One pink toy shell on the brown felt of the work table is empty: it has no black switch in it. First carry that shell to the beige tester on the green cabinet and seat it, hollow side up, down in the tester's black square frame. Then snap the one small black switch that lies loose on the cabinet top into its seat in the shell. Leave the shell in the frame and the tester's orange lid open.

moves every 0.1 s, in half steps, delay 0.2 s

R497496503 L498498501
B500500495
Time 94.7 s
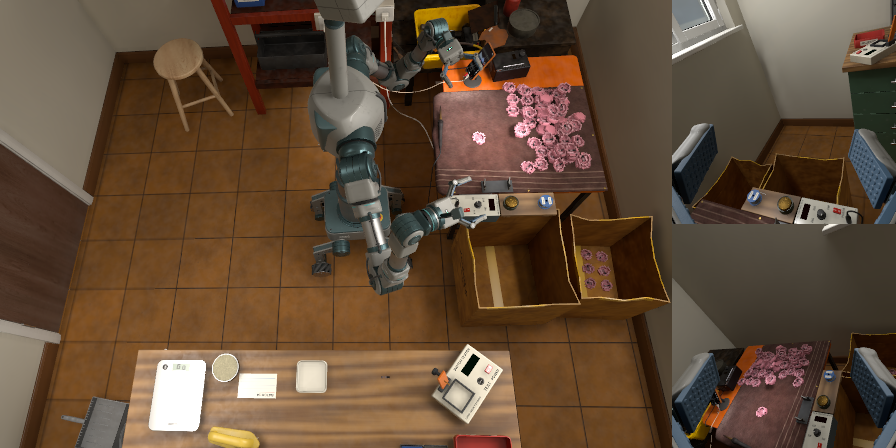C567 R568783386588516545535543417096e506851352 L580815511539507408412532465096e526883572

B501499481
L497496503 B502497463
B503496449
B503496440
B503496438
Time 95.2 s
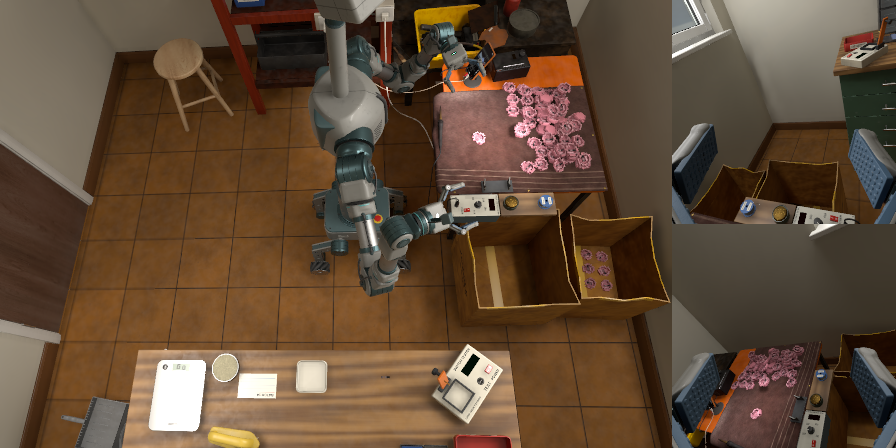C567 R561783379591516538529543414096e499851350 L582815504532507406410532472096e531883569

B503496442
R497496503 B502497453
B501498469
B501499486
hold
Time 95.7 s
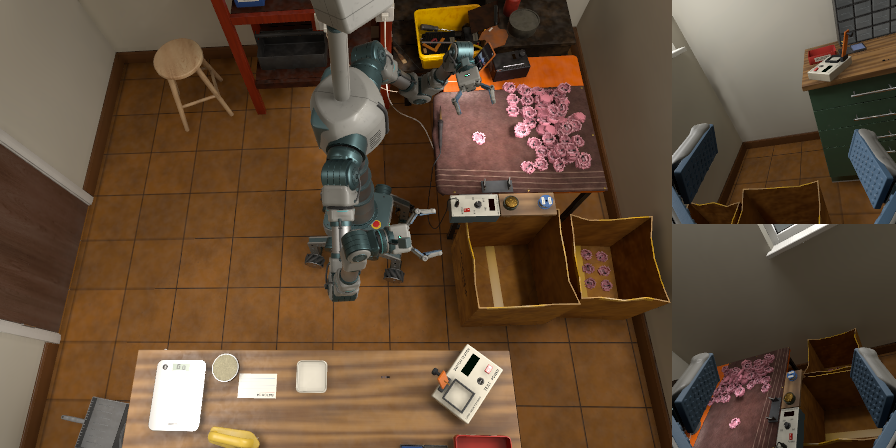C567 R539783362597516520511543411096e472851347 L585815479512508401406532491096e549883554

hold
hold
hold
hold
hold
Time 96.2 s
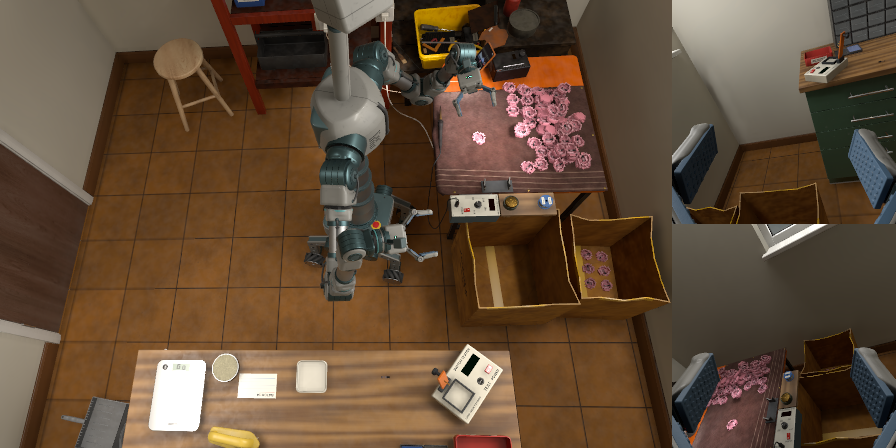C567 R538783362597516518510543410096e469851347 L585815479511507401406532492096e551883552

hold
hold
L499500504
L504508509507498496500
L512522517518496492500
L521538525530494485500
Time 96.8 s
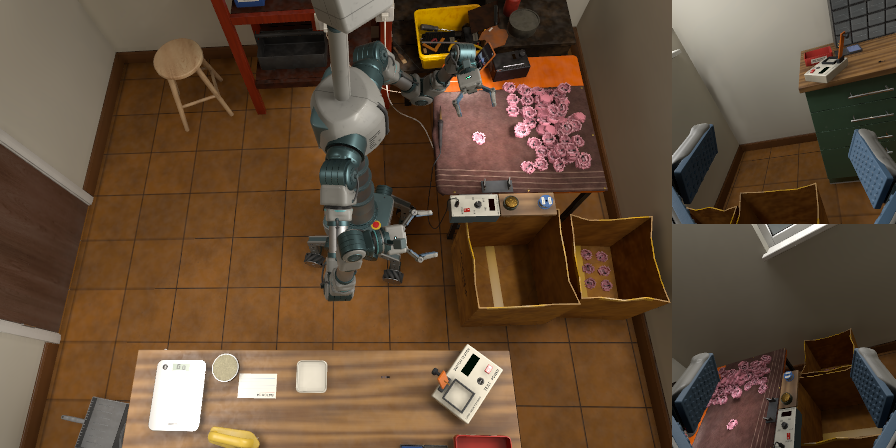C567 R538783361597516518510543410096e469851347 L585815478511507401406532492096e551883552

L529554534540492479500
L532564540547490476500
L531568542551490475500
L531568544555490474500e510466552
L531566544555490474500e510466544
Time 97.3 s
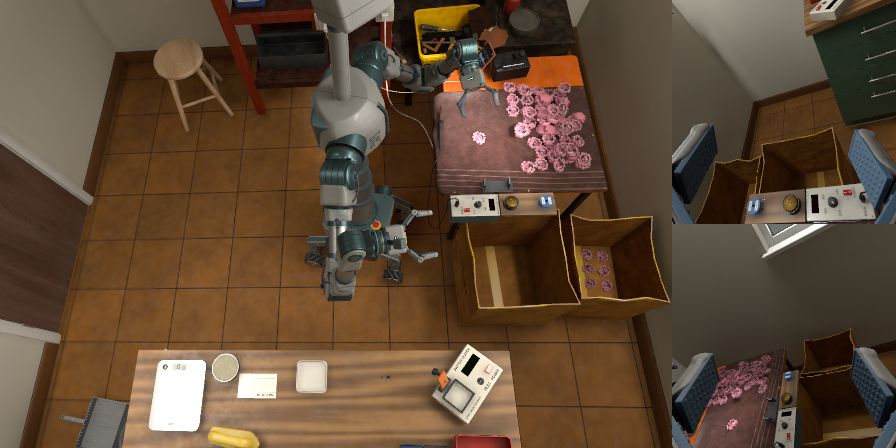C567 R538783361597516518510543410096e469851347 L592827485520534408412547498096e552878564

L527564543555490474500e509466541
L525564543555490474500e507468539
L523564542557492477500e509470531
L522564544557492477500e509472525
L522564544557492477500e507474524
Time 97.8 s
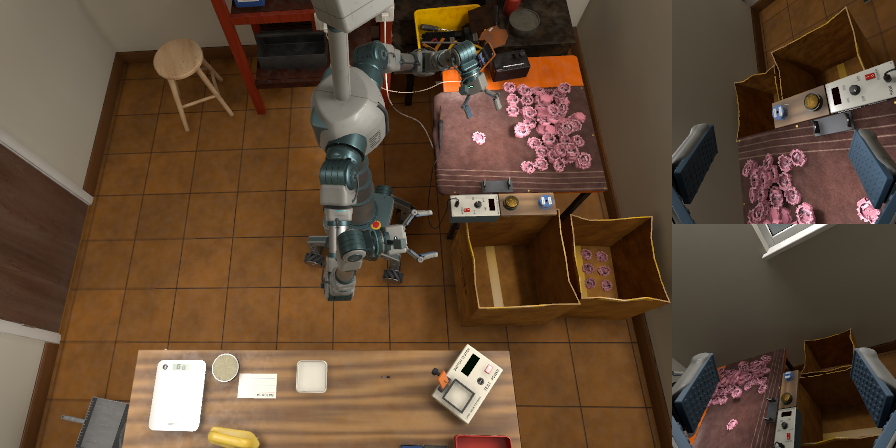C567 R538783361597516518510543410096e469851347 L600846496540567438425563520096e554869577

L520568546555494478483e507462532
L521574548548498481500e495468540
L522582553541502485477
L521586552529508490500
L519588552522512495500
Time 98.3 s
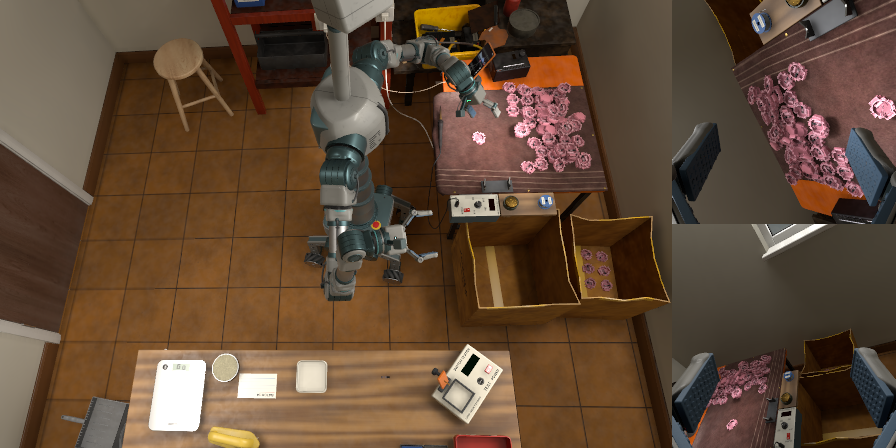C567 R538783361597516518510543410096e469851347 L606865508557579479435559548086e554861586

L517590551519512498500
L515590549518512502500
L516592547520514513500
L514594546519516525500
L512594544516516535500
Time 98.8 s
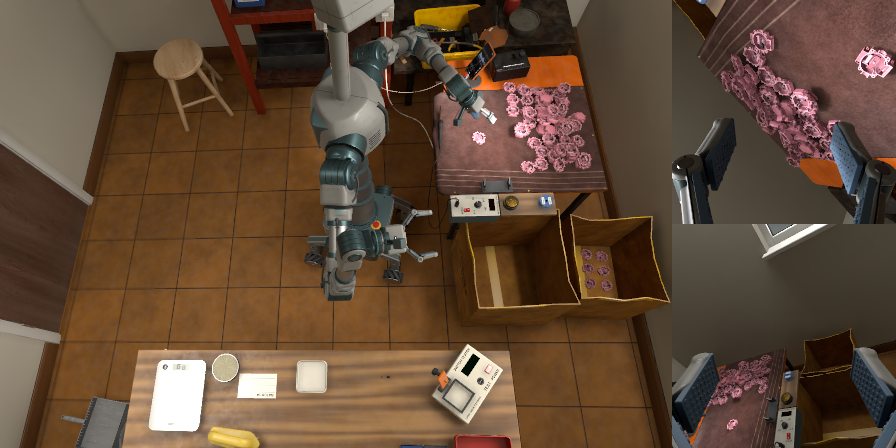C567 R538783361597516518510543410096e469851347 L611889521559581492443548567073e544859597

L512594544515516541500
L513594540513516542500
L512594536511518542500e524522460
L514586528507514539500e528526451
L514576520504510534500e531524448
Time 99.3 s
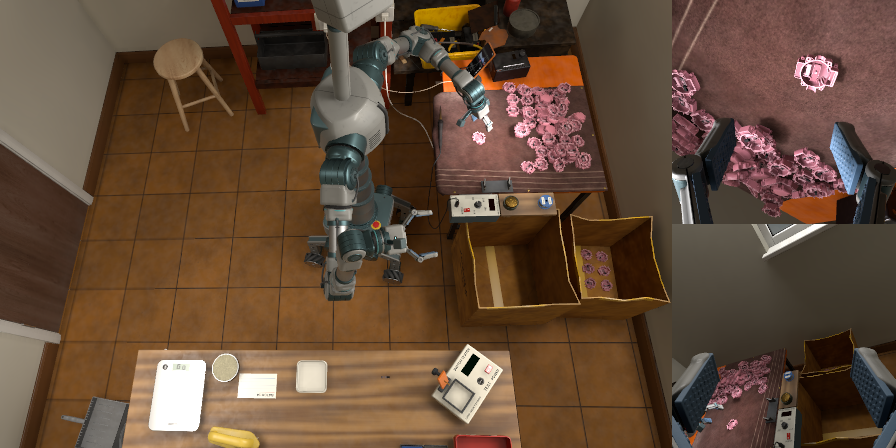C567 R538783361597516518510543410096e469851347 L615913532533594498443522580073e547859594

L511556513502506525500
L508534508500502516500
L503514505500500508500
hold
hold
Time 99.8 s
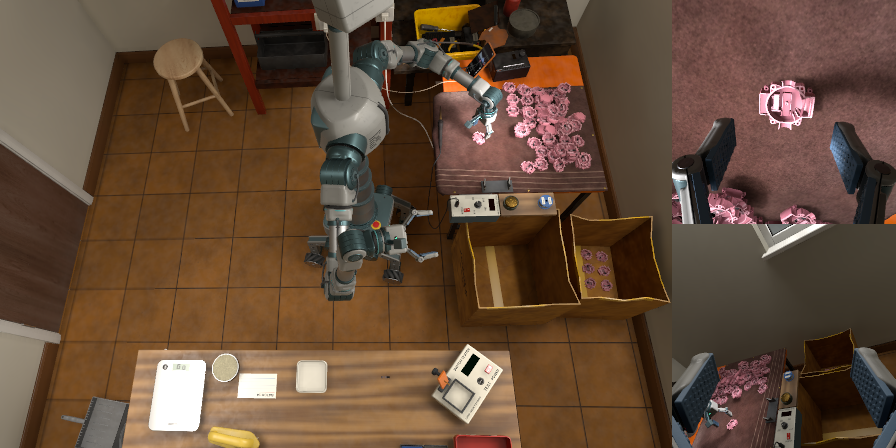C567 R538783361597516518510543410096e469851347 L619935538501600500448501586073e554864583

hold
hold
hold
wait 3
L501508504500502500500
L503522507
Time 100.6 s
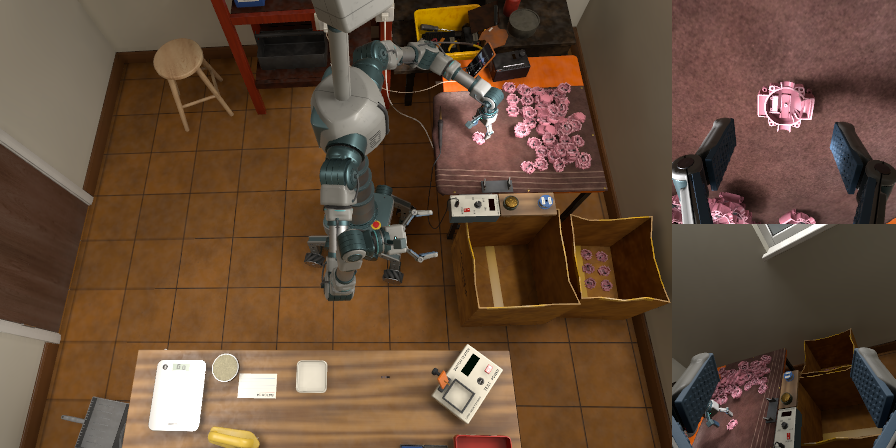C567 R538783361597516518510543410096e469851347 L619935538500600500448500586073e554865583

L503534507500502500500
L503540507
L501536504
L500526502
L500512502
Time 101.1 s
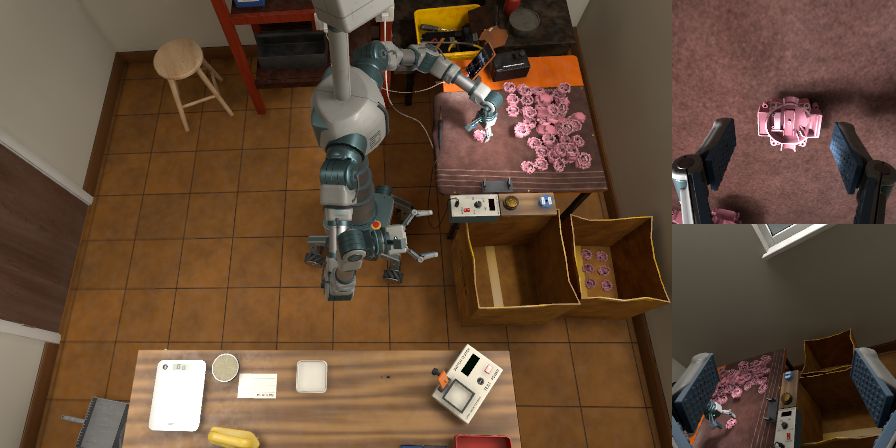C567 R538783361597516518510543410096e469851347 L620943539500600500449500586073e554867580

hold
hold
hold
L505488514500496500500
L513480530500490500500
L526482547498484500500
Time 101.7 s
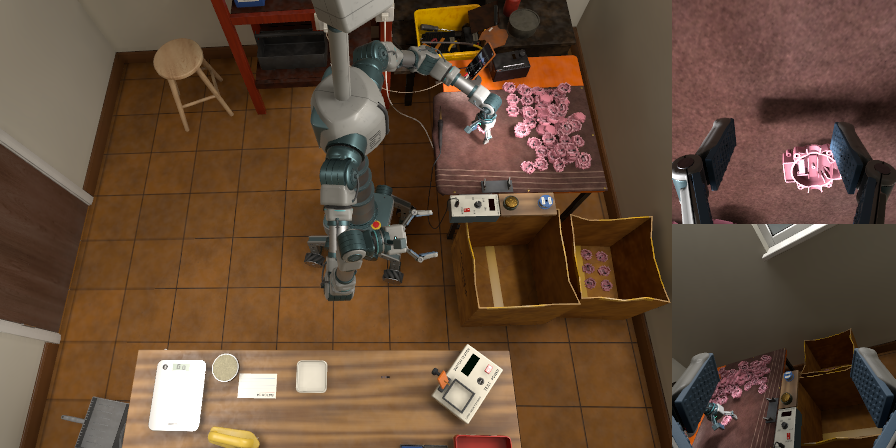C567 R538783361597516518510543410096e469851347 L620946539500600500449500586073e554868579

L531494559498482500500
L525508549500484500500
L517516531500490498500
L507512514
hold
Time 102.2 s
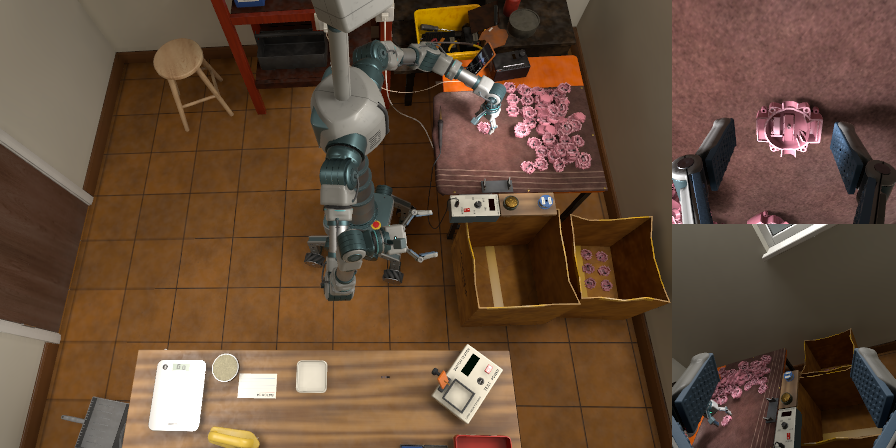C567 R538783361597516518510543410096e469851347 L626944551500600500439500579073e555865580

hold
hold
L498504501
L498510501
L498512501
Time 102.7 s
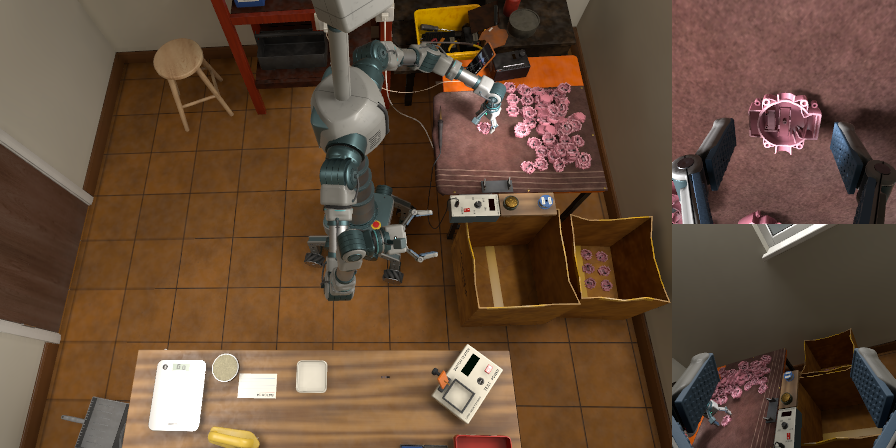C567 R538783361597516518510543410096e469851347 L627946552501600500437501578073e556866579

L500510502
L500506500
L498500500
hold
L498496501500500500477
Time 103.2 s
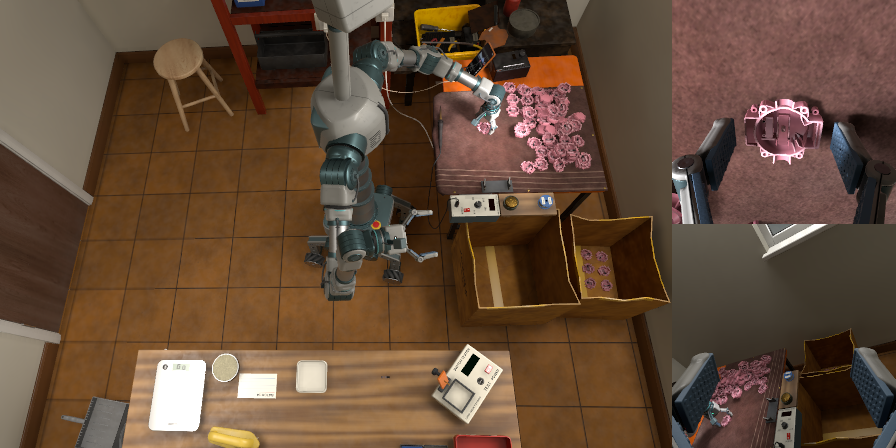C567 R538783361597516518510543410096e469851347 L627949552500600500437500578073e556867578

hold
hold
hold
hold
L500498502500500500492
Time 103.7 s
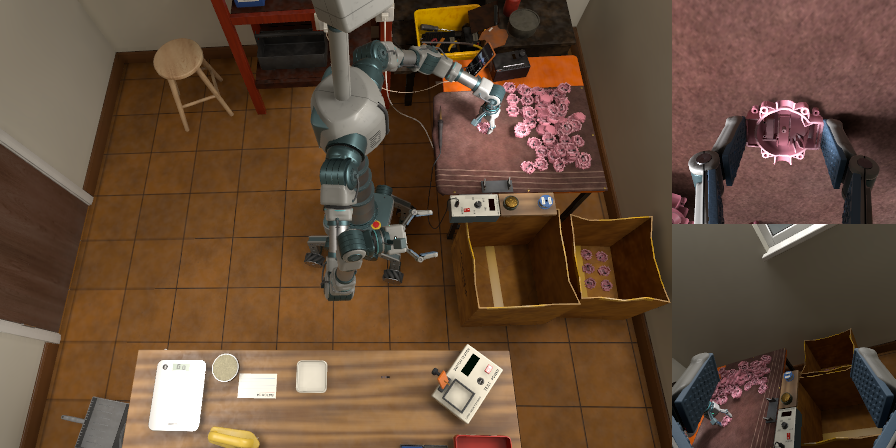C567 R538783361597516518510543410096e469851347 L626949552500600500437500578057e556867578

hold
hold
hold
L498482500
L498464501500498500500
L498444501500496498500e493488523
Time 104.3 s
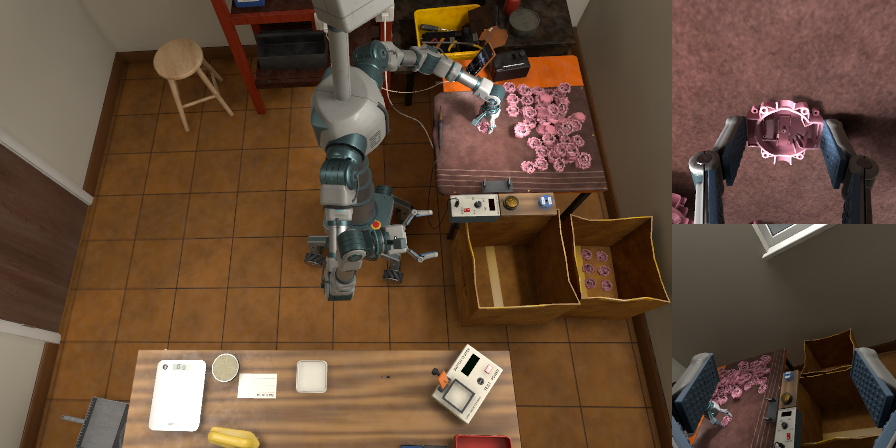C567 R538783361597516518510543410096e469851347 L627949552500600500437500578057e556867578

L498430501499490494500
L500422502500474484500
L501418502497458477500
L501424502494448474500
L501430502491444475500
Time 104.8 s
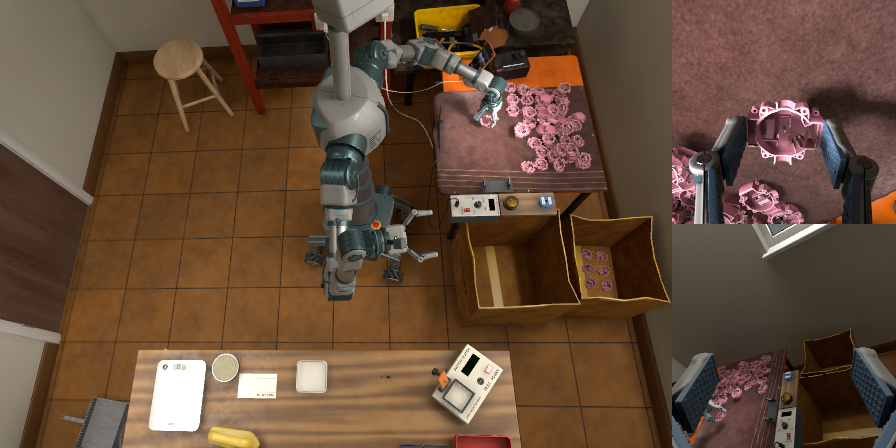C567 R538783361597516518510543410096e469851347 L627934552507600501430504571057e553862586

L501432502489444477500
L503432503487446476500e476494523
L503432503486446474500e477498519
L503432505484446474500
L503432505481448475500
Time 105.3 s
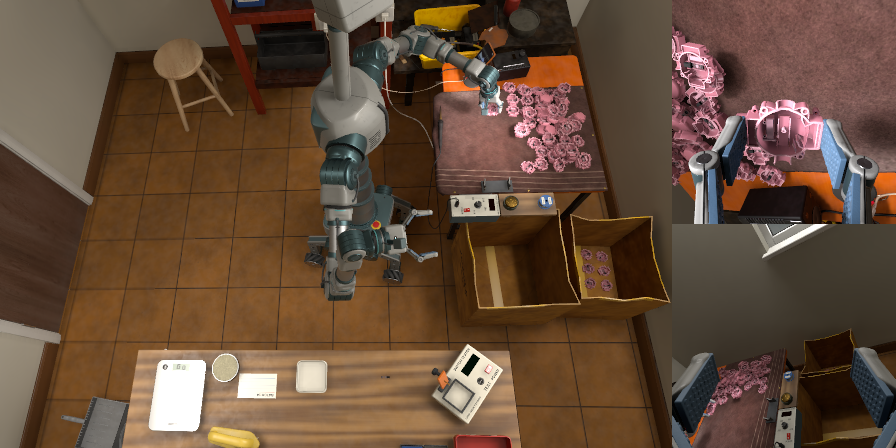C567 R538783361597516518510543410096e469851347 L628915552530596503408527529057e545858596

L505432505477450474500
L503432505475452474500
L503432505475452474500
L505432505473452475500
L507432506469454474500e486516497
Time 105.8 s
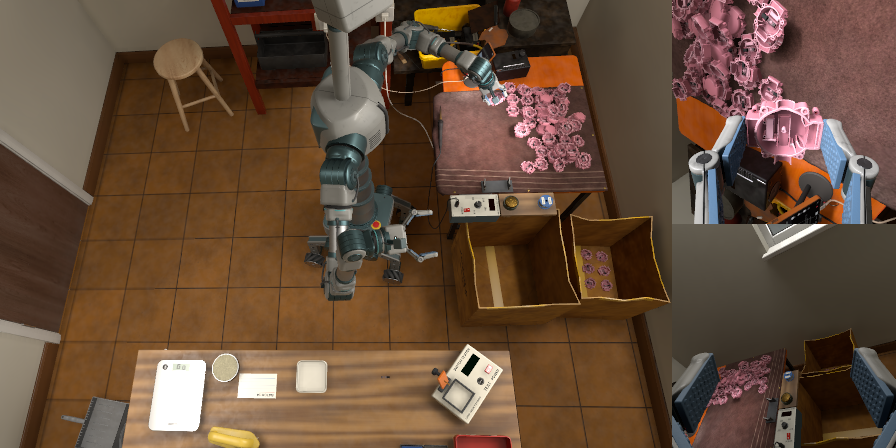C567 R538783361597516518510543410096e469851347 L629897553551586505416550478057e540857601

L505430505468454480500
L504428507466452488500
L507426506465452494500
L507428506462452495500
L507428506462454495500
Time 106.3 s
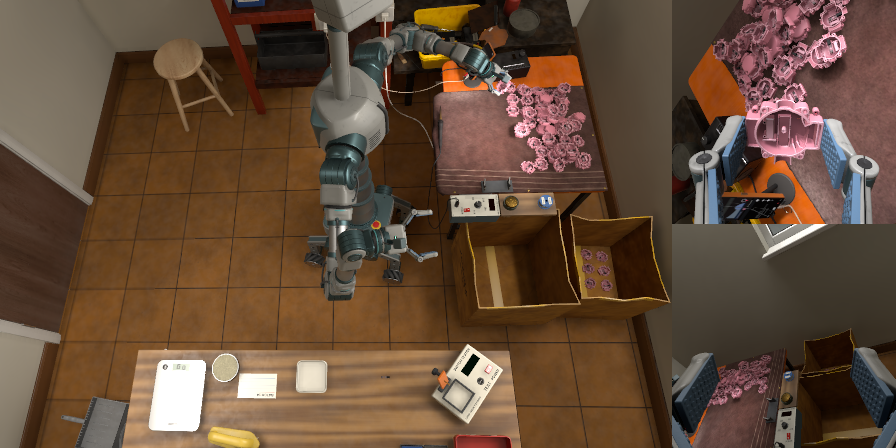C567 R538783361597516518510543410096e469851347 L630879555564577508447551432057e538860601

L506428508462454495500e532498479
L506426510462454495500e533470498
L506428510462454495500e532450512
L508428510462452495500e531442516
L508428510462452495500e530440513
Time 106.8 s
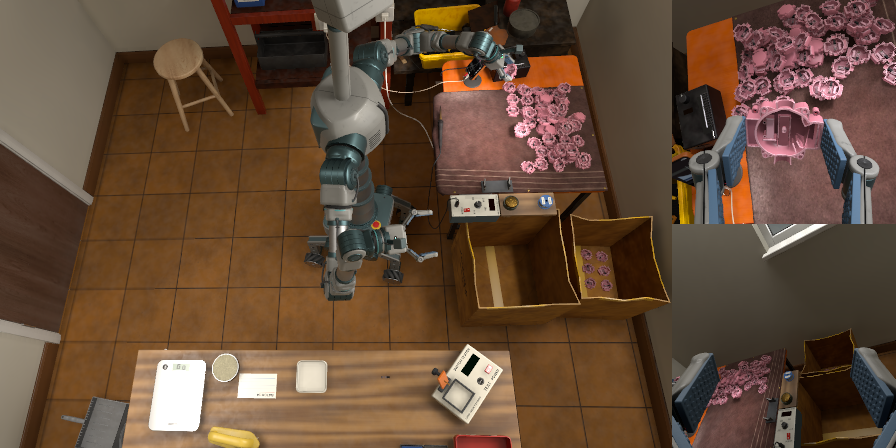C567 R538783361597516518510543410096e469851347 L632862556564576508482526405057e545859596

L507426512462454495500e528450505
L507428512463454493500e526454502
L508434510465458494500e522454503
L508442510468464495500e518456504
L506456508476474496500e514464501
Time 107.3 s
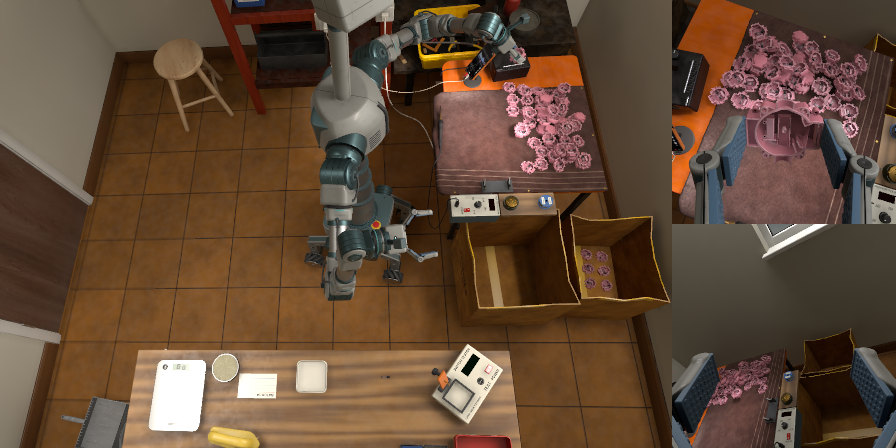C567 R538783361597516518510543410096e469851347 L635841559564576510530488405057e552844599

L503470505484482496500e511480498
L499484504492490498500
hold
L498496501
hold
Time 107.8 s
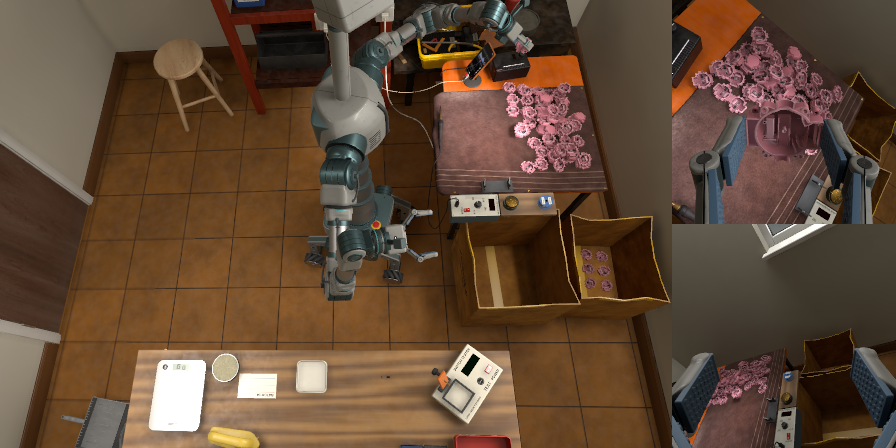C567 R538783361597516518510543410096e469851346 L636831560565576510549469418057e555837600

hold
B501498496
B502495489
B504492481
B506489474
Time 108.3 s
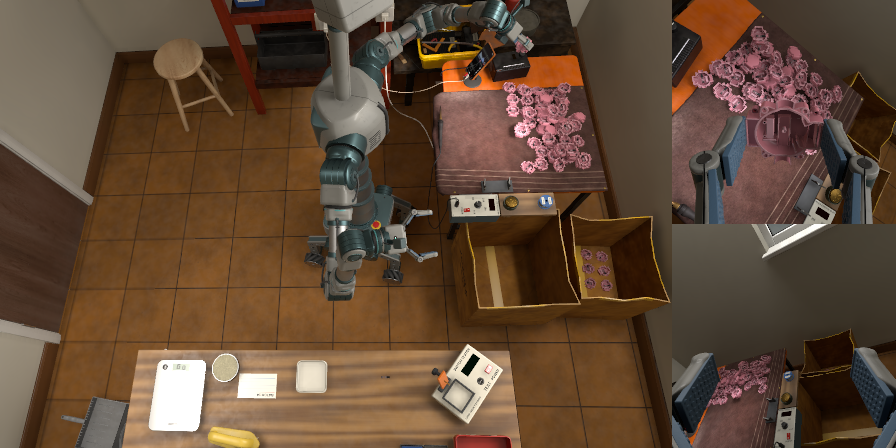C567 R538783361597516518510543410096e469851346 L636831560564576510549469418057e556837599

L497496493 B508485466
B509482459
B510479452
B511476445
B512474439
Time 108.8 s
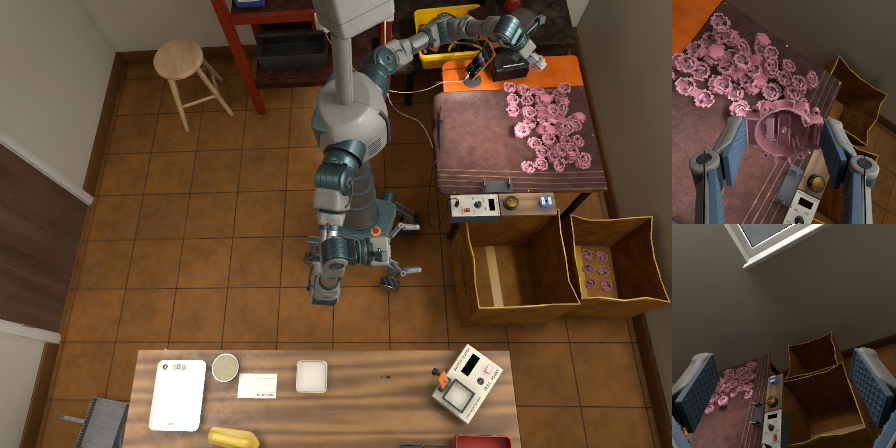C567 R528783351598517509501543410096e456851341 L645832539565576504541469414057e570837583

B513472434
B514470429
B514467425
B515466422
B516465419
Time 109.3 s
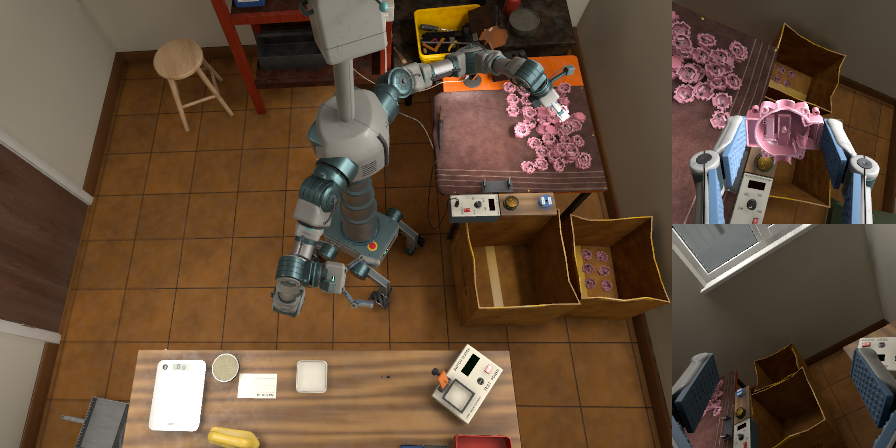C567 R499783328598516487481543412096e426851335 L655831486564576490521469407057e593837544

B516464417
B516463416
B516463415
B516463416
B516463416
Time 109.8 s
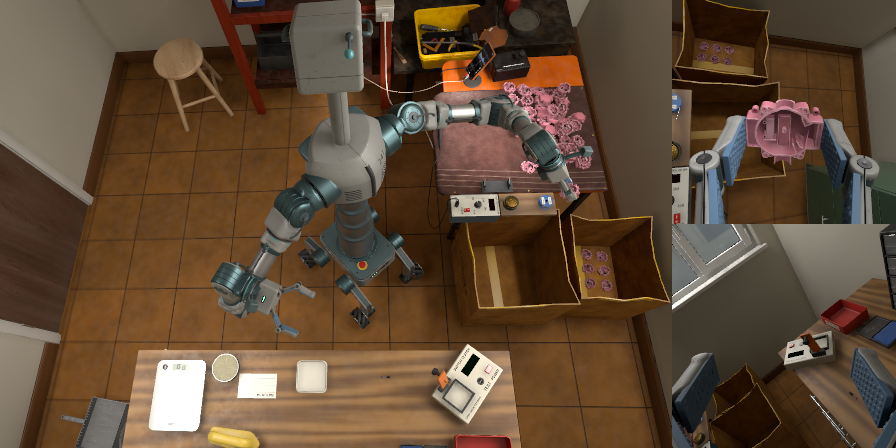C567 R450783308588516456453543423096e386851337 L649832406557576469490470405057e608837487

B515465418
B515466421
B515467425
B514469428
B513471433
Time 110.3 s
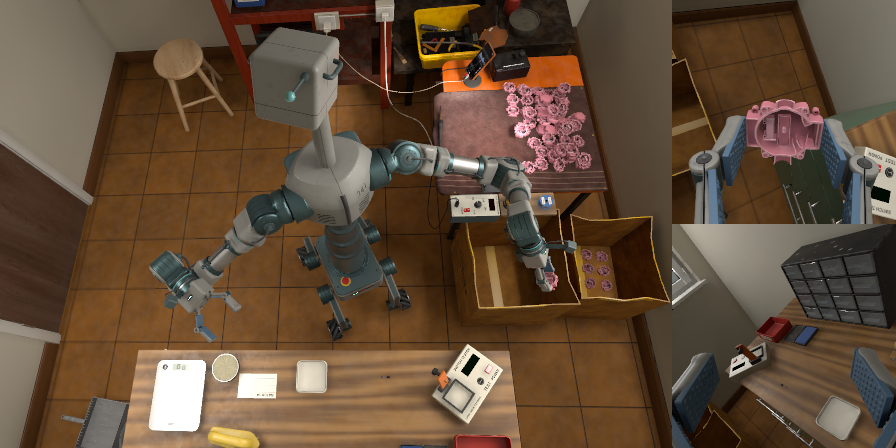C567 R400783304571516431432543440096e348851352 L619831338546576454462470413057e605837427

B512474439
B511476445
B510479451
B509482457
B507485465
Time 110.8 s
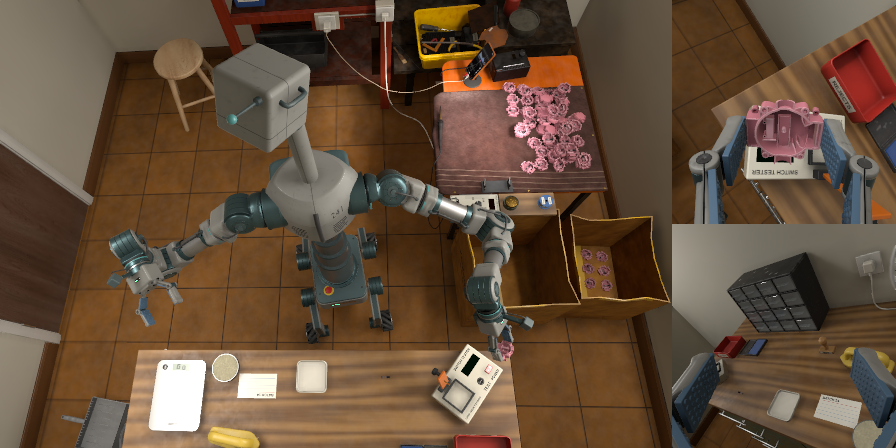C567 R364783312554516417421543457096e323851371 L585831295534576445443470424057e590837382

B506488472
B504491479
B503495487
hold
hold
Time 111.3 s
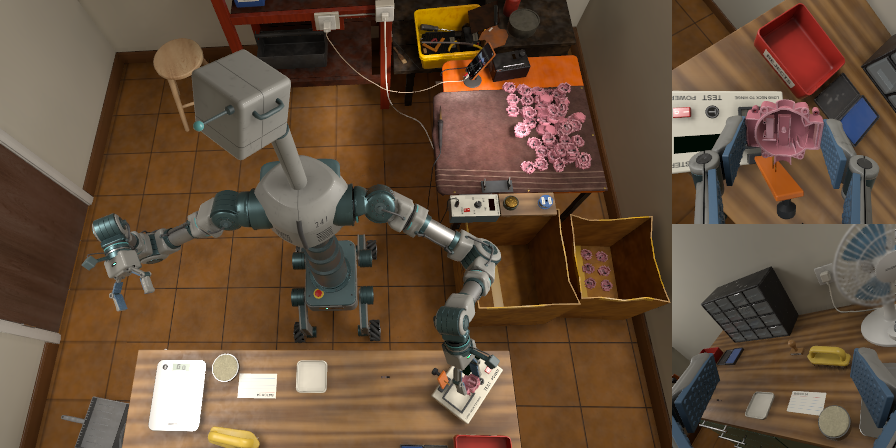C567 R342783321541516410415543469096e311851384 L559831273526576440433470433057e578837361

hold
hold
hold
hold
L505500489508500502500
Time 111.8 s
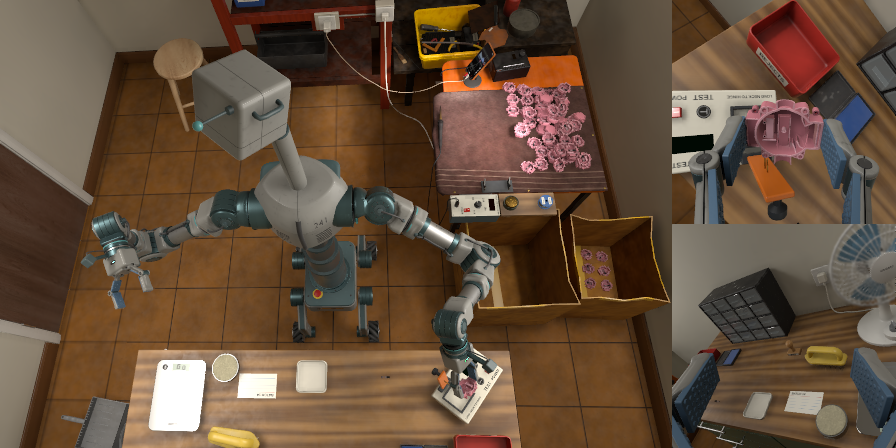C567 R342783321540516410415543470096e311851384 L558831271525576440432469433057e577837360

L510504476517500506500e482486463
L511516462530500511500e477468449
L513528456539500516500e471460442
L509544461547500519500e467454441
L503558472549502520500e466452445
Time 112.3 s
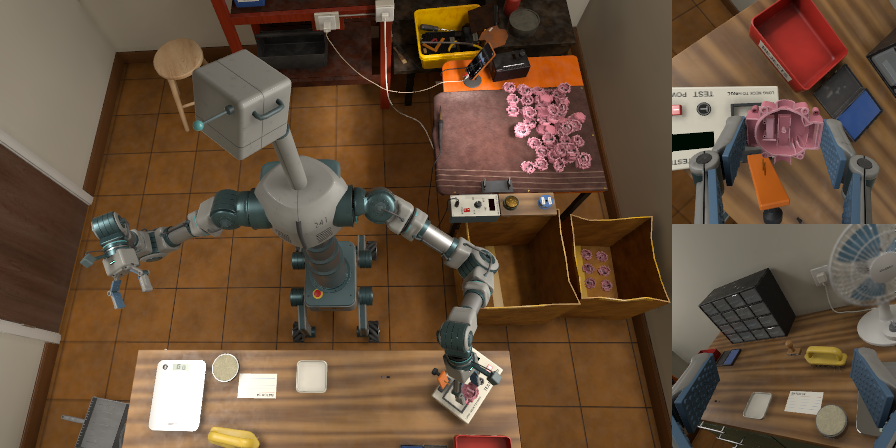C567 R341783321540516410415543470096e311851384 L559833266521584450433475430057e574834353

L499560485547500517500e464460452
L497554495541500516500e462470454
L498540501530500511500e469480466
L499526504519500509500e477488474
L499510504509500504500e487492487
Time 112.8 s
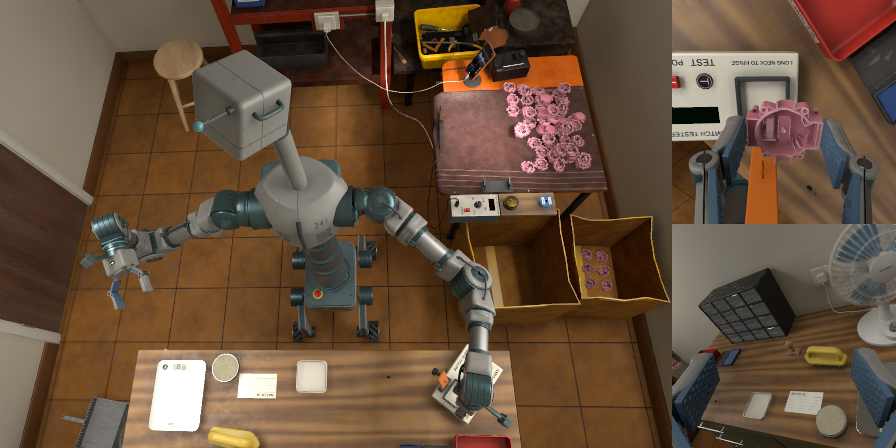C567 R341783321540516410415543470096e311851384 L560848259504599491436495424057e565823339

Le493498494
L501498504
hold
hold
hold
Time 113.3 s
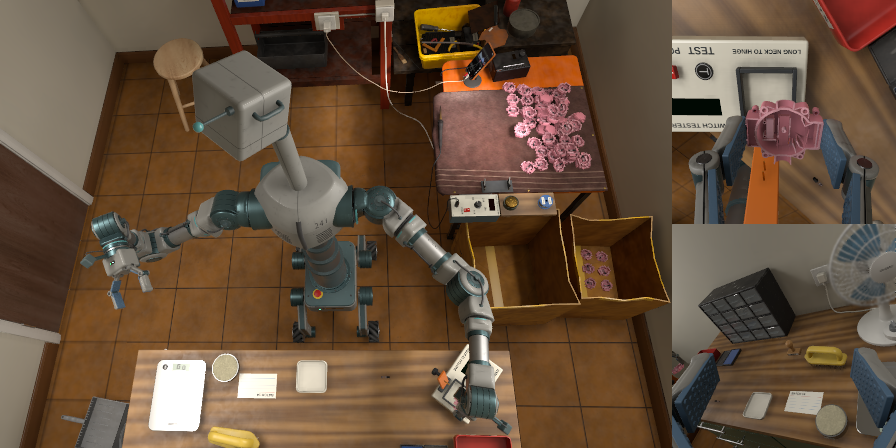C567 R341783321540516410415543470096e311851384 L559852259500600500436500423057e563821336

L502510509
L503524515500498500500e514502511
L505538524500496500500e523508524
L506548528500496502500
L507556524500496502500
L505552515
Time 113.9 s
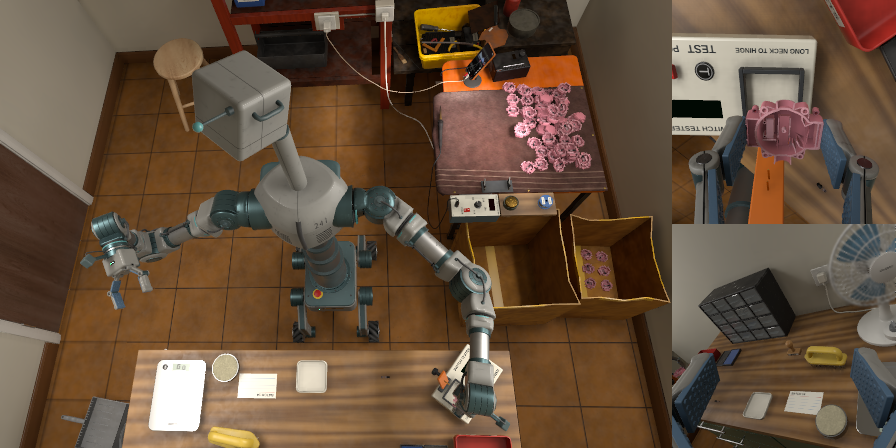C567 R341783321541516410415543470096e311851384 L560856261501600500436500423057e566822339

L503540507
L501530504
L500514502
hold
hold
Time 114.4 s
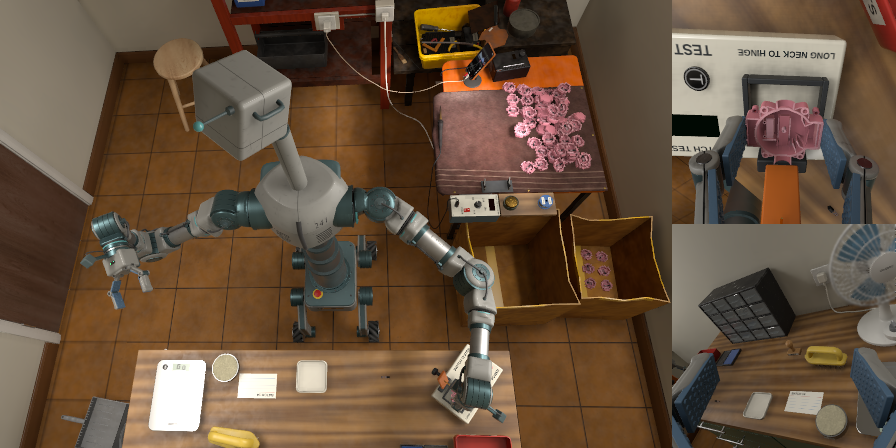C567 R342783321540516410415543470096e311851384 L561870265500600500438500421057e569828344

hold
hold
hold
L500496502
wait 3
L501508502
L501516502
L501520502
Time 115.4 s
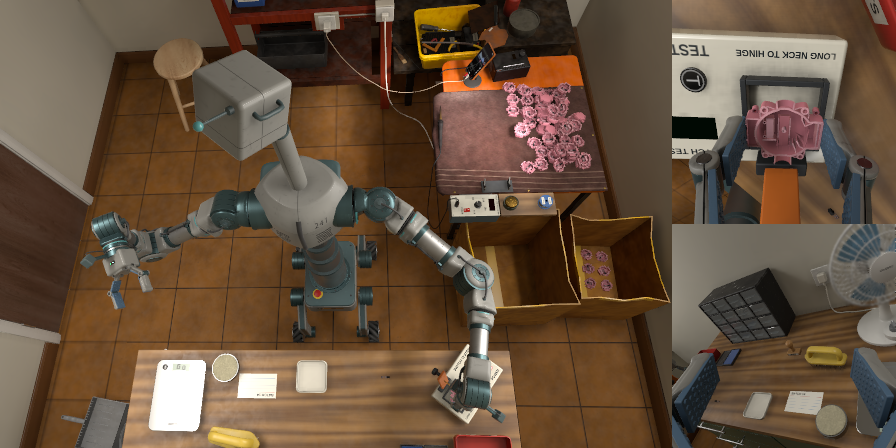C567 R342783321540516410415543470096e311851384 L560870265500600500438500421057e569828344

L500518502
L499516504
L499512504
L501506502
hold
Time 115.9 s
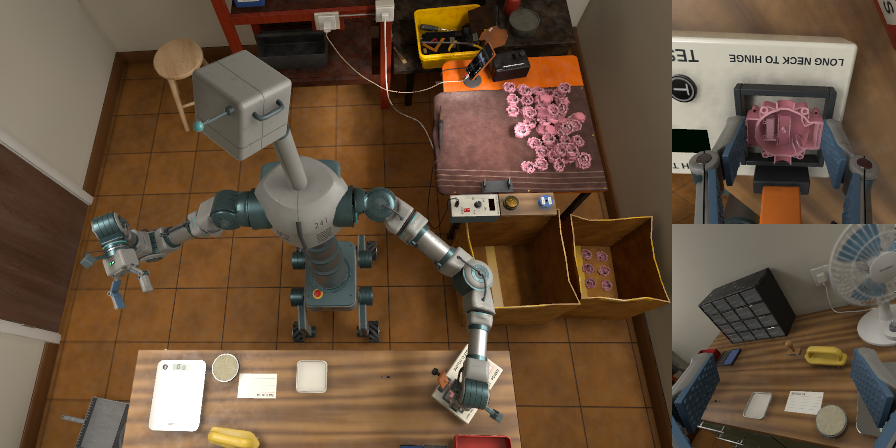C567 R341783321540516410415543470096e311851384 L560876265500600500438500421057e569830344

hold
hold
L501502502500498502515
L501498502
L501484502500500500500
L500464500500504500500
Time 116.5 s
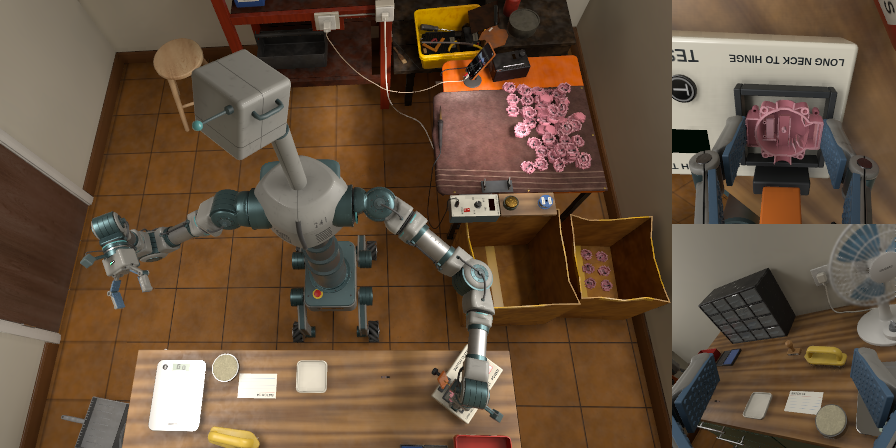C567 R341783321540516410415543470096e311851384 L560876265500600500438500421058e569830344

L495448497496518499500
L485440492493532496500
L477440486487544493500
L467446484482552490500
L461454484478556487500
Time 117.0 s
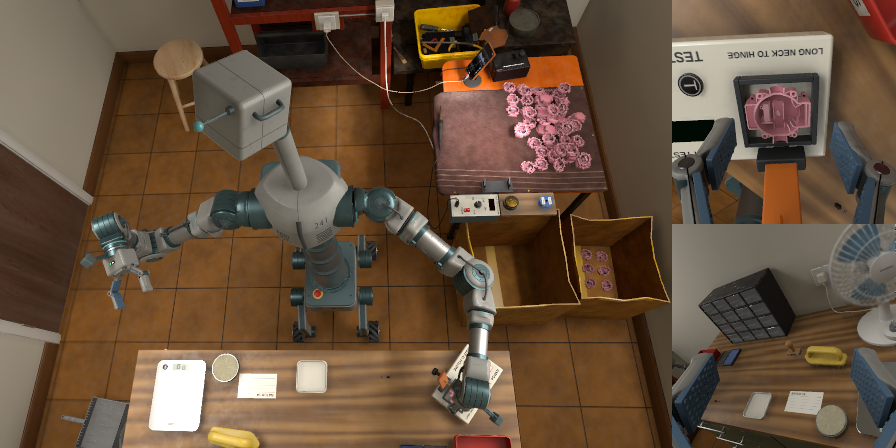C567 R342783321540516410415543470096e311851384 L560868264500600498432499427072e569827343

L456458487479556485460
L448466492479554485460
L444474495479554483460
L440482500481554483460
L437488504482552481476
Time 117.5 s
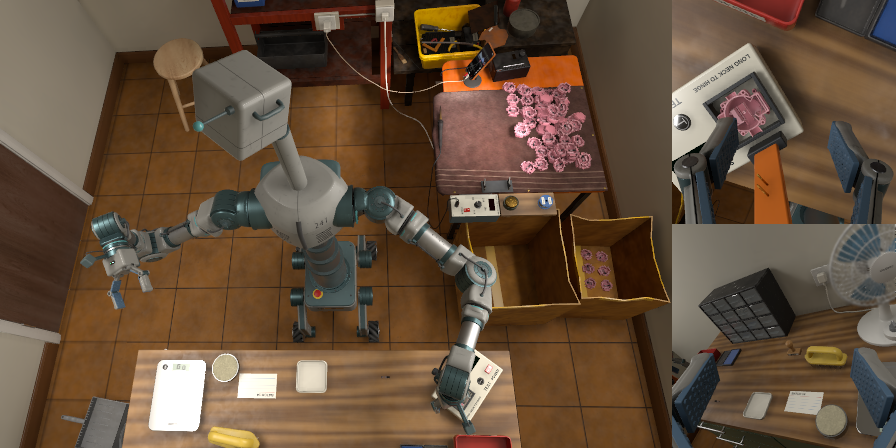C567 R342783321540516410415543470096e311851384 L549856259507598479405500468069e570824344

L438496510480552479500
L439504514480554479500
L442510521481552477500
L445516526481550475500
L446520528481550475500
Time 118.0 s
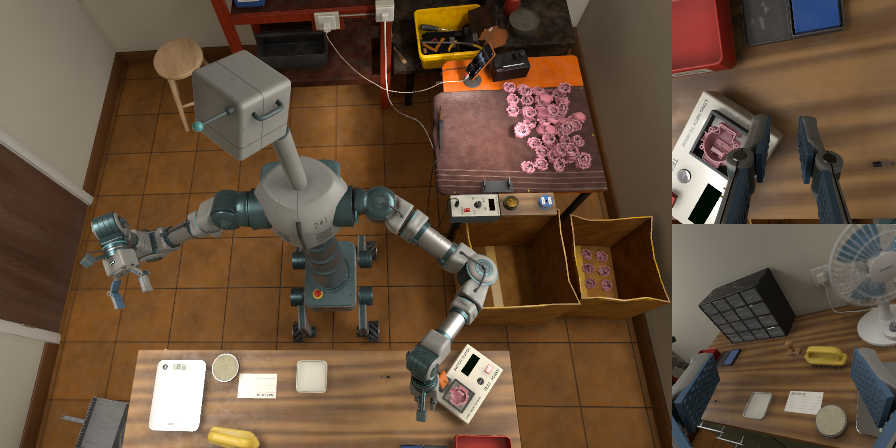C567 R341783321541516410415543470096e311851384 L531853260510589456404520520022e572825347

L450524529484550474500
L455530533495548476500
L461534534511548480500
L465534533526546484500
L472534530538542486500
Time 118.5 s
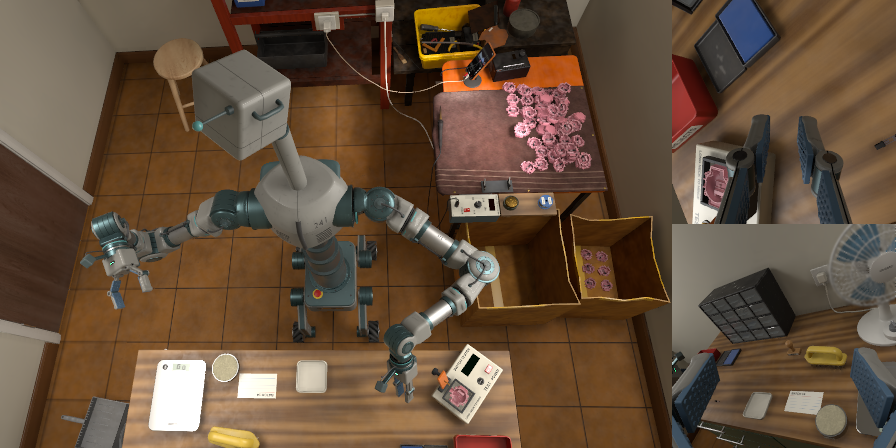C567 R341783321541516410415543470096e311851384 L517860267506580441431546555022e574828350

L477534529542542489500
L479536530541544491500
L481540528541544493500
L481540526540544497500
L484540523535542500500
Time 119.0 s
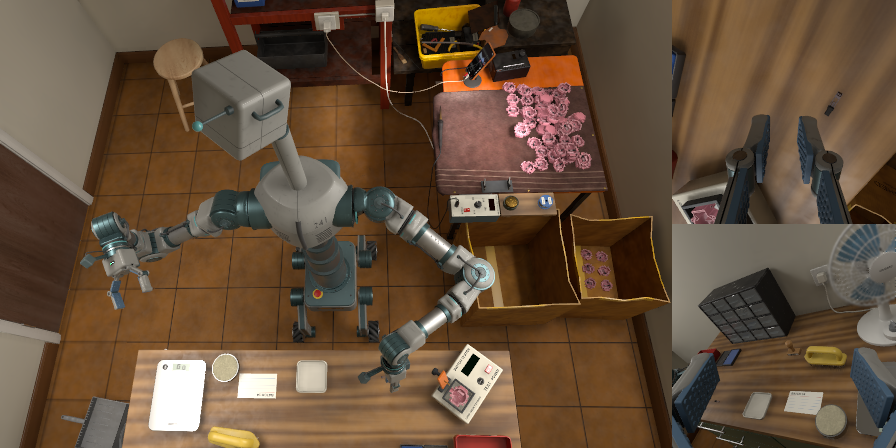C567 R341783321540516410415543470096e311851384 L509870274497595468466529589022e569828345

L490538518531538501500
L495536511518524500500
L501530506508508500500
L501516502
hold
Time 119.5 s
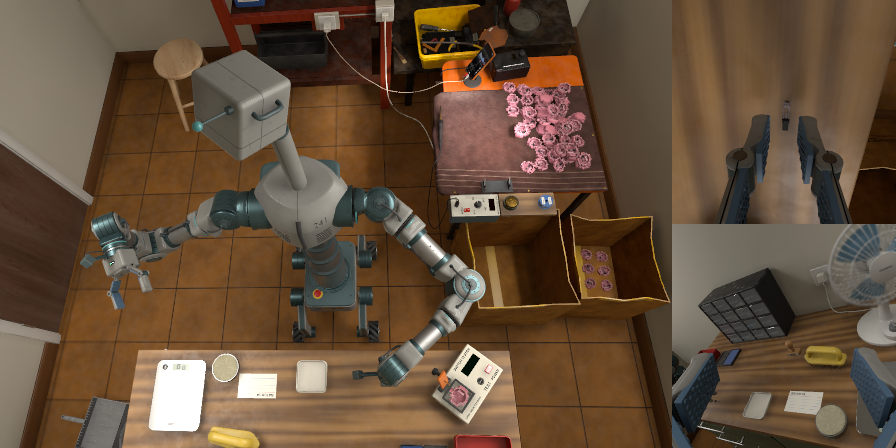C567 R341783321540516410415543470096e311851384 L504881279492600499499501600022e563832338

L501498502
hold
hold
R503496503 L501504502
L500512502500502500500
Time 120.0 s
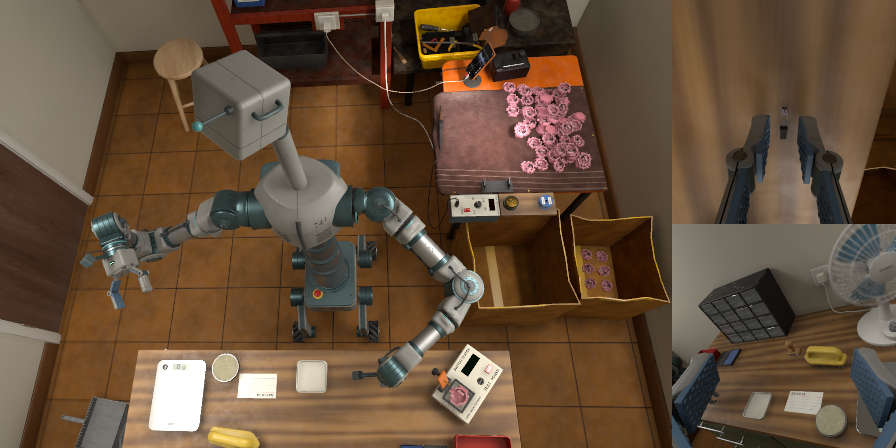C567 R341783321540516410415543470096e311851384 L504884279492600500500500600022e563833338

L498516501
L500514502
hold
hold
L501496502498500501484
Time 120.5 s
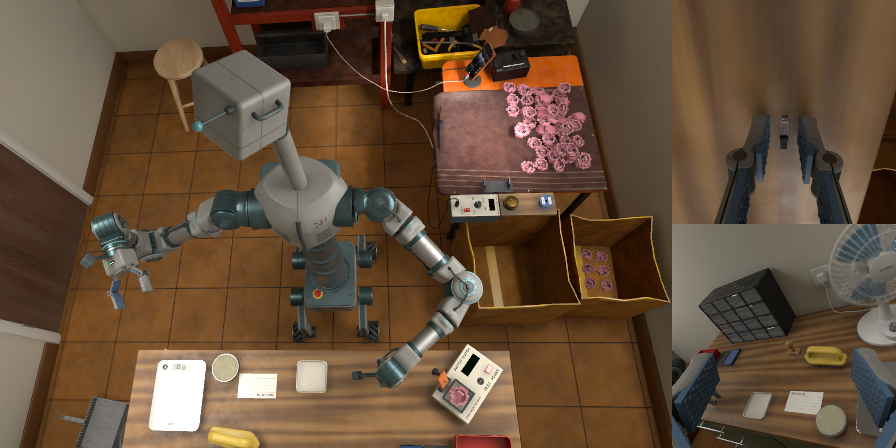C567 R341783321540516410415543470096e311851384 L504887279493600501501499600022e562834338

hold
hold
hold
hold
hold
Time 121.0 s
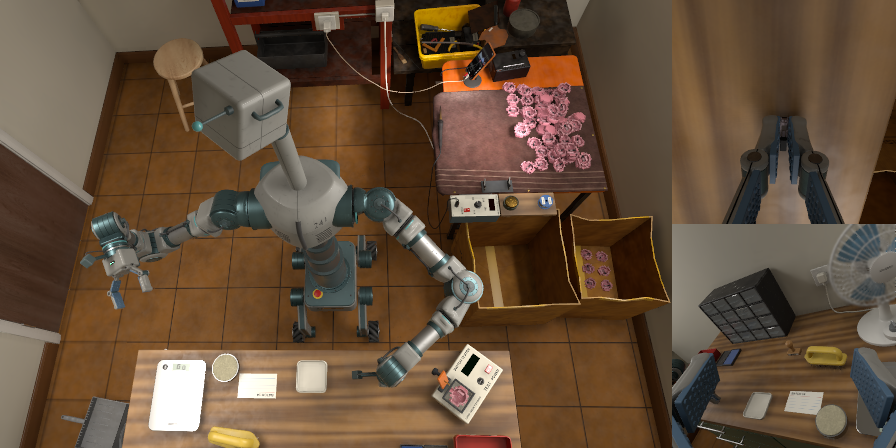C567 R341783321540516410415543470096e311851384 L504887279492600500501500600006e562834339

hold
hold
L504498501
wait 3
L503482503e499488496
L503466503498498500500e503480497
L507452497490486500500
L510446492480472499500
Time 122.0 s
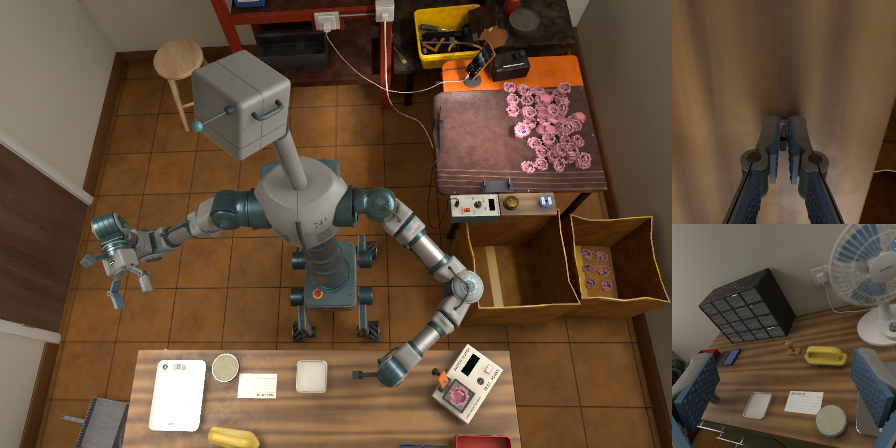C567 R341783321541516410415543470096e311851384 L504886279492600500501500600006e563833339

L516446485471460501500
L519448480466454504500
L522454478464452506500
L524454475463452508500
L527456473463454510500
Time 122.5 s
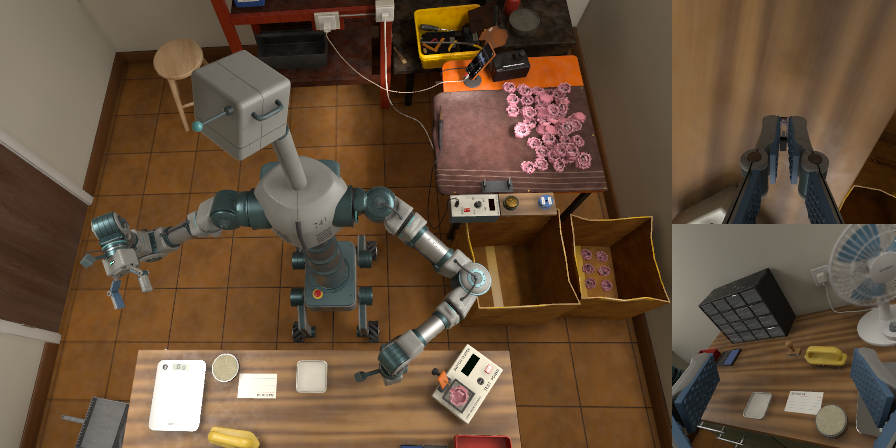C567 R341783321541516410415543470096e311851384 L507873276495597478473520594006e568828343

L529458474460454513500
L531458472461454516500
L538458472469454517500
L544460471487450522500
L548462472504450526500
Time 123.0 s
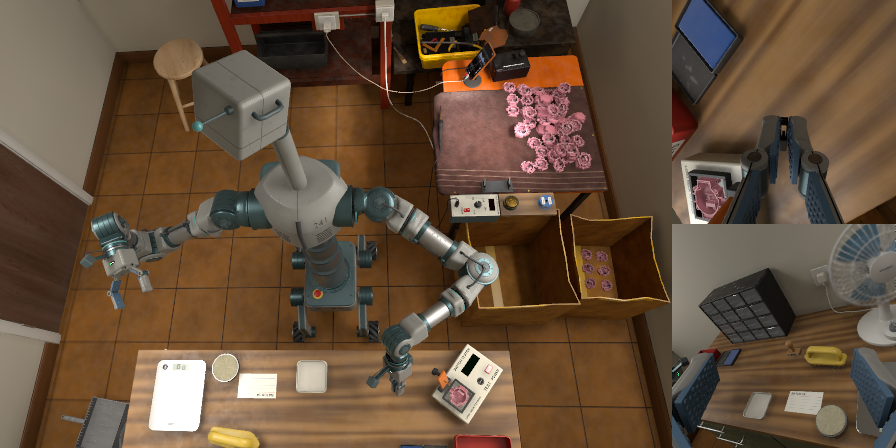C567 R341783321541516410415543470096e311851384 L514862269503583445435544562006e573827349

L554466474514448528500
L556470478516448526500
L559476483517448525500
L560480488517446523500
L563488492515446522500
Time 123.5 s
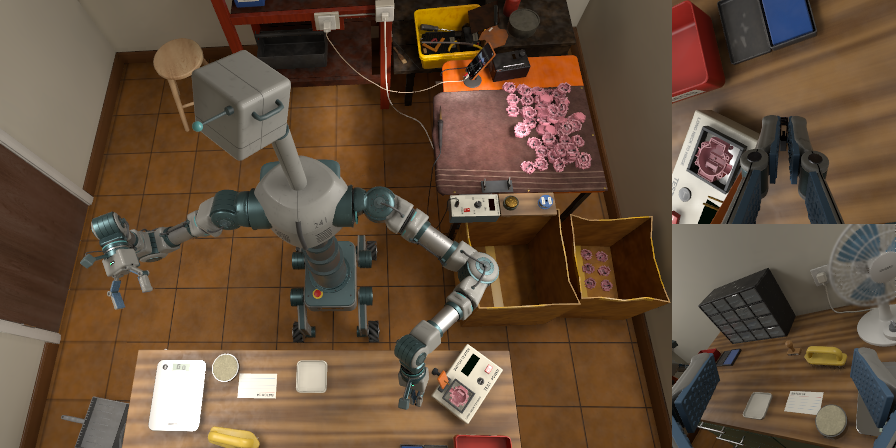C567 R341783321540516410415543470096e311851384 L527853261510586450406525524006e572826348

L564494497516446520500
L565502503516444518500
L562510507517444516500
L559520512517444516500
L556528515517444516500
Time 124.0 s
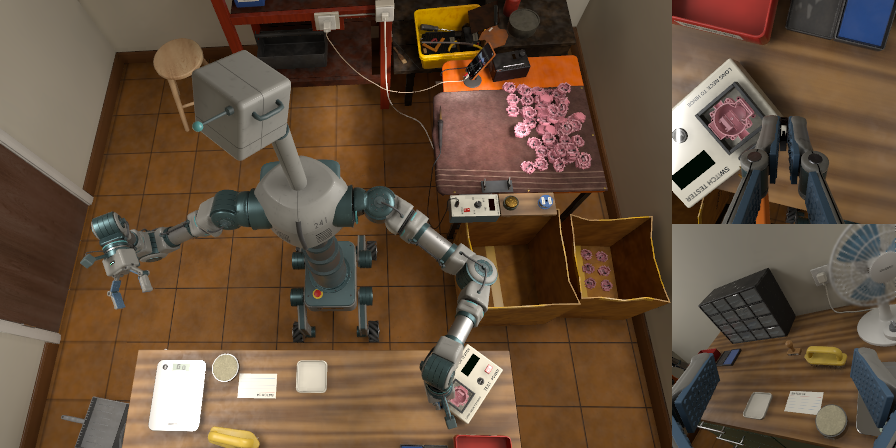C567 R341783321540516410415543470096e311851384 L544851260511595470403504476006e571824345

L549536518517444514500
L541542520516446510500
L530552520513456507500
L521556515507468506500
L512548511503484503500
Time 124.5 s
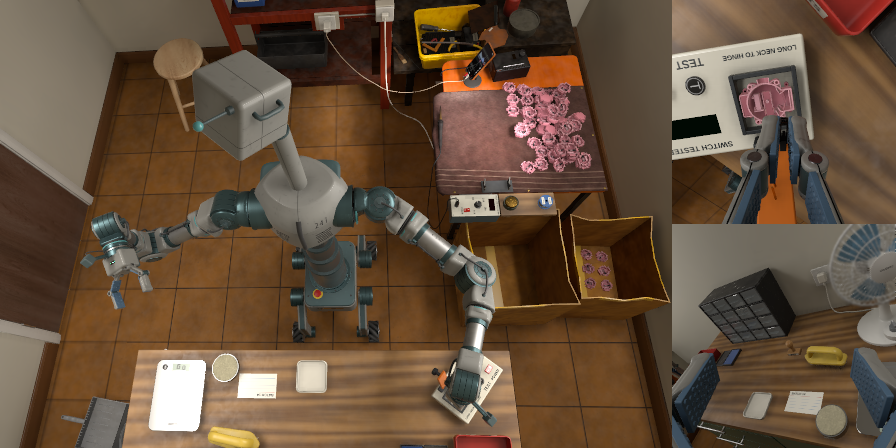C567 R342783321540516410415543470096e311851384 L557860263508599490428499431006e570826344

L505534505e500506500
L501516502
L500502502
L499498504500500500500
hold
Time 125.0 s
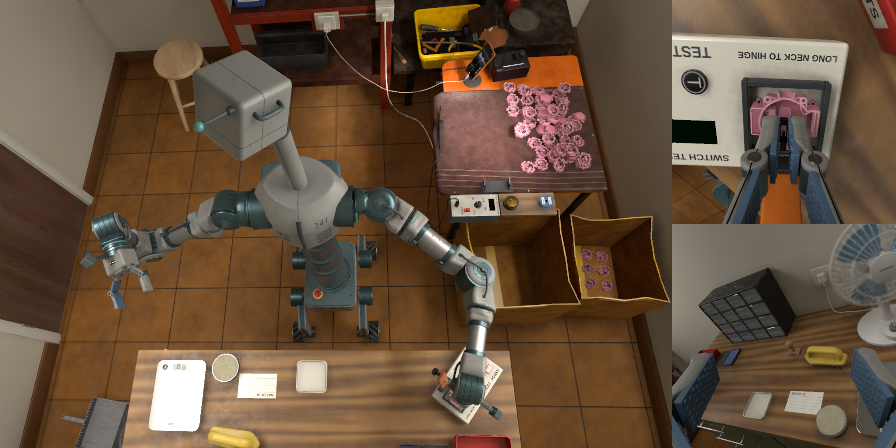C567 R342783321540516410415543470096e311851384 L560871265506600495439500421006e571829346

L500498502
L498504501500498500500
L498510501
L500512502
L501510502
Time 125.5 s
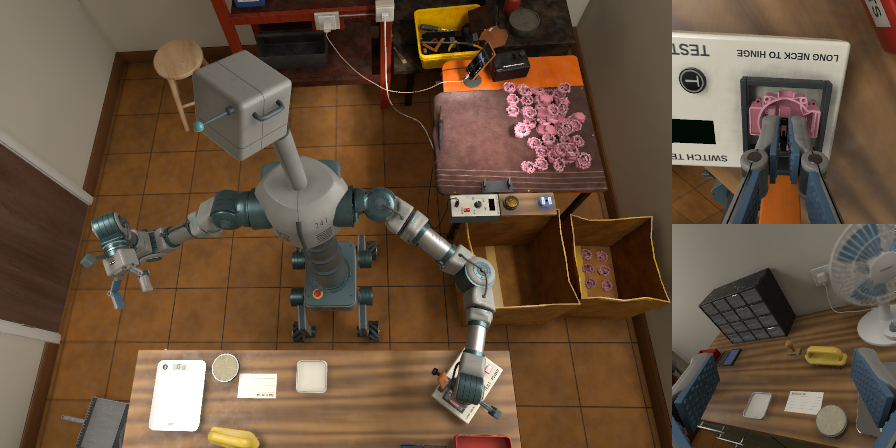C567 R342783321540516410415543470096e311851384 L560872265506600495439500421006e570829346

L501504502
L501502502500500500504
hold
hold
hold
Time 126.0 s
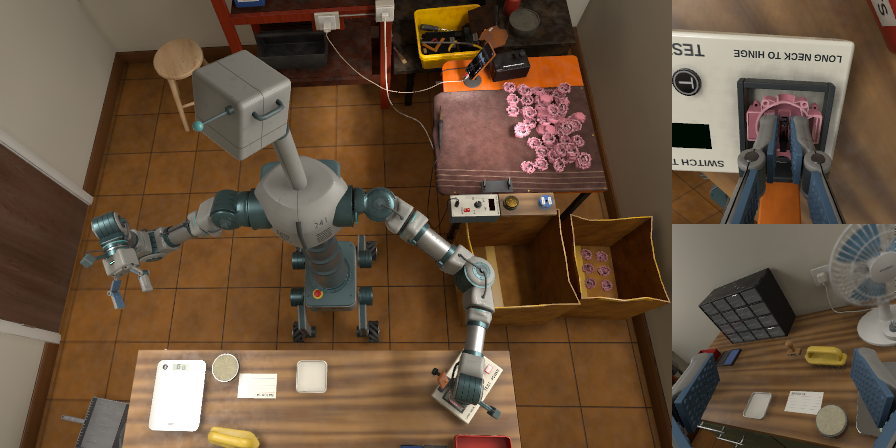C567 R341783321540516410415543470096e311851384 L560874265506600496439500420010e570830346

hold
L501496502498500500496
hold
hold
L500498502
L500496500
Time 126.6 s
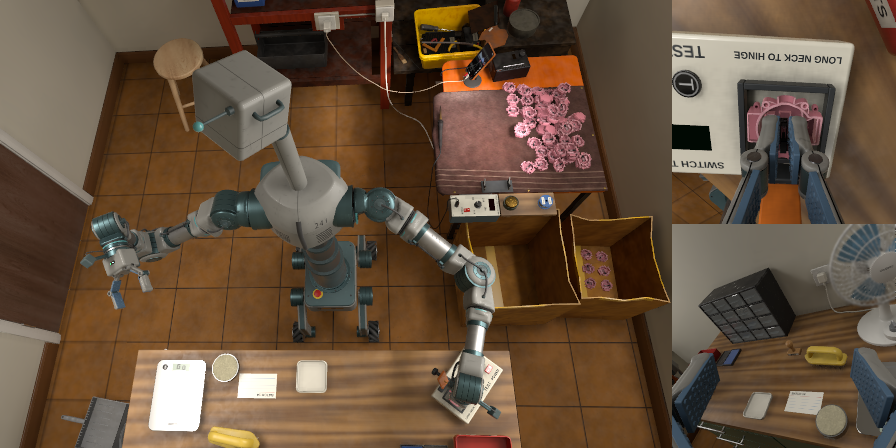C567 R342783321540516410415543470096e311851384 L560874265506600495439500420006e571830347

L502492500500500500497
hold
L501494502
hold
hold
hold
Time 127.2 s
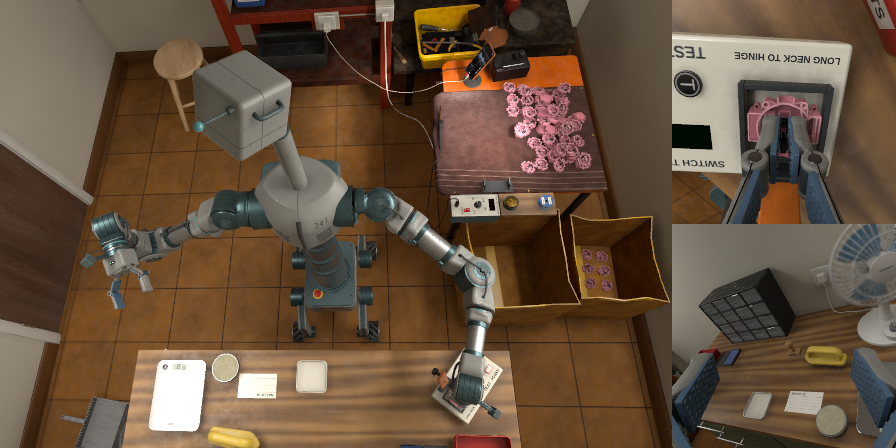C567 R342783321540516410415543470096e311851384 L560874265506600495439500420006e571830346

L502500500
L502504500
hold
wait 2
L500498502500500500504
hold
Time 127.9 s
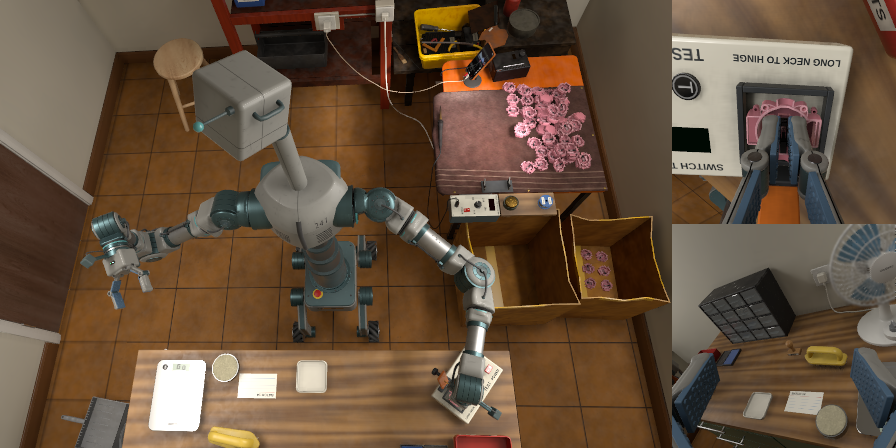C567 R342783321540516410415543470096e311851384 L560874265506600495439500420006e570830346

hold
L501498502
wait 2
L501498502500500500495
L501498502500500500495
L501498502500500500491
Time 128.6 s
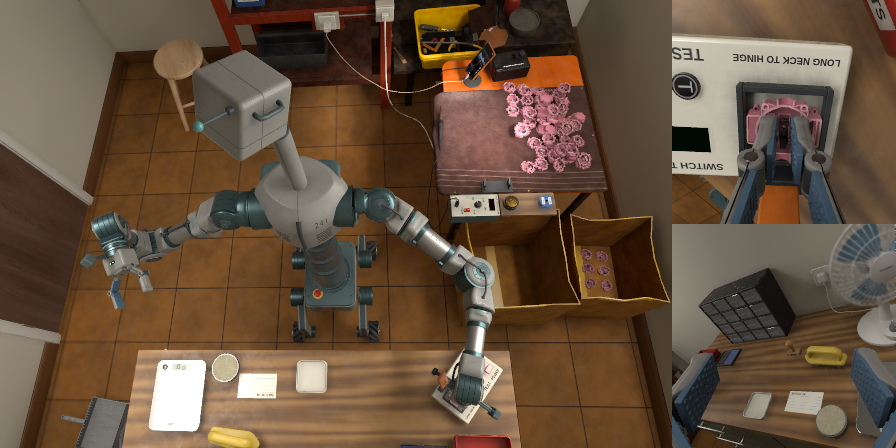C567 R342783321540516410415543470096e311851384 L560874265506600495439500420010e570830346

hold
L499500504
L499502504
L499504504
L499506506
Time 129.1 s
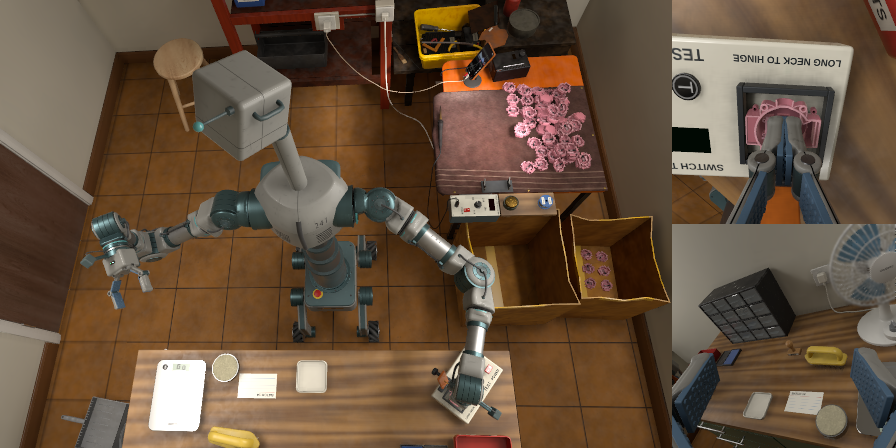C567 R342783321540516410415543470096e311851384 L560875265506600495439500421000e570830346

hold
L499506504
hold
hold
L500494502
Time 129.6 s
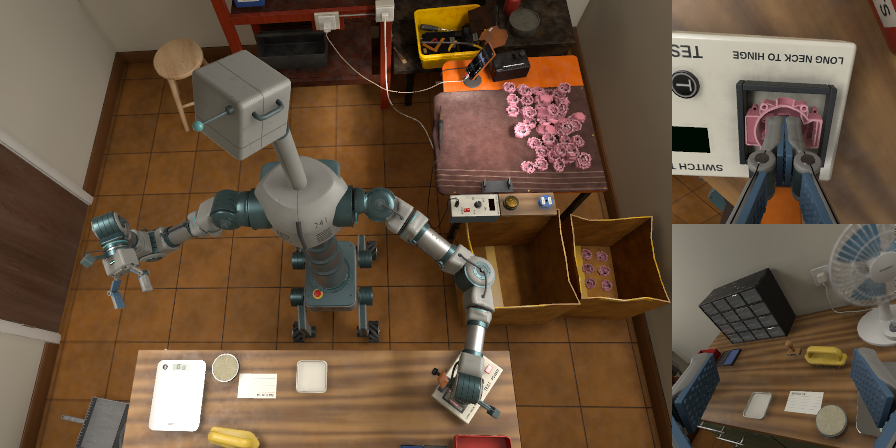C567 R341783321540516410415543470096e311851384 L560875265507600495439500420000e571831347

L500482502501500502512
L500466502503500505500
L499460504506500508529
L499464504506500508500
L500476502504500507500
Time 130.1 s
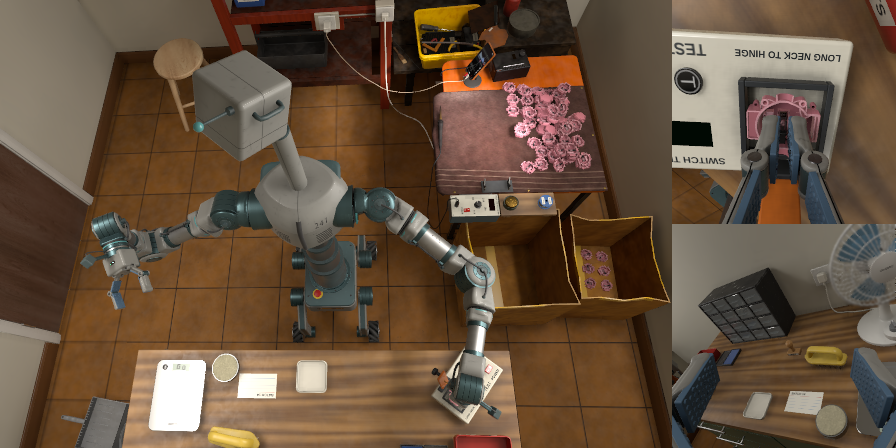C567 R342783321540516410415543470096e311851384 L560872265505600496439500420014e570829346

L500486502
L501494502
hold
hold
L505488497493500496500
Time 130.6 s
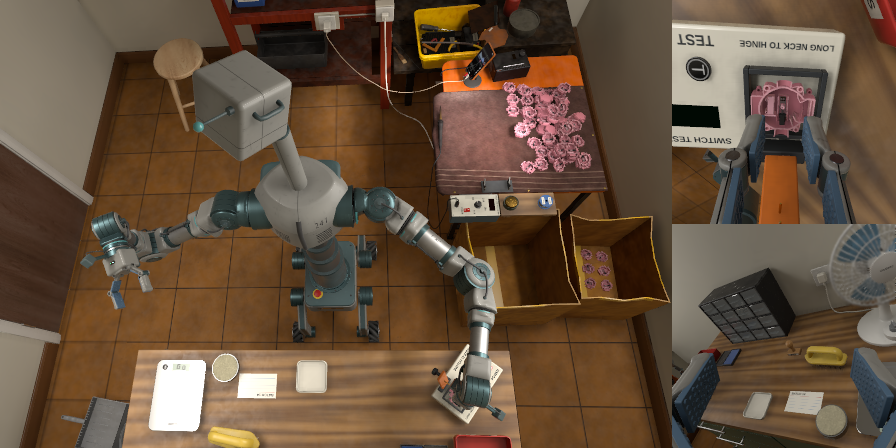C567 R342783321540516410415543470096e311851384 L560867266500600499439499420029e569827344

L512478493483500492500
L518462492470500487500
L522450493461500484540
L525438500451500480540
L523434507448498477540
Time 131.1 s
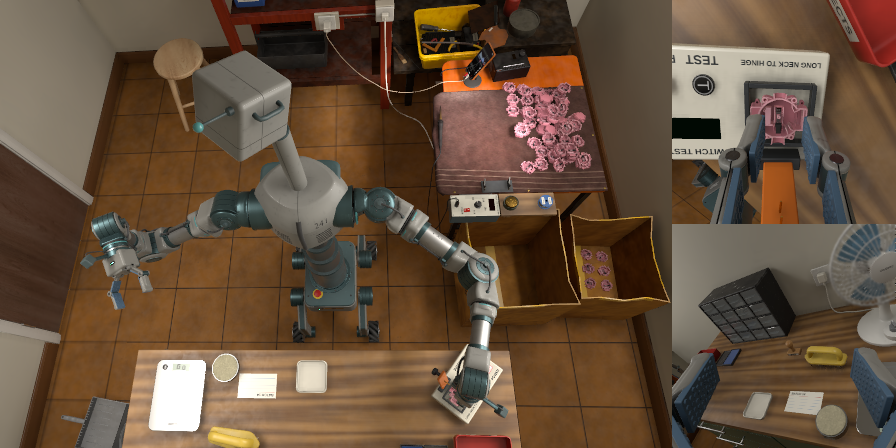C567 R342783321541516410415543470096e311851384 L562863264506599488439494421029e572826348

L514436518452500478540
L506446526459500480540
L503460523469500484523
L500474518480500491500
L500486510491500496500
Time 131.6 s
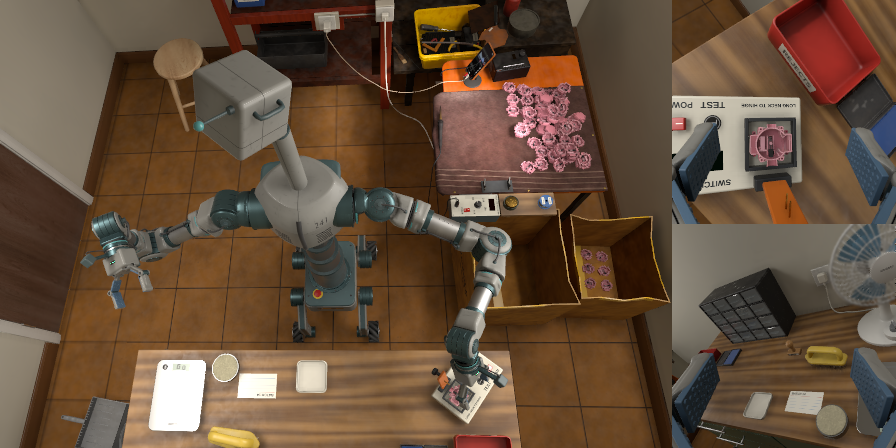C567 R342783321541516410415543469096e311851384 L566846267527580446436473428096e583823366

hold
hold
hold
hold
hold
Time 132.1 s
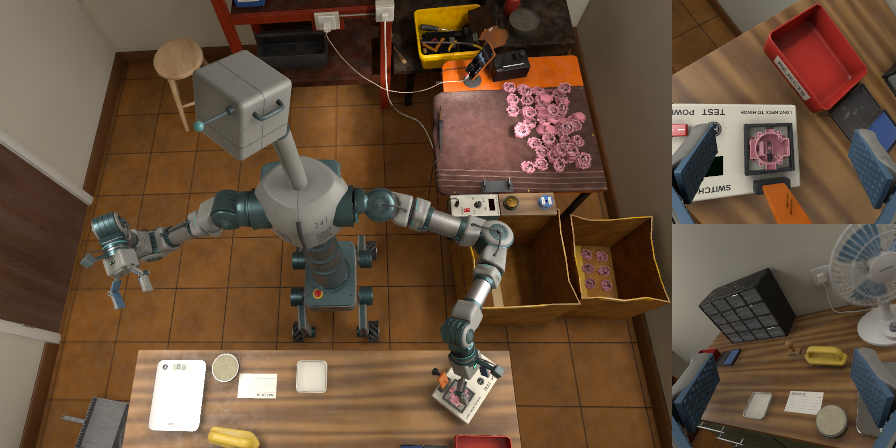C567 R342783321540516410415543470096e311851384 L566844269529575441435470430096e585822371

hold
hold
hold
hold
hold
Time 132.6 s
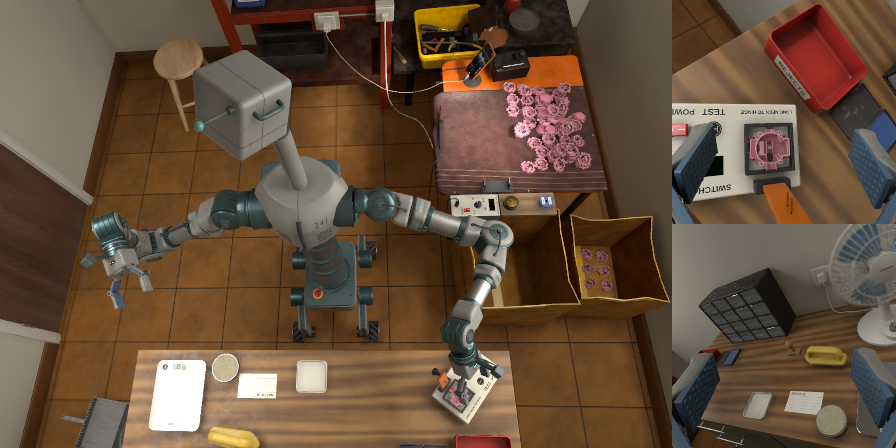C567 R342783321540516410415543470096e311851384 L566844269529575441435470430096e585822371

hold
hold
hold
hold
hold
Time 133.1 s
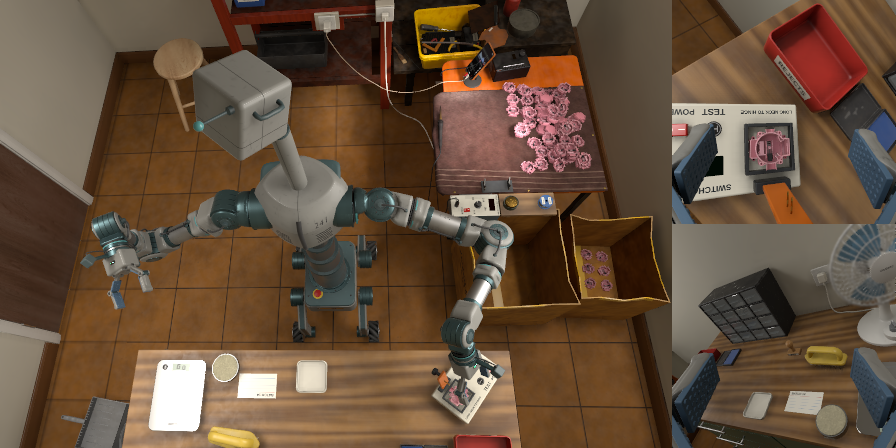C567 R342783321540516410415543470096e311851384 L566844269529575441435470430096e585822371

done
